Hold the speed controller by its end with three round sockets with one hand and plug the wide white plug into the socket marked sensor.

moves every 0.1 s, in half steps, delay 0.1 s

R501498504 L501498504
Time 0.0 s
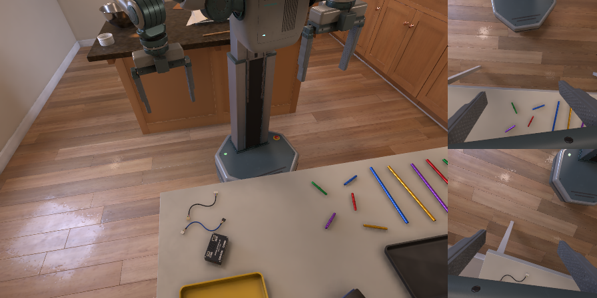C546 R454611409500600500594500535128e402514471 L566592412500600500594500535128e642530451

R500498502
R498498500
R495498497498504498500e493514497
R490500494498506498500e486524501
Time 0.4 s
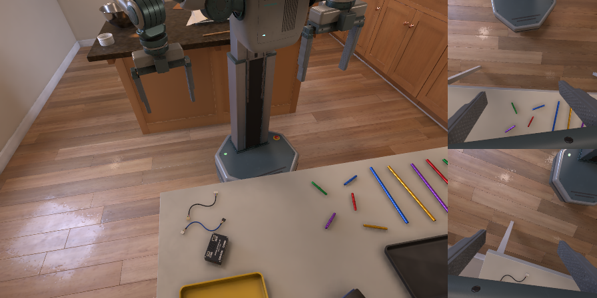C546 R454611409500600500594500535128e402514471 L566592412500600500594500535128e642530451

R485500489497508497500e480534502
R480504484497510497500e474544504
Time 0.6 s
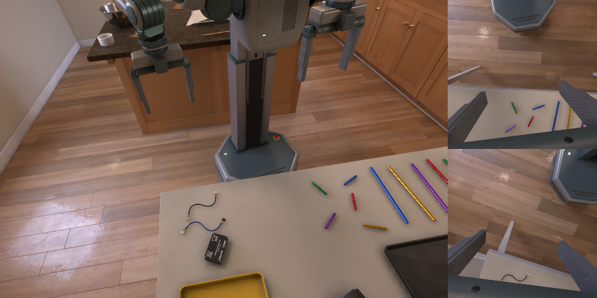C546 R453611409501600500594499534128e401515471 L566592412500600500594500535128e642530451

R477506478497512495500e472554502
R472510475497516495500e469564501
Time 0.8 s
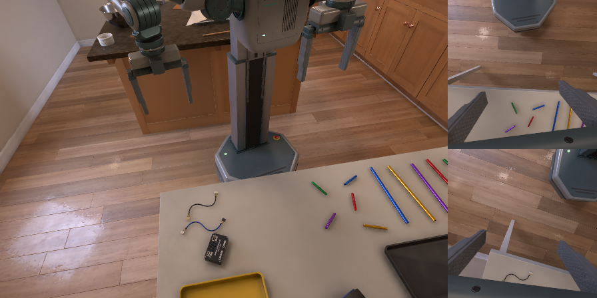C546 R451611407502600499595499531128e399518472 L566592412500600500594500535128e642530451

R471512472496518493500e467576499
R470516468496518493500e468582495
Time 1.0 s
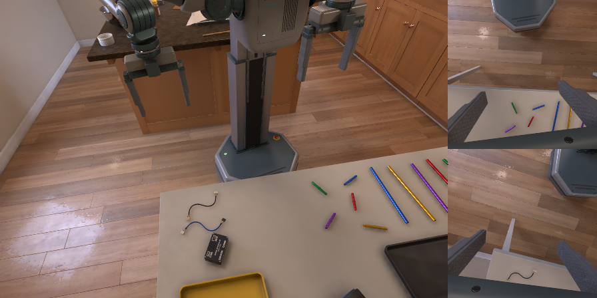C546 R449612405504600498596497528128e397522472 L566592412500600500594500535128e642530451

R473520463496518493500e469592490
R475524460498518492500e475596481
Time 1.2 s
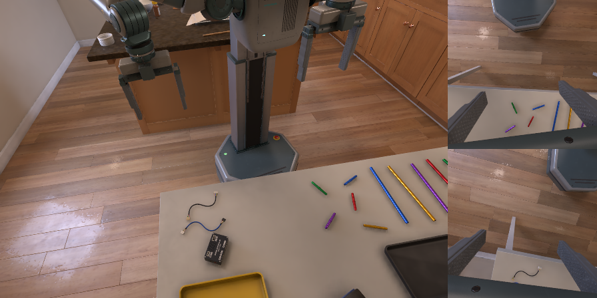C546 R447613403506600497597495523128e394528473 L566592412500600500594500535128e642530451

R480528457500518492500e478608474
R488532454500518492500e484610467
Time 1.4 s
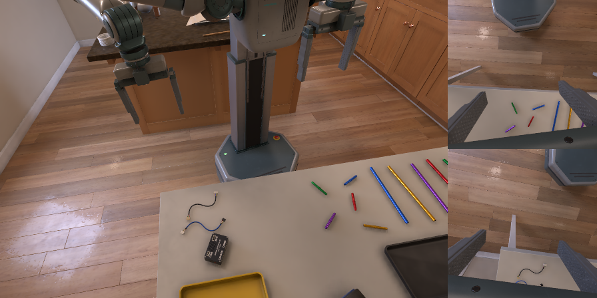C546 R445615399508600496598493518128e392535472 L566592412500600500594500535128e642530451

R495534450503518493500e492616455
R504536446503516493500e502612444
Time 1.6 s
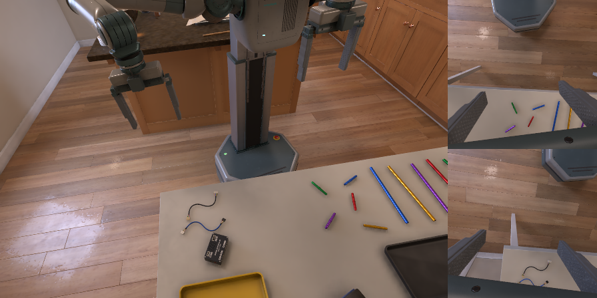C546 R443618396511599496599490513128e390544470 L566592412500600500594500535128e642530451

R514534442503516495500e510610434
R522532440503514497500
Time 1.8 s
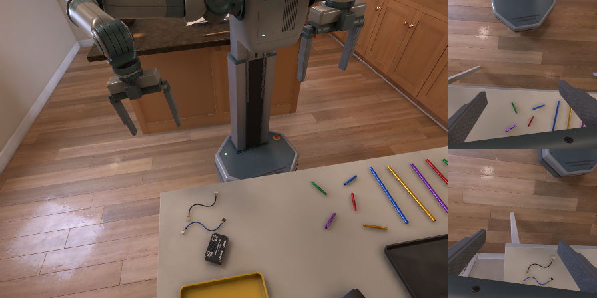C546 R443621391513599496599488508128e390552467 L566592412500600500594500535128e642530451

R531526438503512497500
R539522436506508499500e538586414
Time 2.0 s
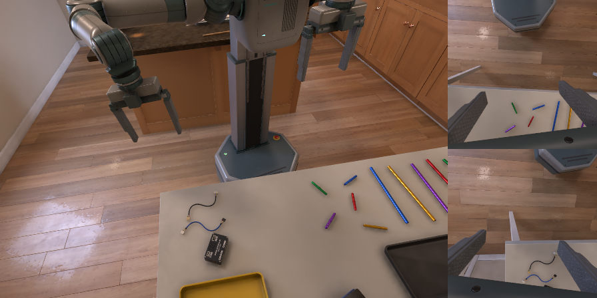C546 R444623386514599497599486504128e391560462 L566592412500600500594500535128e642530451

R547516434504508501500e548576410
R553508433505506503500e555560406
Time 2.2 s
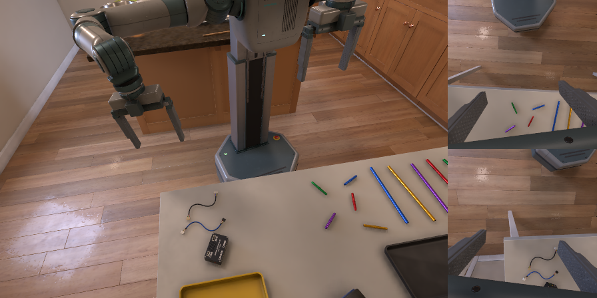C546 R447626381515599498599485501128e394567456 L566592412500600500594500535128e642530451

R559498434503504505500e563550404
R562490435504502507500e565532406
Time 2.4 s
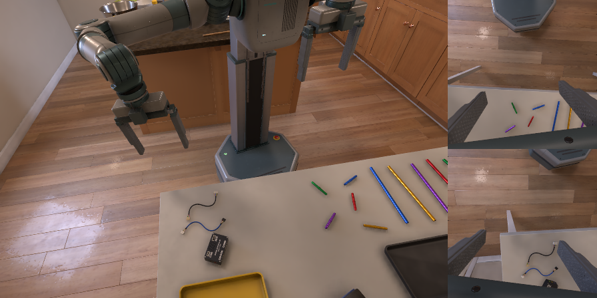C546 R451627376514599499599486499128e398572449 L566592412500600500594500535128e642530451

R562482439502502508500e568522409
R561476444500502510500e567510416
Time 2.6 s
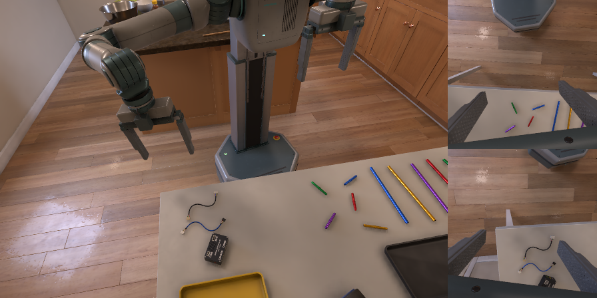C546 R455627370513599501599487498128e402575441 L566592412500600500594500535128e642530451

R558468448500502510500e567502422
R553466453500502510500e568498426
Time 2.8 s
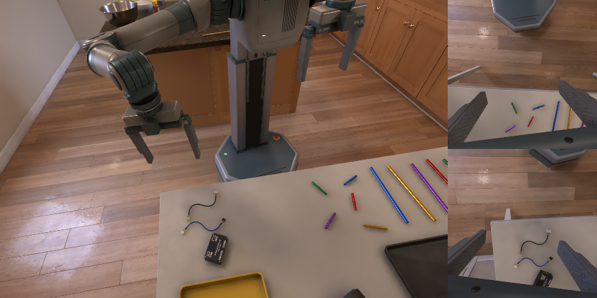C546 R460625366511599501599489497128e408577435 L566592412500600500594500535128e642530451

R548464457498502511500e562490435
R545464463498502511500
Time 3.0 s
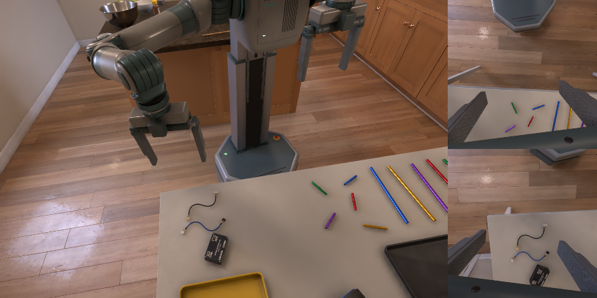C546 R464623361508600502600492497128e413576429 L566592412500600500594500535128e642530451

R538464469498500511500
R534468476498500509500
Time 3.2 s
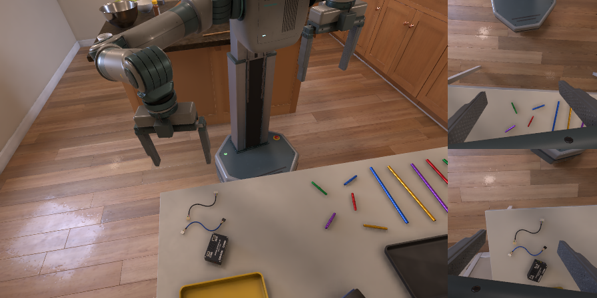C546 R468620358505600501600495496128e417575424 L566592412500600500594500535128e642530451

R527472482497500507500
R520478487e526490478
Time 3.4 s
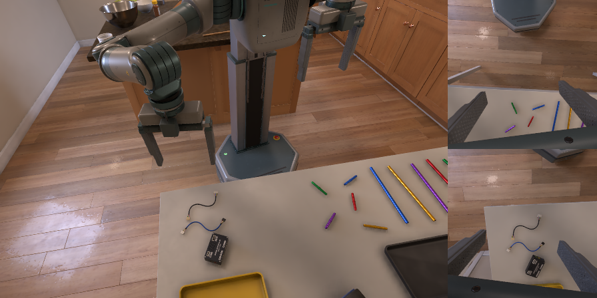C546 R471618356502600501600498496128e421575421 L566592412500600500594500535128e642530451

R513484493e519490484
R508490498498500502500
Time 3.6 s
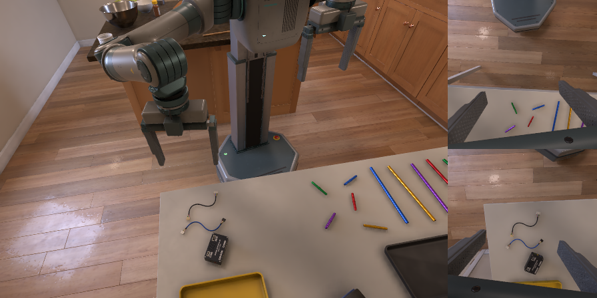C546 R472616354501600501600499496128e423574419 L566592412500600500594500535128e642530451

R504494501
hold
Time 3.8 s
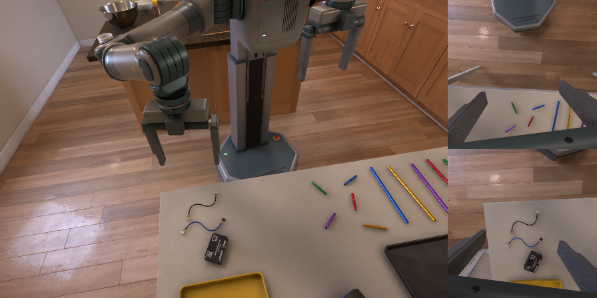C546 R473615354500600500600500496128e424573418 L566592412500600500594500535128e642530451

hold
hold
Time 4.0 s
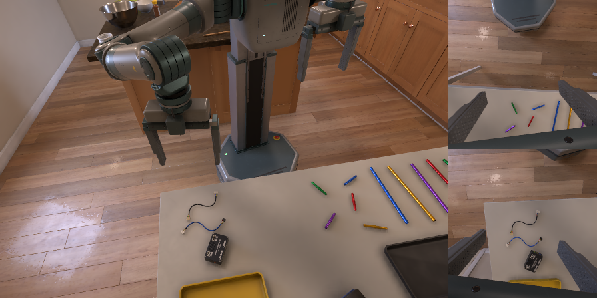C546 R473615354500600500600500496128e424573418 L566592412500600500594500535128e642530451

hold
R503496503
R503494505
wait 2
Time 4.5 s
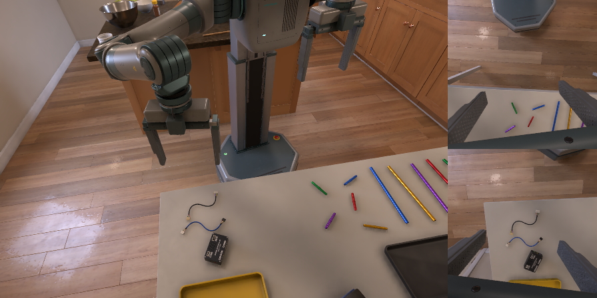C546 R473615354500600500600500496128e424573418 L566592412500600500594500535128e642530451

hold
hold
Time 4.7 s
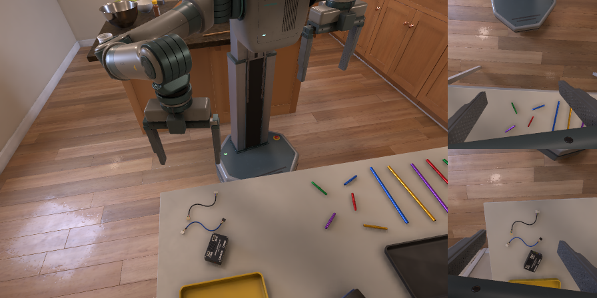C546 R473615354500600500600500496128e424573418 L566592412500600500594500535128e642530451

R506510489500504500495
R512524471500508500487
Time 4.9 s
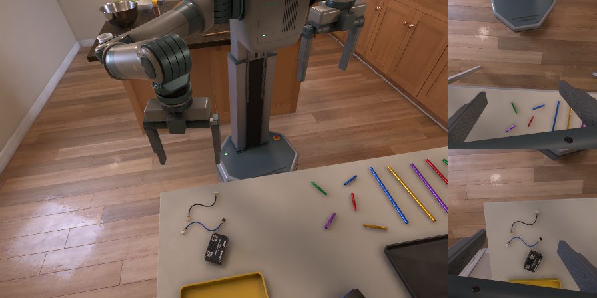C546 R473615354500600500600500496125e424573418 L566592412500600500594500535128e642530451

R521542446500514500500
R529556426500518500491
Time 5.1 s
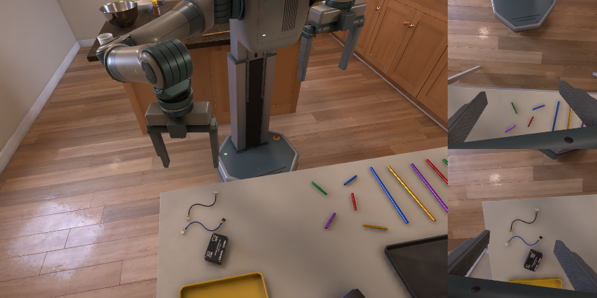C546 R474617351500600500600500494115e425573417 L566592412500600500594500535128e642530451

R534568413500520500500
R536574404498522500490
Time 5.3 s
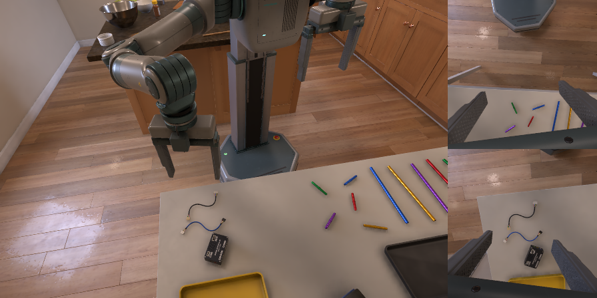C546 R477622345500600501599500489106e429575414 L566592412500600500594500535128e642530451

R536576402498524500500
R536578402496524501495
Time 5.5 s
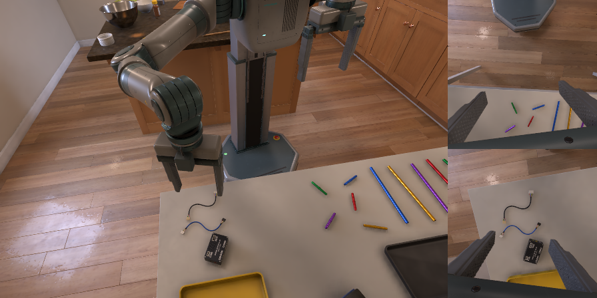C546 R479628337501600501599500483096e436577410 L566592412500600500594500535128e642530451

R534580411497522503500
R530584422497518503500
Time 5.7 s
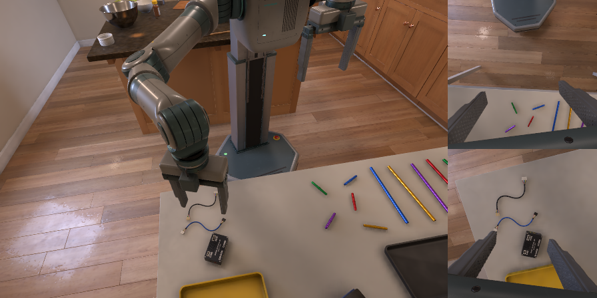C546 R482634329501600501597499476091e444579406 L566592412500600500594500535128e642530451

R523588438
R516588453
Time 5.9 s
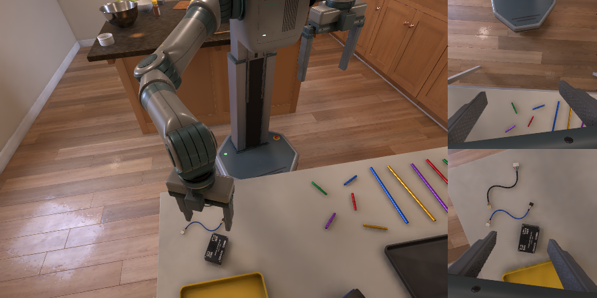C546 R484641323500600501596500472091e452581403 L566592412500600500594500535128e642530451

R512576469498504500500
R506560482
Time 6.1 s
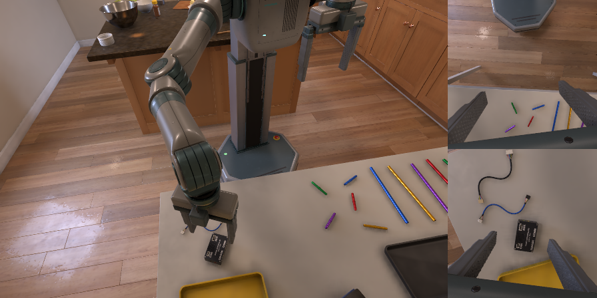C546 R486648319500600501595500470091e459583401 L566592412500600500594500535128e642530451

R504538491
hold
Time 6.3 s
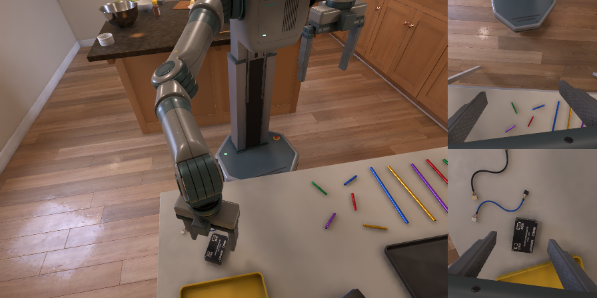C546 R486653317500600501595500469091e463584400 L566592412500600500594500535128e642530451

hold
hold
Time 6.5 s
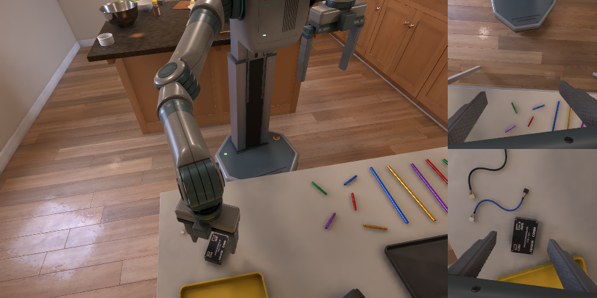C546 R486655317500600501595500469091e465585400 L566592412500600500594500535128e642530451

hold
R505516505498498500476
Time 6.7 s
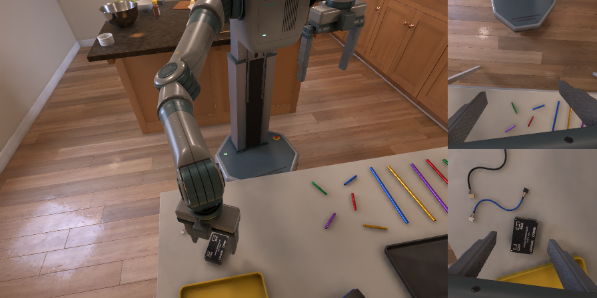C546 R486655317500600501595500469091e465585400 L566592412500600500594500535128e642530451

R507534505498498500467e513512501
R506546507498498500500
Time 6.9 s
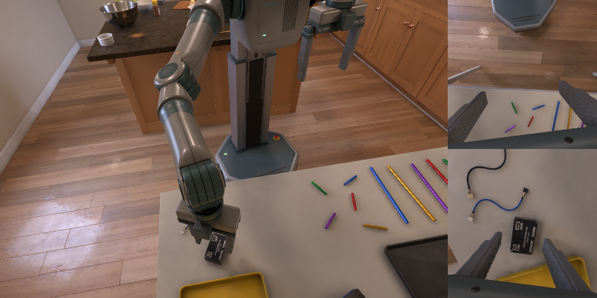C546 R487656317500600500595500470060e465586400 L566592412500600500594500535128e642530451

R505546505
R501532506
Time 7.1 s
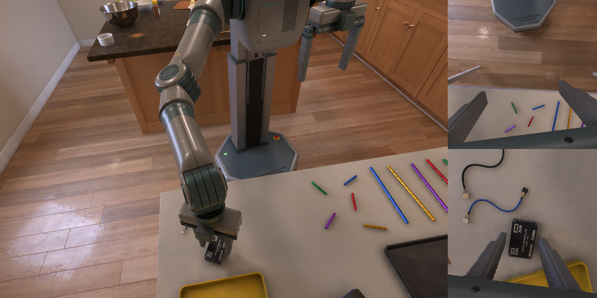C546 R487660317500600500595500470058e465587400 L566592412500600500594500535128e642530451

R501518504
hold
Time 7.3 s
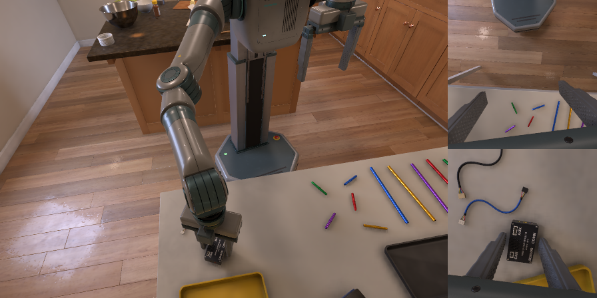C546 R487663317500600500596500470058e465589400 L566592412500600500594500535128e641530451

R501500504498500500460
R501498504498500500460
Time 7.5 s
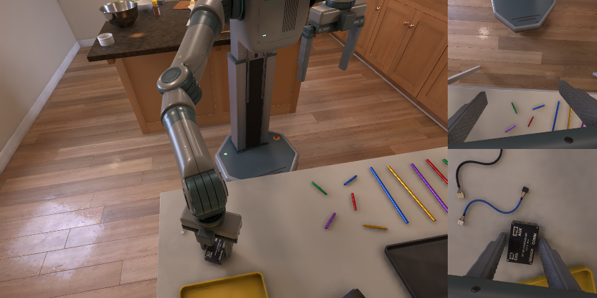C546 R487664317500600500596500470058e466589400 L566592412500600500594500535128e641530451

R501496504500500500460
R501496504500500500490
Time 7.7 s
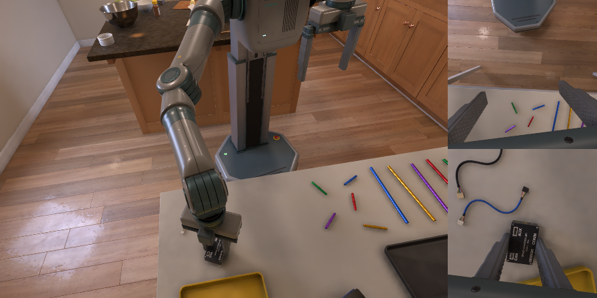C546 R487664317500600499595500470045e465589400 L566592412500600500594500535128e641530451

R501496504500500500490
R501496504500500500490
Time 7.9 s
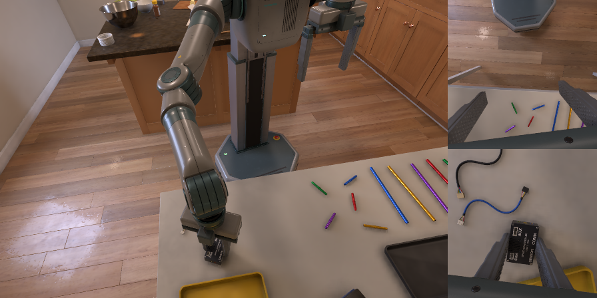C546 R487664317500600500596500470045e466589400 L566592412500600500594500535128e641530451

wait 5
R501496506
hold
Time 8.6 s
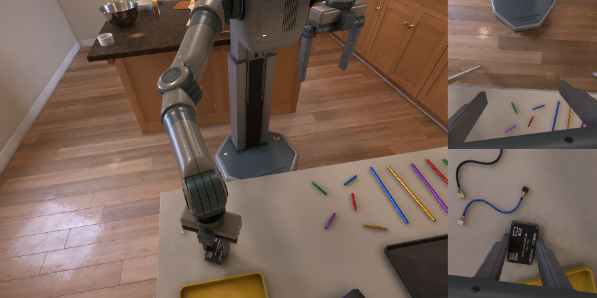C546 R487664317500600500596500470045e466589400 L566592412500600500594500535128e641530451

hold
hold
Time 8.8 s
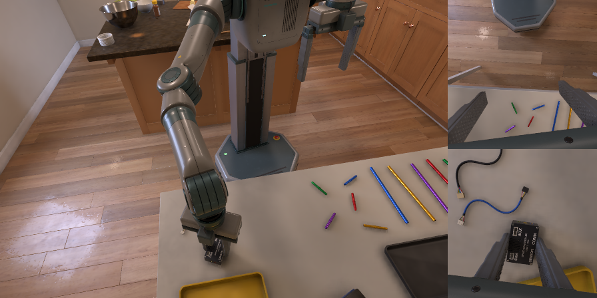C546 R487664317500600500596500470045e466589400 L566592412500600500594500535128e641530451

R501472506
R504448507
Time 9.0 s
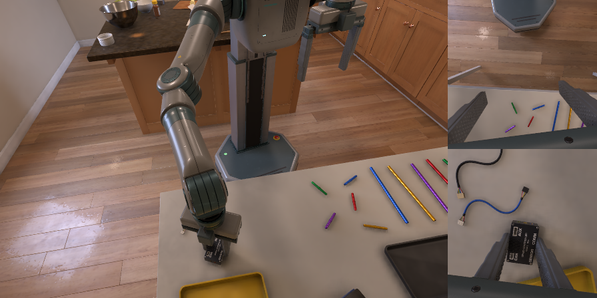C546 R487664317500600500596500470045e466589400 L566592412500600500594500535128e641530451

R514430519498506500500
R529432539500510500500
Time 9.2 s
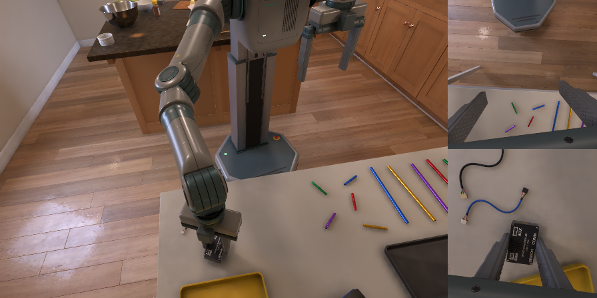C546 R487660317500600499595500470045e464588400 L566592412500600500594500535128e641530451

R551450566500518500500
R573470590502524500500
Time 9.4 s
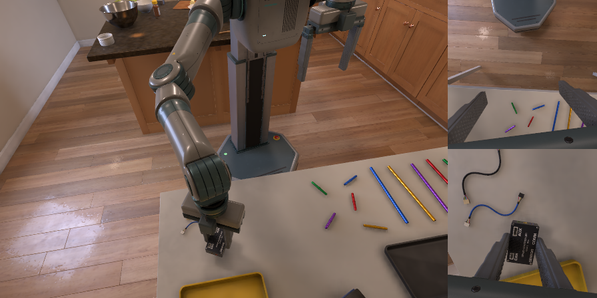C546 R490654320500600499594500467045e461587401 L566592412500600500594500535128e642530451

R587488606502528500500e459522519
R595494614502530500500e469522517
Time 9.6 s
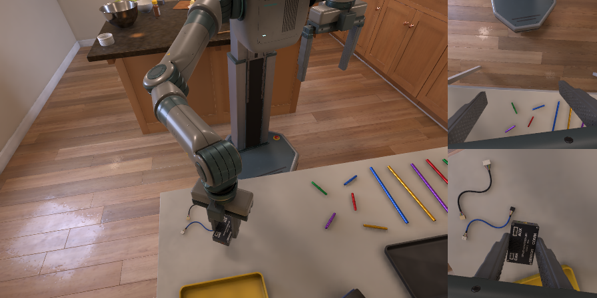C546 R495652327499600499592500461045e456588403 L566592412500600500594500535128e642530451

R598498618502532498500
R596502618502532498500
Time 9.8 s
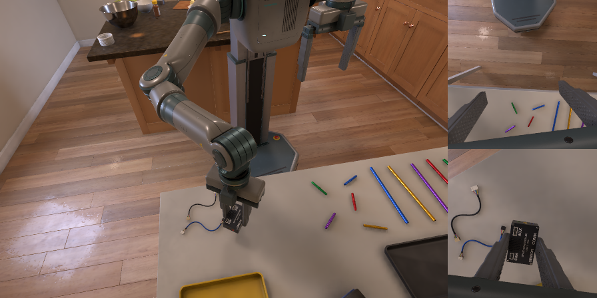C546 R503652335499600498589500454045e453589404 L566592412500600500594500535128e642530451

R582514605502528498500
R566530584502522500500
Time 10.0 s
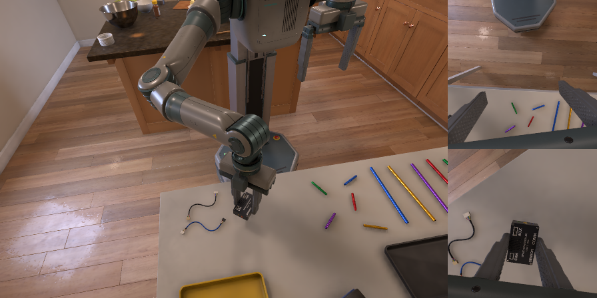C546 R510652344499600498584500446045e451591406 L566592412500600500594500535128e642530451

R543546554502514500500
R525556529502508500500
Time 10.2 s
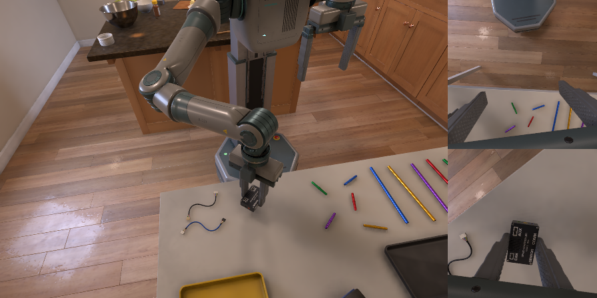C546 R515655350499600498581500441045e450594407 L566592412500600500594500535128e641530451

R511550514
R505538505
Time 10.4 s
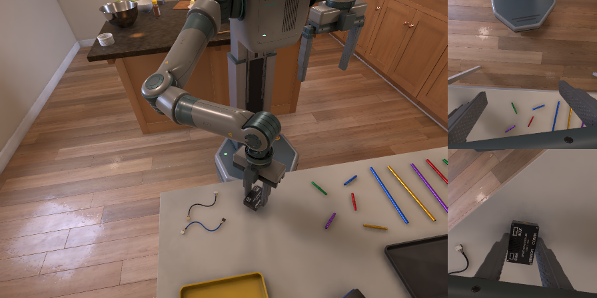C546 R516660352499600499580500440045e451597407 L566592412500600500594500535128e641530451

hold
R501508504
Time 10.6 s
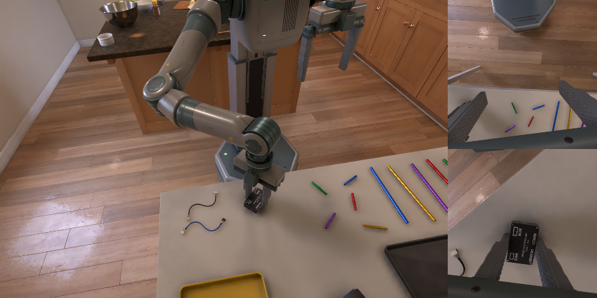C546 R517663352500600500579500439045e451599408 L566592412500600500594500535128e641530451

hold
hold
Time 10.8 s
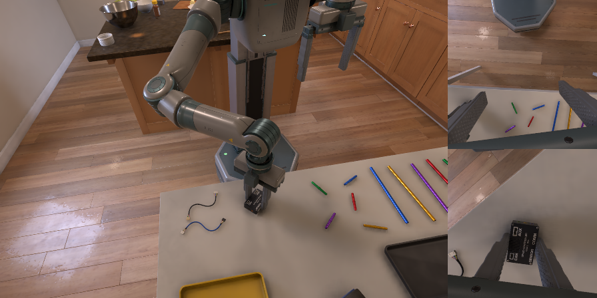C546 R517664353500600499579500439045e452599408 L566592412500600500594500535128e641530451

hold
hold
R500498502
R500500500
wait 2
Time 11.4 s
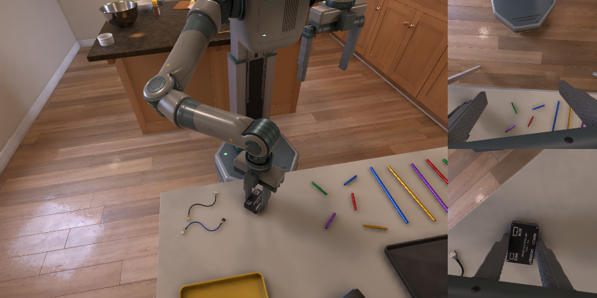C546 R517664352500600499580500439045e451599408 L566592412500600500594500535128e641530451

hold
R500500502500500500519
hold
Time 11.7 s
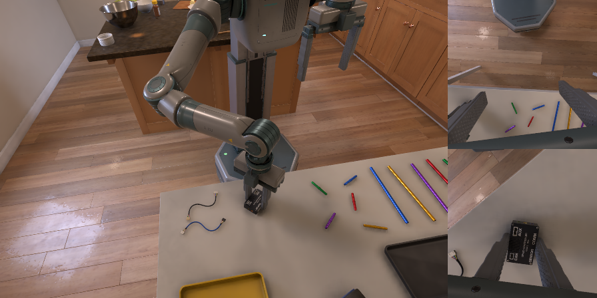C546 R517664352500600500580500439045e452599408 L566592412500600500594500535128e641530451

hold
hold
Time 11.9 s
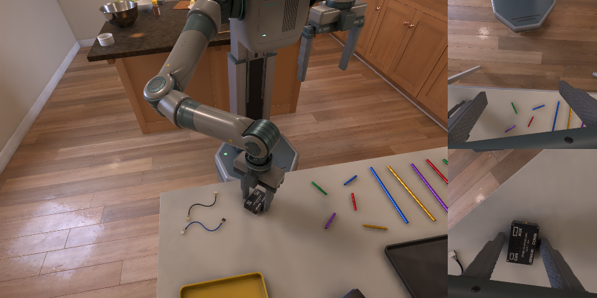C546 R516664352500600500580500439064e452599408 L566592412500600500594500535128e641530451

R500492502
R500474502
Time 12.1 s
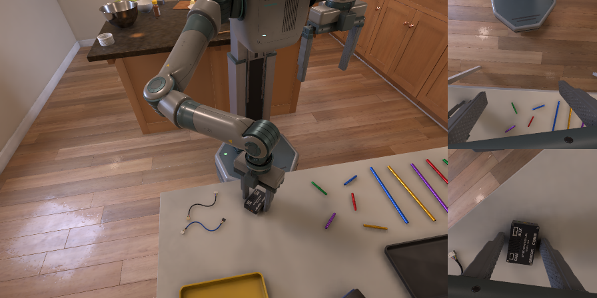C546 R517664352500600500580500439064e452599408 L566592412500600500594500535128e641530451

R498452502500500500497
R487430505500492500500
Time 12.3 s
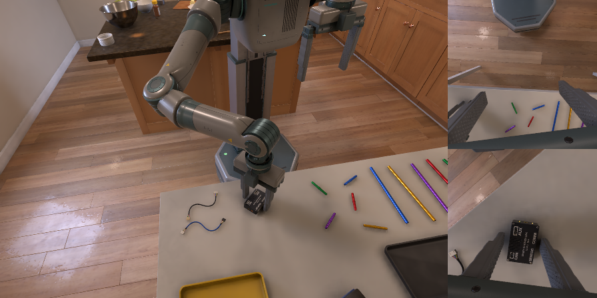C546 R516662352500600500580500439063e451599408 L566592412500600500594500535128e641530451

R468422511500478500491e469458501
R432438517500456500500
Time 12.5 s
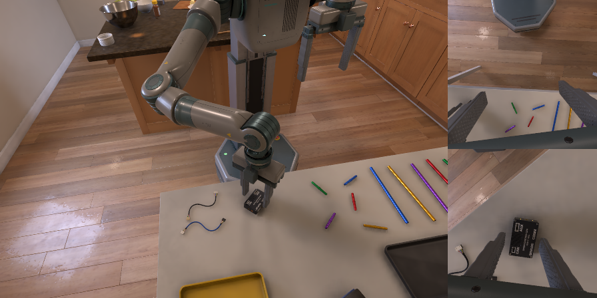C546 R515657352500600499581500441052e451597407 L566592412500600500594500535128e641530451

R397460525500434500492
R373482530500420502500
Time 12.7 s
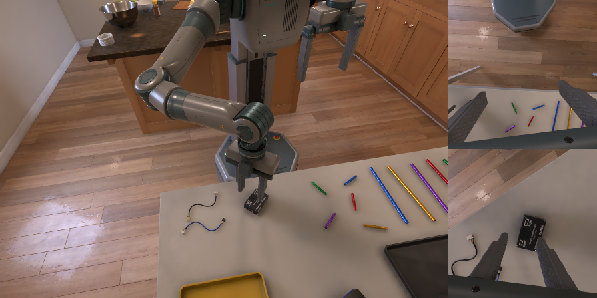C546 R510652353500600499587500451044e447593408 L566592412500600500594500535128e641530451

R368494531500416502496 L500498502
R385514527500426502500
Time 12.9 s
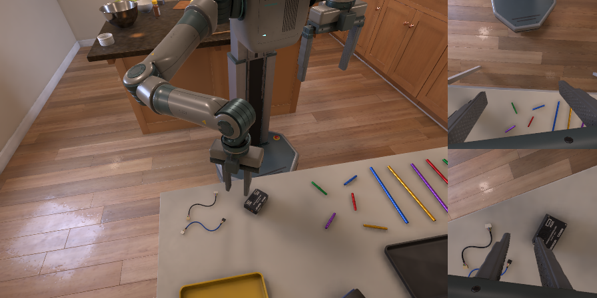C546 R500651356500600499596500472040e438591412 L566592412500600500594500535128e641530451

R414530521500444500500
R448544514500466500500
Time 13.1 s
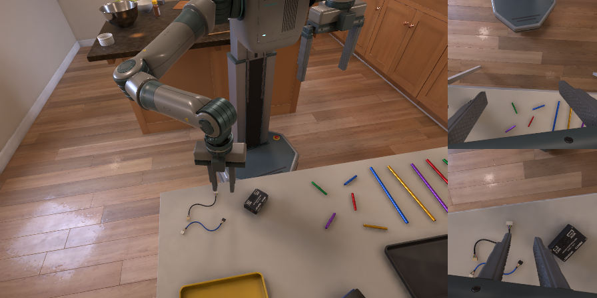C546 R491652358500600499600500492040e431590416 L566592412500600500594500535128e641530451

R475546508
R491534504500492502500
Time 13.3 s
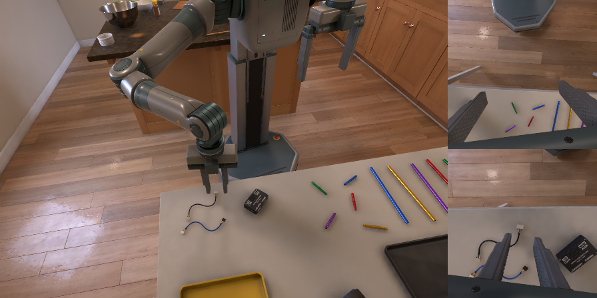C546 R487656358500600499600500501040e427590419 L566592412500600500594500535128e642530451

hold
hold
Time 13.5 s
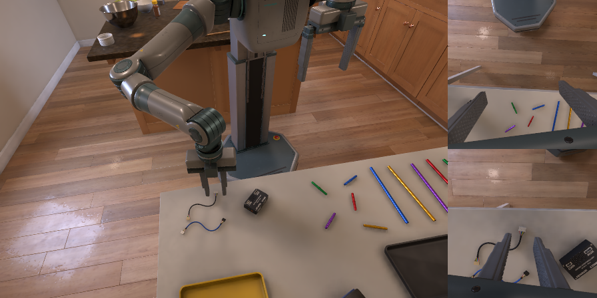C546 R486659358500600499600500503040e426591420 L566592411500600500594500535128e642530451

R501500504500500500500
hold
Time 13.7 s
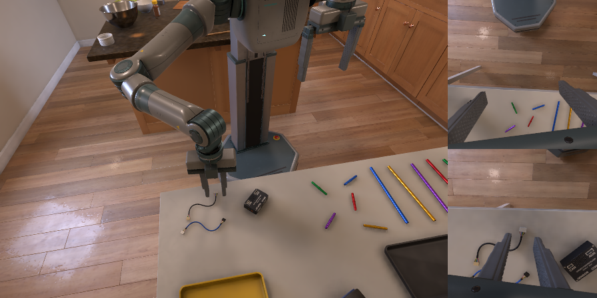C546 R486660359500600499600500503040e426591420 L566592411500600500594500535128e642530451

hold
R498510502500504500487
R498520500502506500484
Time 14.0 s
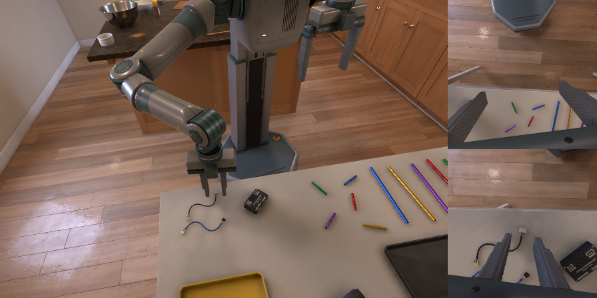C546 R486660359500600499600500503040e426591420 L566592412500600500594500535128e642530451

R498526500502508500500
R498522500
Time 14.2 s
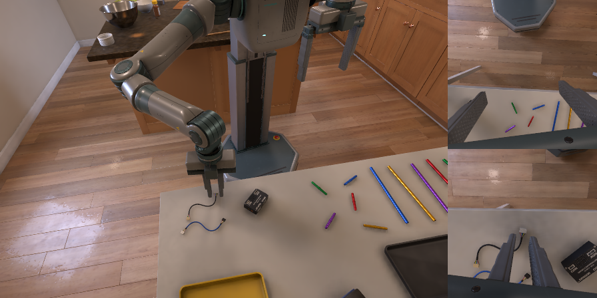C546 R486661359500600500600500502024e426592420 L566592412500600500594500535128e642530451

R500518502
R500514502
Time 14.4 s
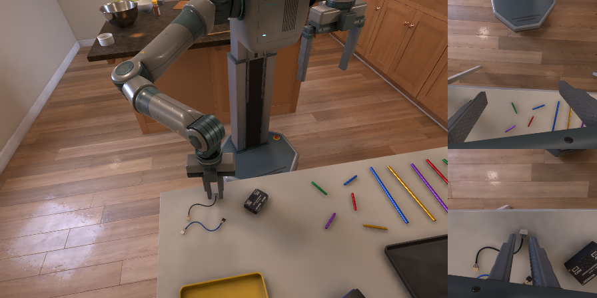C546 R485663358500600501600500500024e427593420 L566592411500600500594500535128e642530451

R503510503
hold
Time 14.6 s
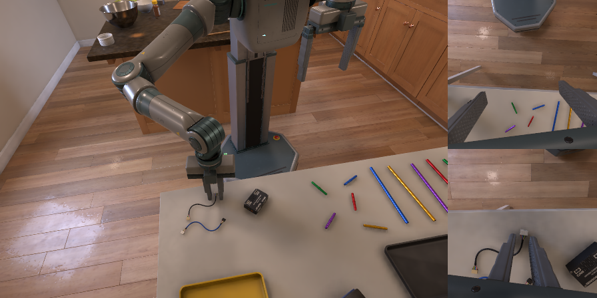C546 R485665358500600500600500499024e427593420 L566592411500600500594500535128e642530451

hold
hold
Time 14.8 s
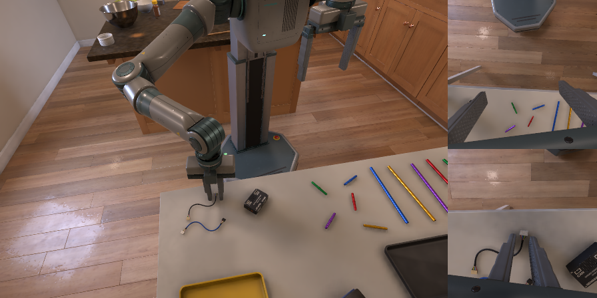C546 R485665358500600500600500499024e427593420 L566592412500600500594500535128e642530451

R501502504
R501500506
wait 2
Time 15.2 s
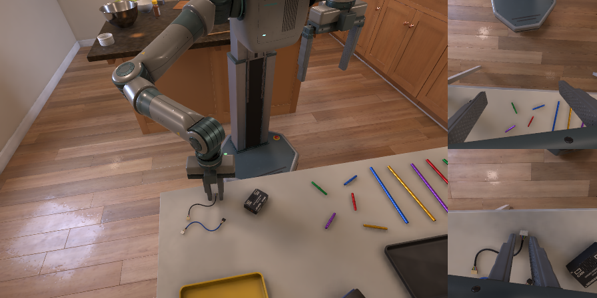C546 R485665358500600500600500499024e427593420 L566592412500600500594500535128e641530451

hold
R501500506500500500476
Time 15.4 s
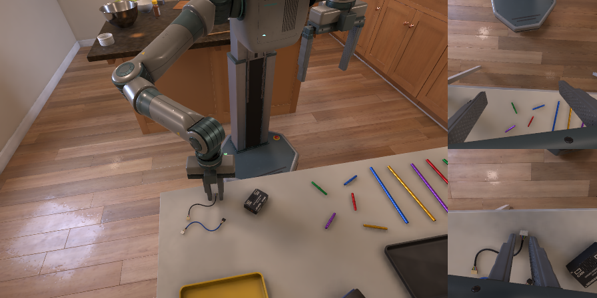C546 R485665358500600500600500499024e427593420 L566592411500600500594500535128e642530451

hold
R501500504
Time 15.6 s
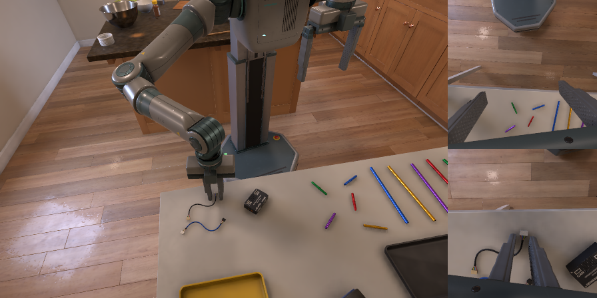C546 R485665358500600500600500499010e427593420 L566592412500600500594500535128e642530451

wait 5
R502478502
R502454502500498500500 L500502500498502500495
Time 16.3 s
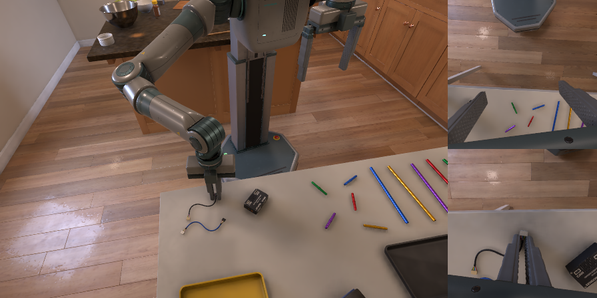C546 R485665359500600500600500499010e426593420 L566592412500600500594500535128e642530451

R506416501500496500500e503466487 L489516488492510502500
R510390498500494500500 L478534472482520504492
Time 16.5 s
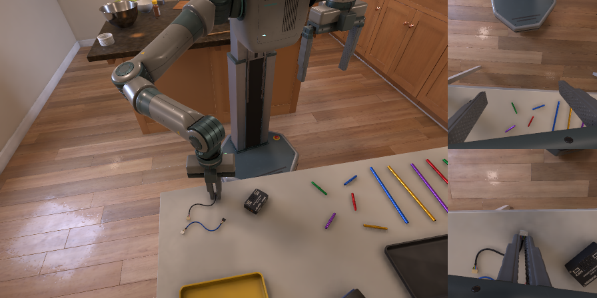C546 R485663358500600500600500499010e426593420 L566592411500600500594500535123e642530451

R521386493500486500500 L460560449470532504500
R535398484500478500500 L443580429461542507491
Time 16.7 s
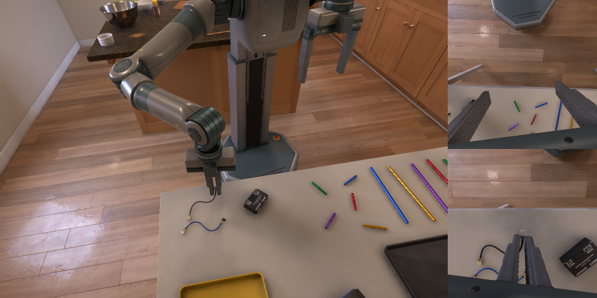C546 R486655358500600500600500501010e426589419 L565594410499600497595502531115e641531450

R561426472500462500500 L433596417454550506500
R586454461500450500500 L425600410450554507491
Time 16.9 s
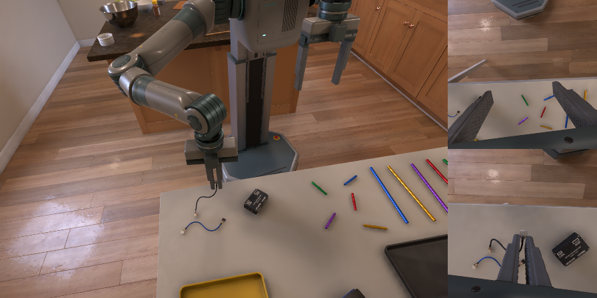C546 R488647357500600500600500506010e428586417 L561600405497599488598505521106e640535448

R608480450500438500500 L423602409448558507500
R621494445500430500500 L421602409447558510491
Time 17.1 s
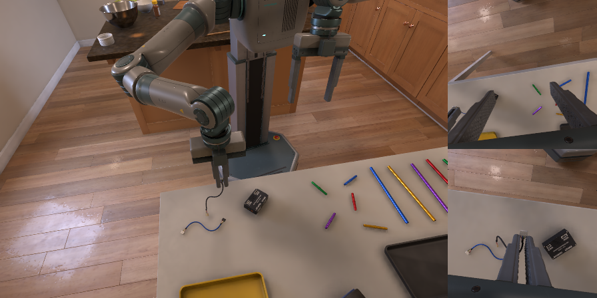C546 R494642354501600500598499518010e433585414 L555608397493597476599508506097e639541446

R626504441498426500500 L419600411447558510500
R626508441498424500500 L419600413447558510491
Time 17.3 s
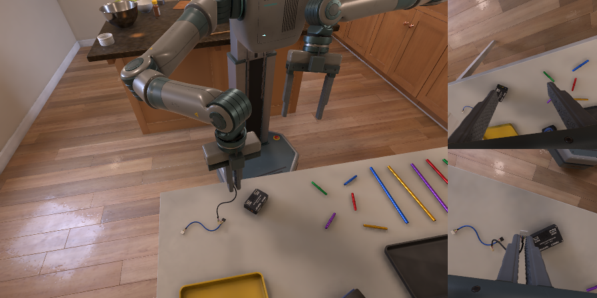C546 R503642350501600501593499535010e442586408 L549616390487593465599510489088e637548444

R615518446496430501500 L418598416447558510500
R598528454496438501500 L418598416449556509495
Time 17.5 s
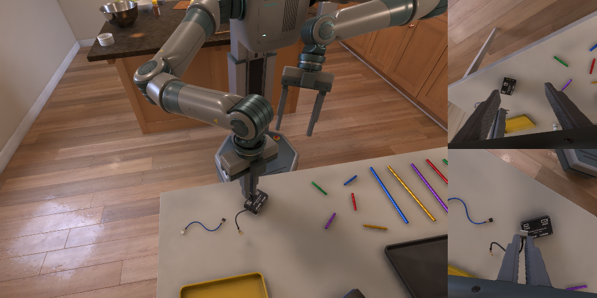C546 R513642345500600501584499554010e452586404 L543624382478587456596510473079e637556443

R567552471496452501500e576512481 L424596423453550508500
R538572486498468500500 L431596429461542507500
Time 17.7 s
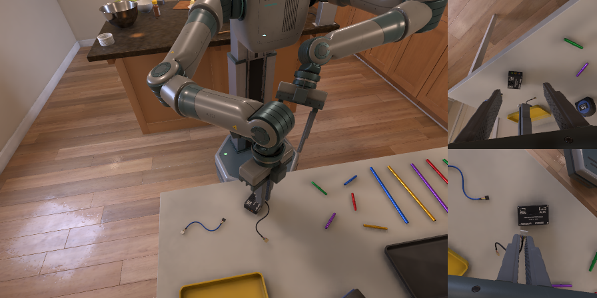C546 R521644341500600501573499568010e461586401 L536632375469580448590507457074e635565442

R512580497498480498500 L444594441472530504500
R501578506 L452590449482518502500
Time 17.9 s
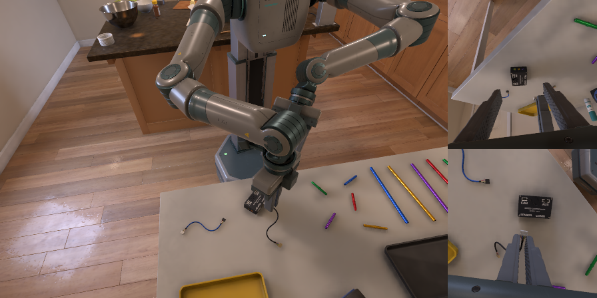C546 R525649339500600501565500576010e466587400 L531640369461573444584504445074e633573441

R494566510 L464578459
R494552510 L475564469
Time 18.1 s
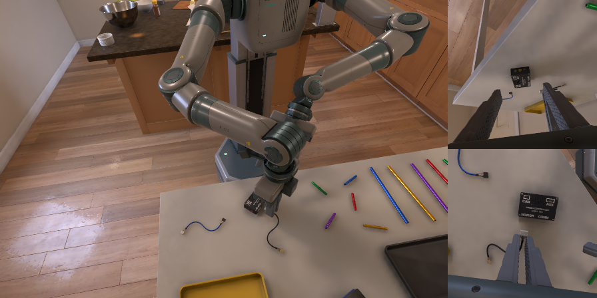C546 R526656339500600500562500578010e466590400 L526647365456570443580501440074e629579441

R497532507 L486540483
L494520493
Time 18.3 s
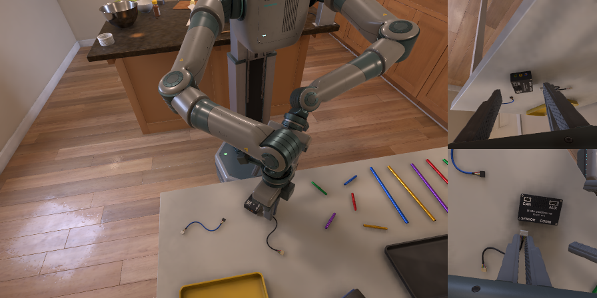C546 R525661339500600500562500579010e465593401 L524653362456569443579500439074e626584441

hold
hold
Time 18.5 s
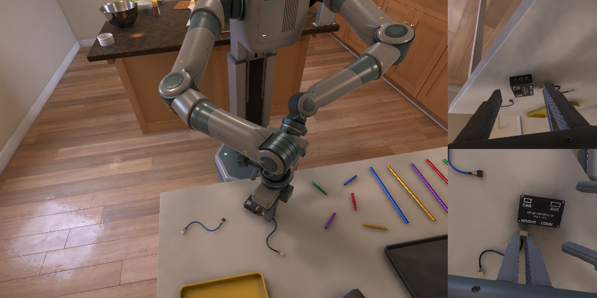C546 R525663339501600500562500579010e465594401 L523655361455569442579500439074e624586441

hold
L500498502
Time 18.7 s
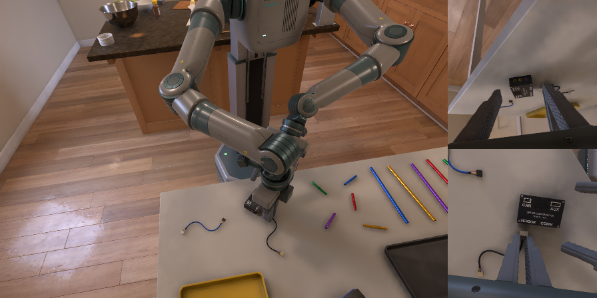C546 R525663340501600500562500579010e465594401 L523656360455568442579500439074e624586441

L498500500500500500491
L490512492
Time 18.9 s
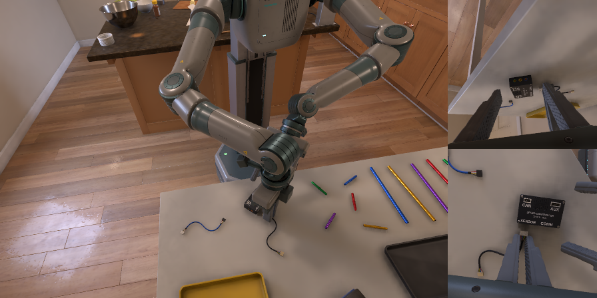C546 R525663340501600500562500579010e465594401 L523656360456568442579500439074e624586441

L482526482498498502491
L476534477
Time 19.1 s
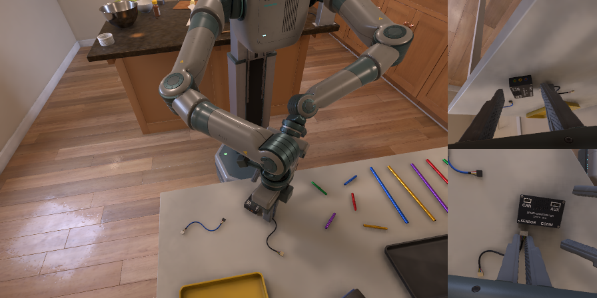C546 R525663340501600500562500579010e465594401 L523656360456568442579500439065e623586441

L476532477
L486522485500500500500
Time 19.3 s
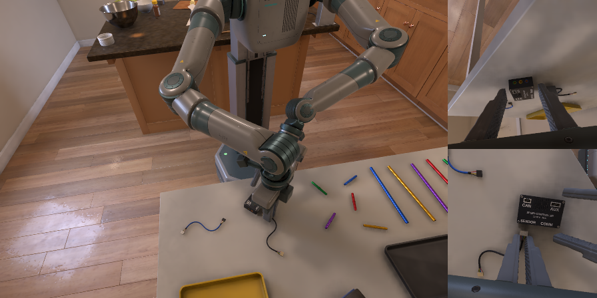C546 R525663340500600500562500579010e465594401 L521659358455568442579500439056e620589441

hold
hold
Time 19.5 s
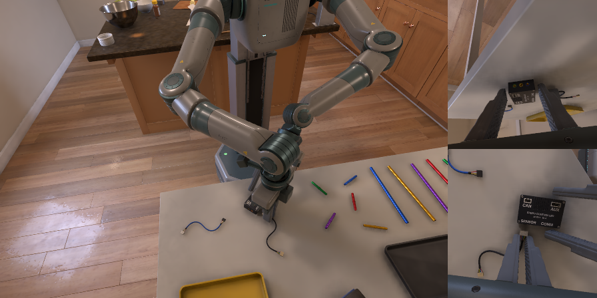C546 R525663339501600500562500579010e465594401 L519661356455568442579500439056e617590440

L500498502500500500460
L500498502500500500460
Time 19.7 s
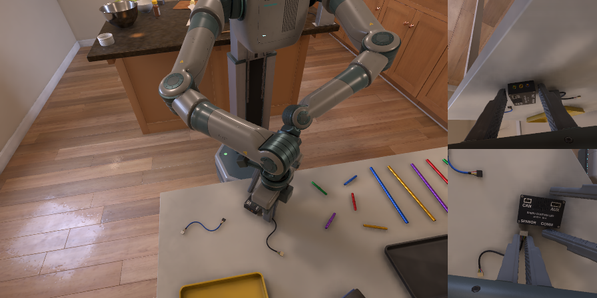C546 R525663340501600500562500579010e465594401 L519662355455568442579500439056e617590440

L500498502500500500460
L500498502500500500490
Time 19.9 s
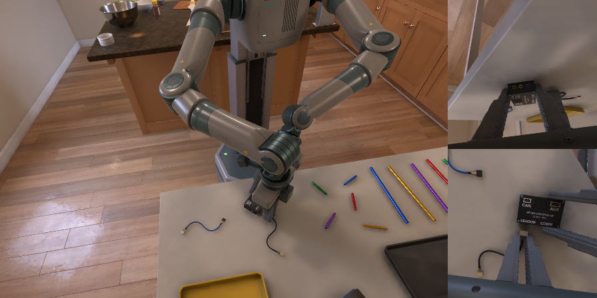C546 R525663340501600500562500579010e465594401 L519662355455568442579500439045e616590440

L501498504500500500490
L501498504500500500490
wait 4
R494498510500498502500
R487498517500496502500
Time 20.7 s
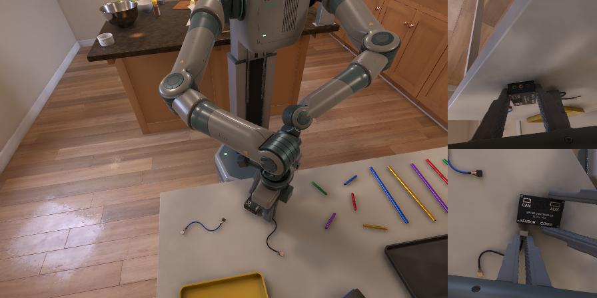C546 R525663340501600500562500579010e465594401 L519662355455568442579500439045e616590440

R483498518
R487496515
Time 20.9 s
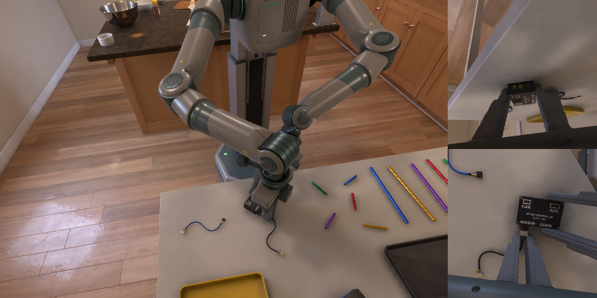C546 R524663340500600500561500579010e465594402 L519662355455568442579500439045e616590440

R490496512
R494496510
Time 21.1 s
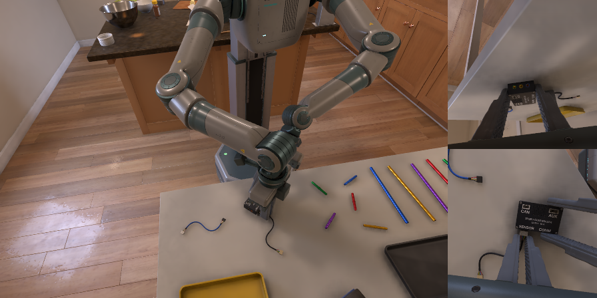C546 R523663341500600500560500580010e463594402 L519662355455568442579500439045e616590440

R493498508 L502498502
L504498501500498500500
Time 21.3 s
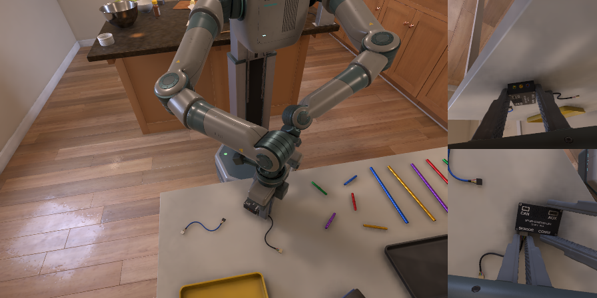C546 R522663342500600500560500580010e462594403 L519662356455568442579500439045e616590440

R495496507 L506498499500496500500
R495498507 L508498498
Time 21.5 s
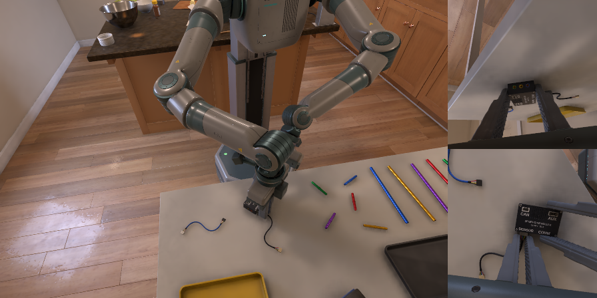C546 R522663342500600500560500580010e461594403 L518662356455568442579501439045e616590440

R493498508 L509498496500494500500
R492498508 L511498495
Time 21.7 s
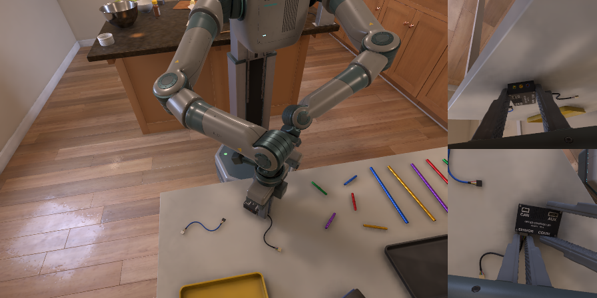C546 R522663342500600500560500580010e461594403 L518662356455568442579501439045e616590440

R492498510 L513498493498492498500
R490498510 L515498493498492498500
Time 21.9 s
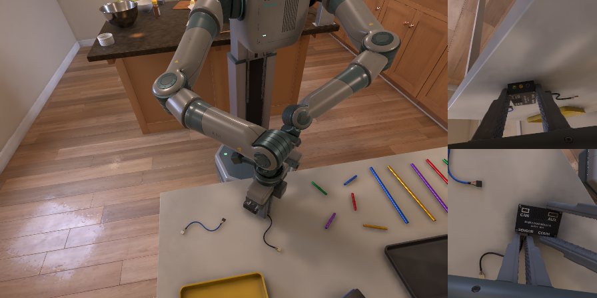C546 R522663342501600500560500580010e460594403 L518662356455568442579501439045e616590440

R488498511 L518498490
R488498511 L520498489500490498500
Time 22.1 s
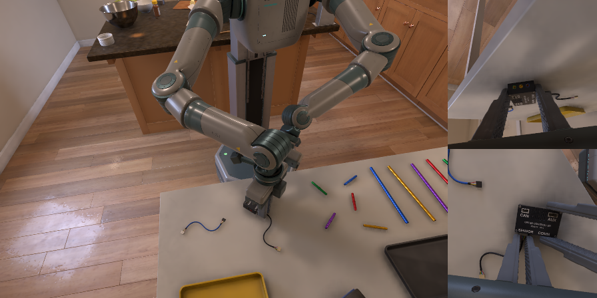C546 R521663343501600499560500580010e460594403 L518662356455568442580501440045e616591440

R487498513 L522498487
R485498514 L523498485497488497500
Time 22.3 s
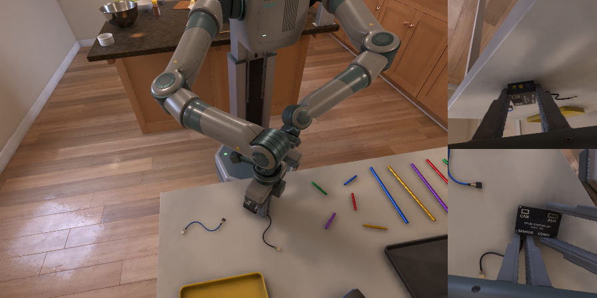C546 R521663343501600499560500580010e459594403 L518662356455568442580502440045e617591440

R485498514 L525498484497488497500
R483498514 L527500482497486497500
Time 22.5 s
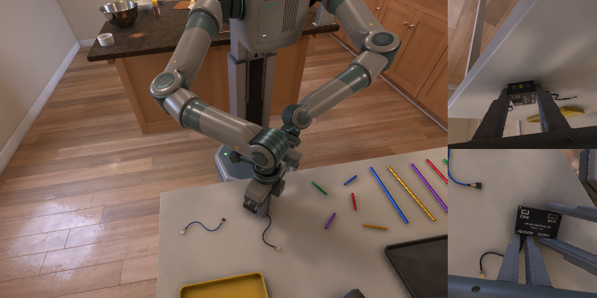C546 R521663343502600498560500580010e458594404 L518662356455568442580502440045e617591440

hold
R487500513
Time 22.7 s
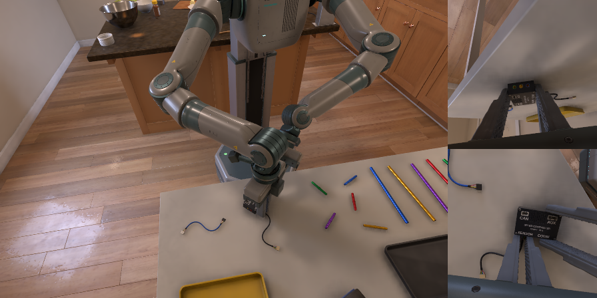C546 R520663343502600498560500580010e458594404 L518662356455568442580502440045e617591440

hold
hold
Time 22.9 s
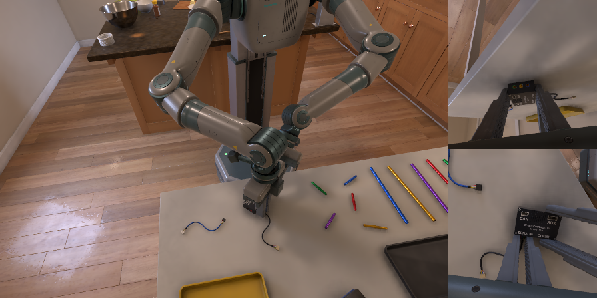C546 R520663343502600498560500580010e457594404 L518662356455567442580503441045e617591441

R493500508 L524500487497492495500
R501500504 L516500490497496495500
R506498499 L511500495497500495500
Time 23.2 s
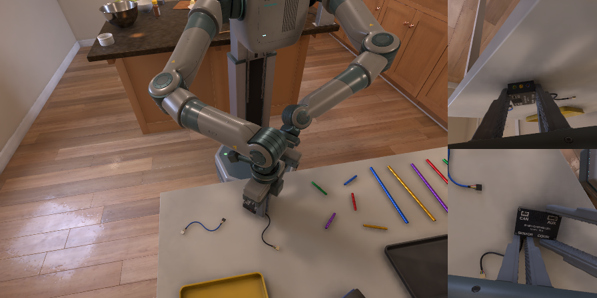C546 R520663343502600498560500580010e458594404 L518662356455568442580503440045e617591441

R509498496 L506500499499502496500
R507498496 L502498502
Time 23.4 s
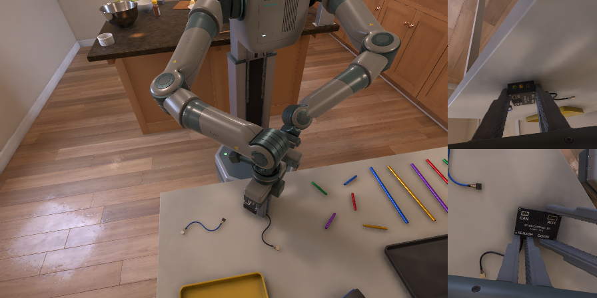C546 R521663343501600499560500580010e459594403 L519662355455568442580502440045e617591440

hold
L497498505
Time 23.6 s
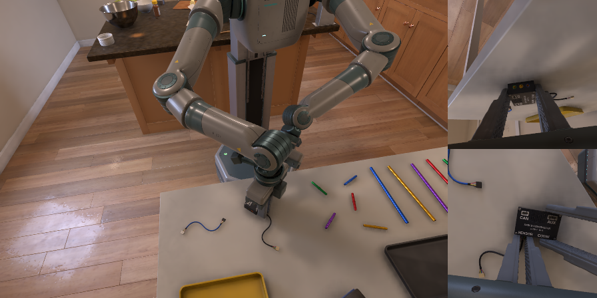C546 R521663343500600500560500580010e461594403 L519662355456568442580501440045e616590440

hold
R504496501
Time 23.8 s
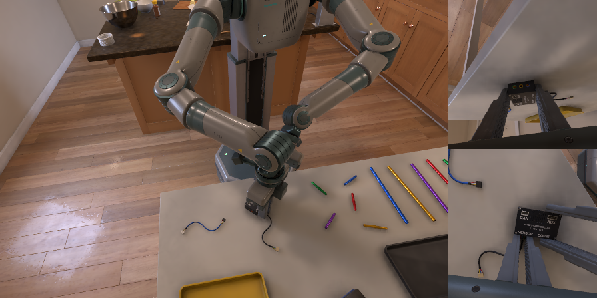C546 R521663342499600501560500580010e462594403 L519662355456568442580500440045e616590440

L497498507
hold
R501496504
R497496507498500498512
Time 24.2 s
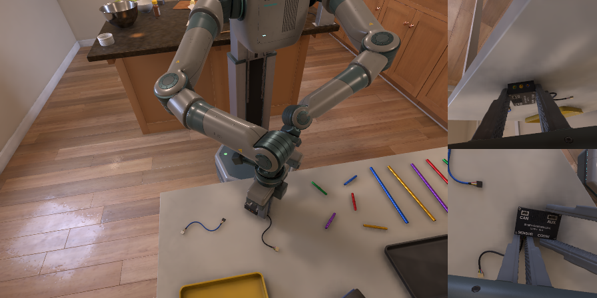C546 R521663342499600501560500580010e462594403 L519662355456568441580500440045e616590440

R495496507
hold
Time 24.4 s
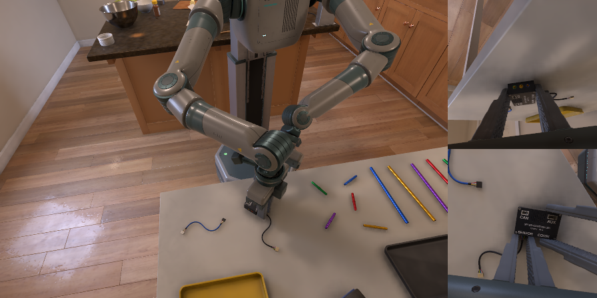C546 R521663343500600500560500580022e461594403 L519662355456568442580500440045e616590440

hold
L501498504498500500525
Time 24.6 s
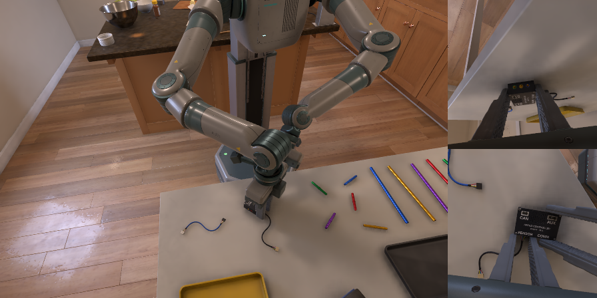C546 R521663343500600500560500580022e460594403 L519662355456568442580500440045e616590440

hold
hold
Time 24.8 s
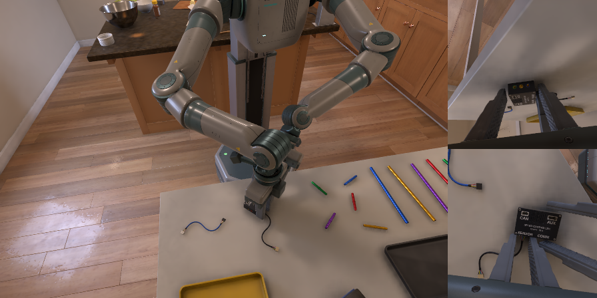C546 R521663343500600500560500580022e460594403 L519662355456568442580500440069e616590440

L502496502500500500500
R501494504
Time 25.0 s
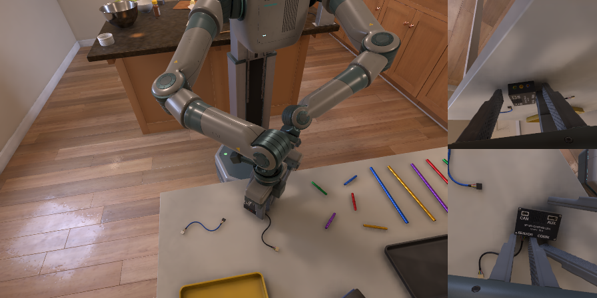C546 R521663343500600500560500580022e460594403 L519662355455568441580500440070e616591440

R502476502
R505452497500500500507 L501496506
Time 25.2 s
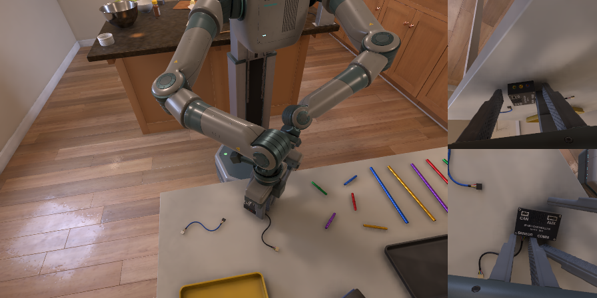C546 R521663343500600500560500580022e460594403 L519662355456568442580500440070e616590440

R509424486 L509482514
R510404473500500500510e530448479 L518464527
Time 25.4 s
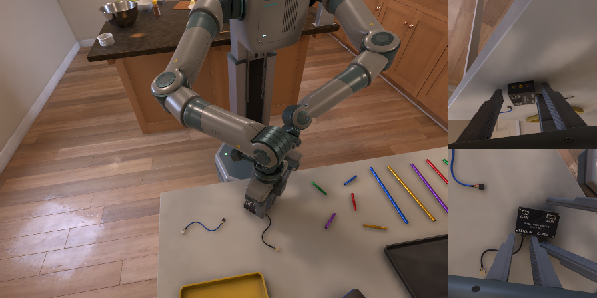C546 R521659342500600500560500580029e460593403 L519662355456568442580500440070e616590440

R511392465 L532438542
R509388459500500502503 L541418555
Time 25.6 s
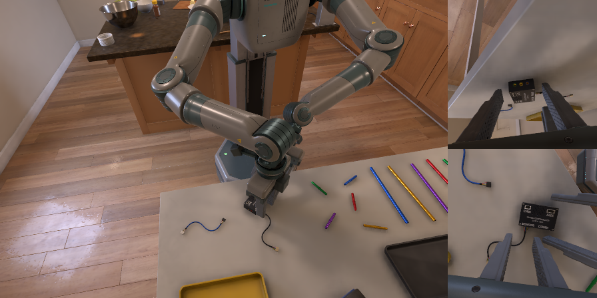C546 R522652340500600500560500580037e461590402 L520659357456568442580500440070e618589440

R509402465 L546408561
R507422474 L546410561
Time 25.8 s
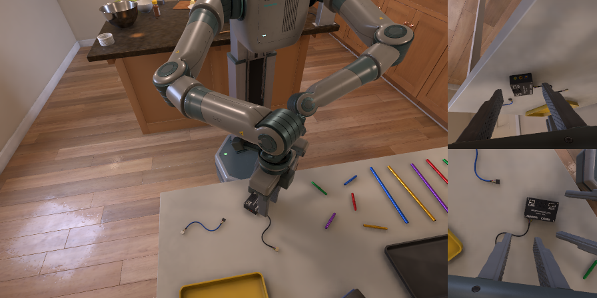C546 R522643337500600500560500580040e464585400 L523653361456568441580500440070e624586441

R505450485 L538424553
L528442543
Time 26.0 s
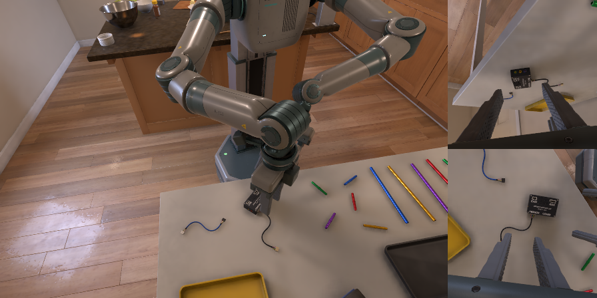C546 R523637334500600500560500580040e467581398 L527646366456568441580500440070e630582441

L516464527
L509480514
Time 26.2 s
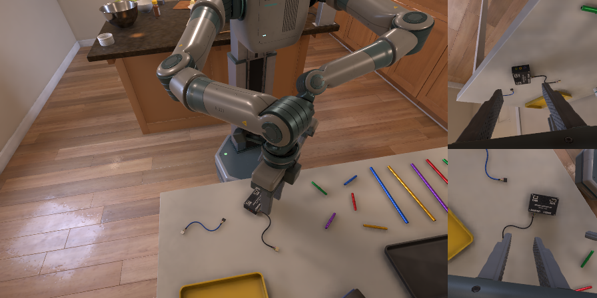C546 R523636334499600500560500580040e468579398 L529641369456568441580500440070e635578442

hold
hold
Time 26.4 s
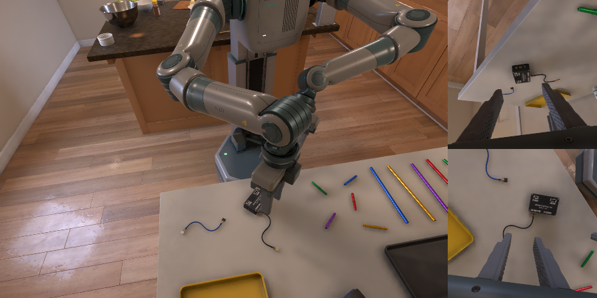C546 R523636333499600500560500580040e468579398 L530640370456568442580500440070e636577443

hold
hold
hold
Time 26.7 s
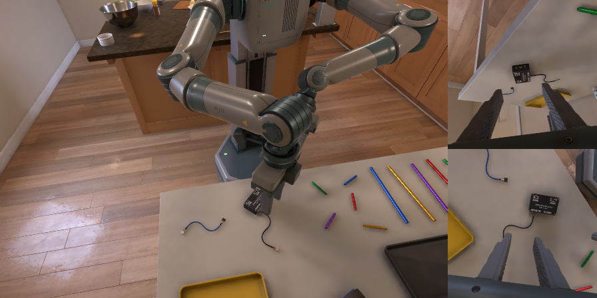C546 R523636333499600500560500580040e468579398 L530640370456568442580500440070e636576443

L501496504
L501496506
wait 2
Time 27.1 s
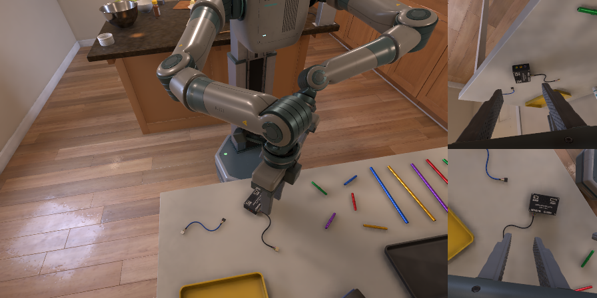C546 R523636333499600500560500580040e468579398 L530640370456568442580500440070e636576443

hold
hold
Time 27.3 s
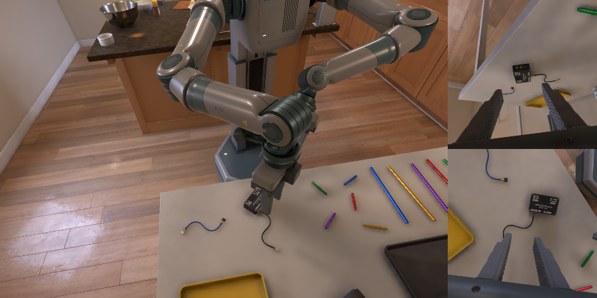C546 R523636333499600500560500580040e468579398 L530640370456568442580500440070e636576443

hold
hold
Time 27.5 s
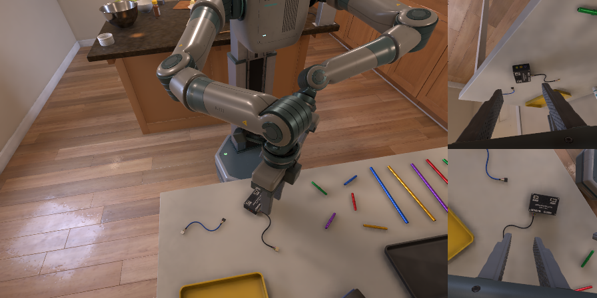C546 R523636333499600500560500580040e468579398 L530640370456568442580500440070e636576443

hold
hold
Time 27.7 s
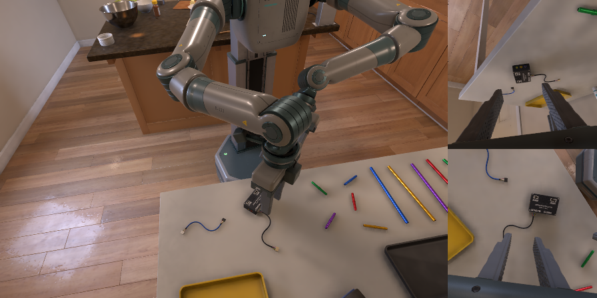C546 R523636333499600500560500580040e468579398 L530640370456568442580500440070e636576443

hold
hold
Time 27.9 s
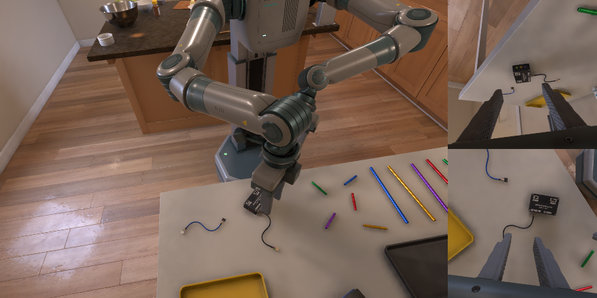C546 R523636333499600500560500580040e468579398 L530640370456568442580500440070e636576443

done
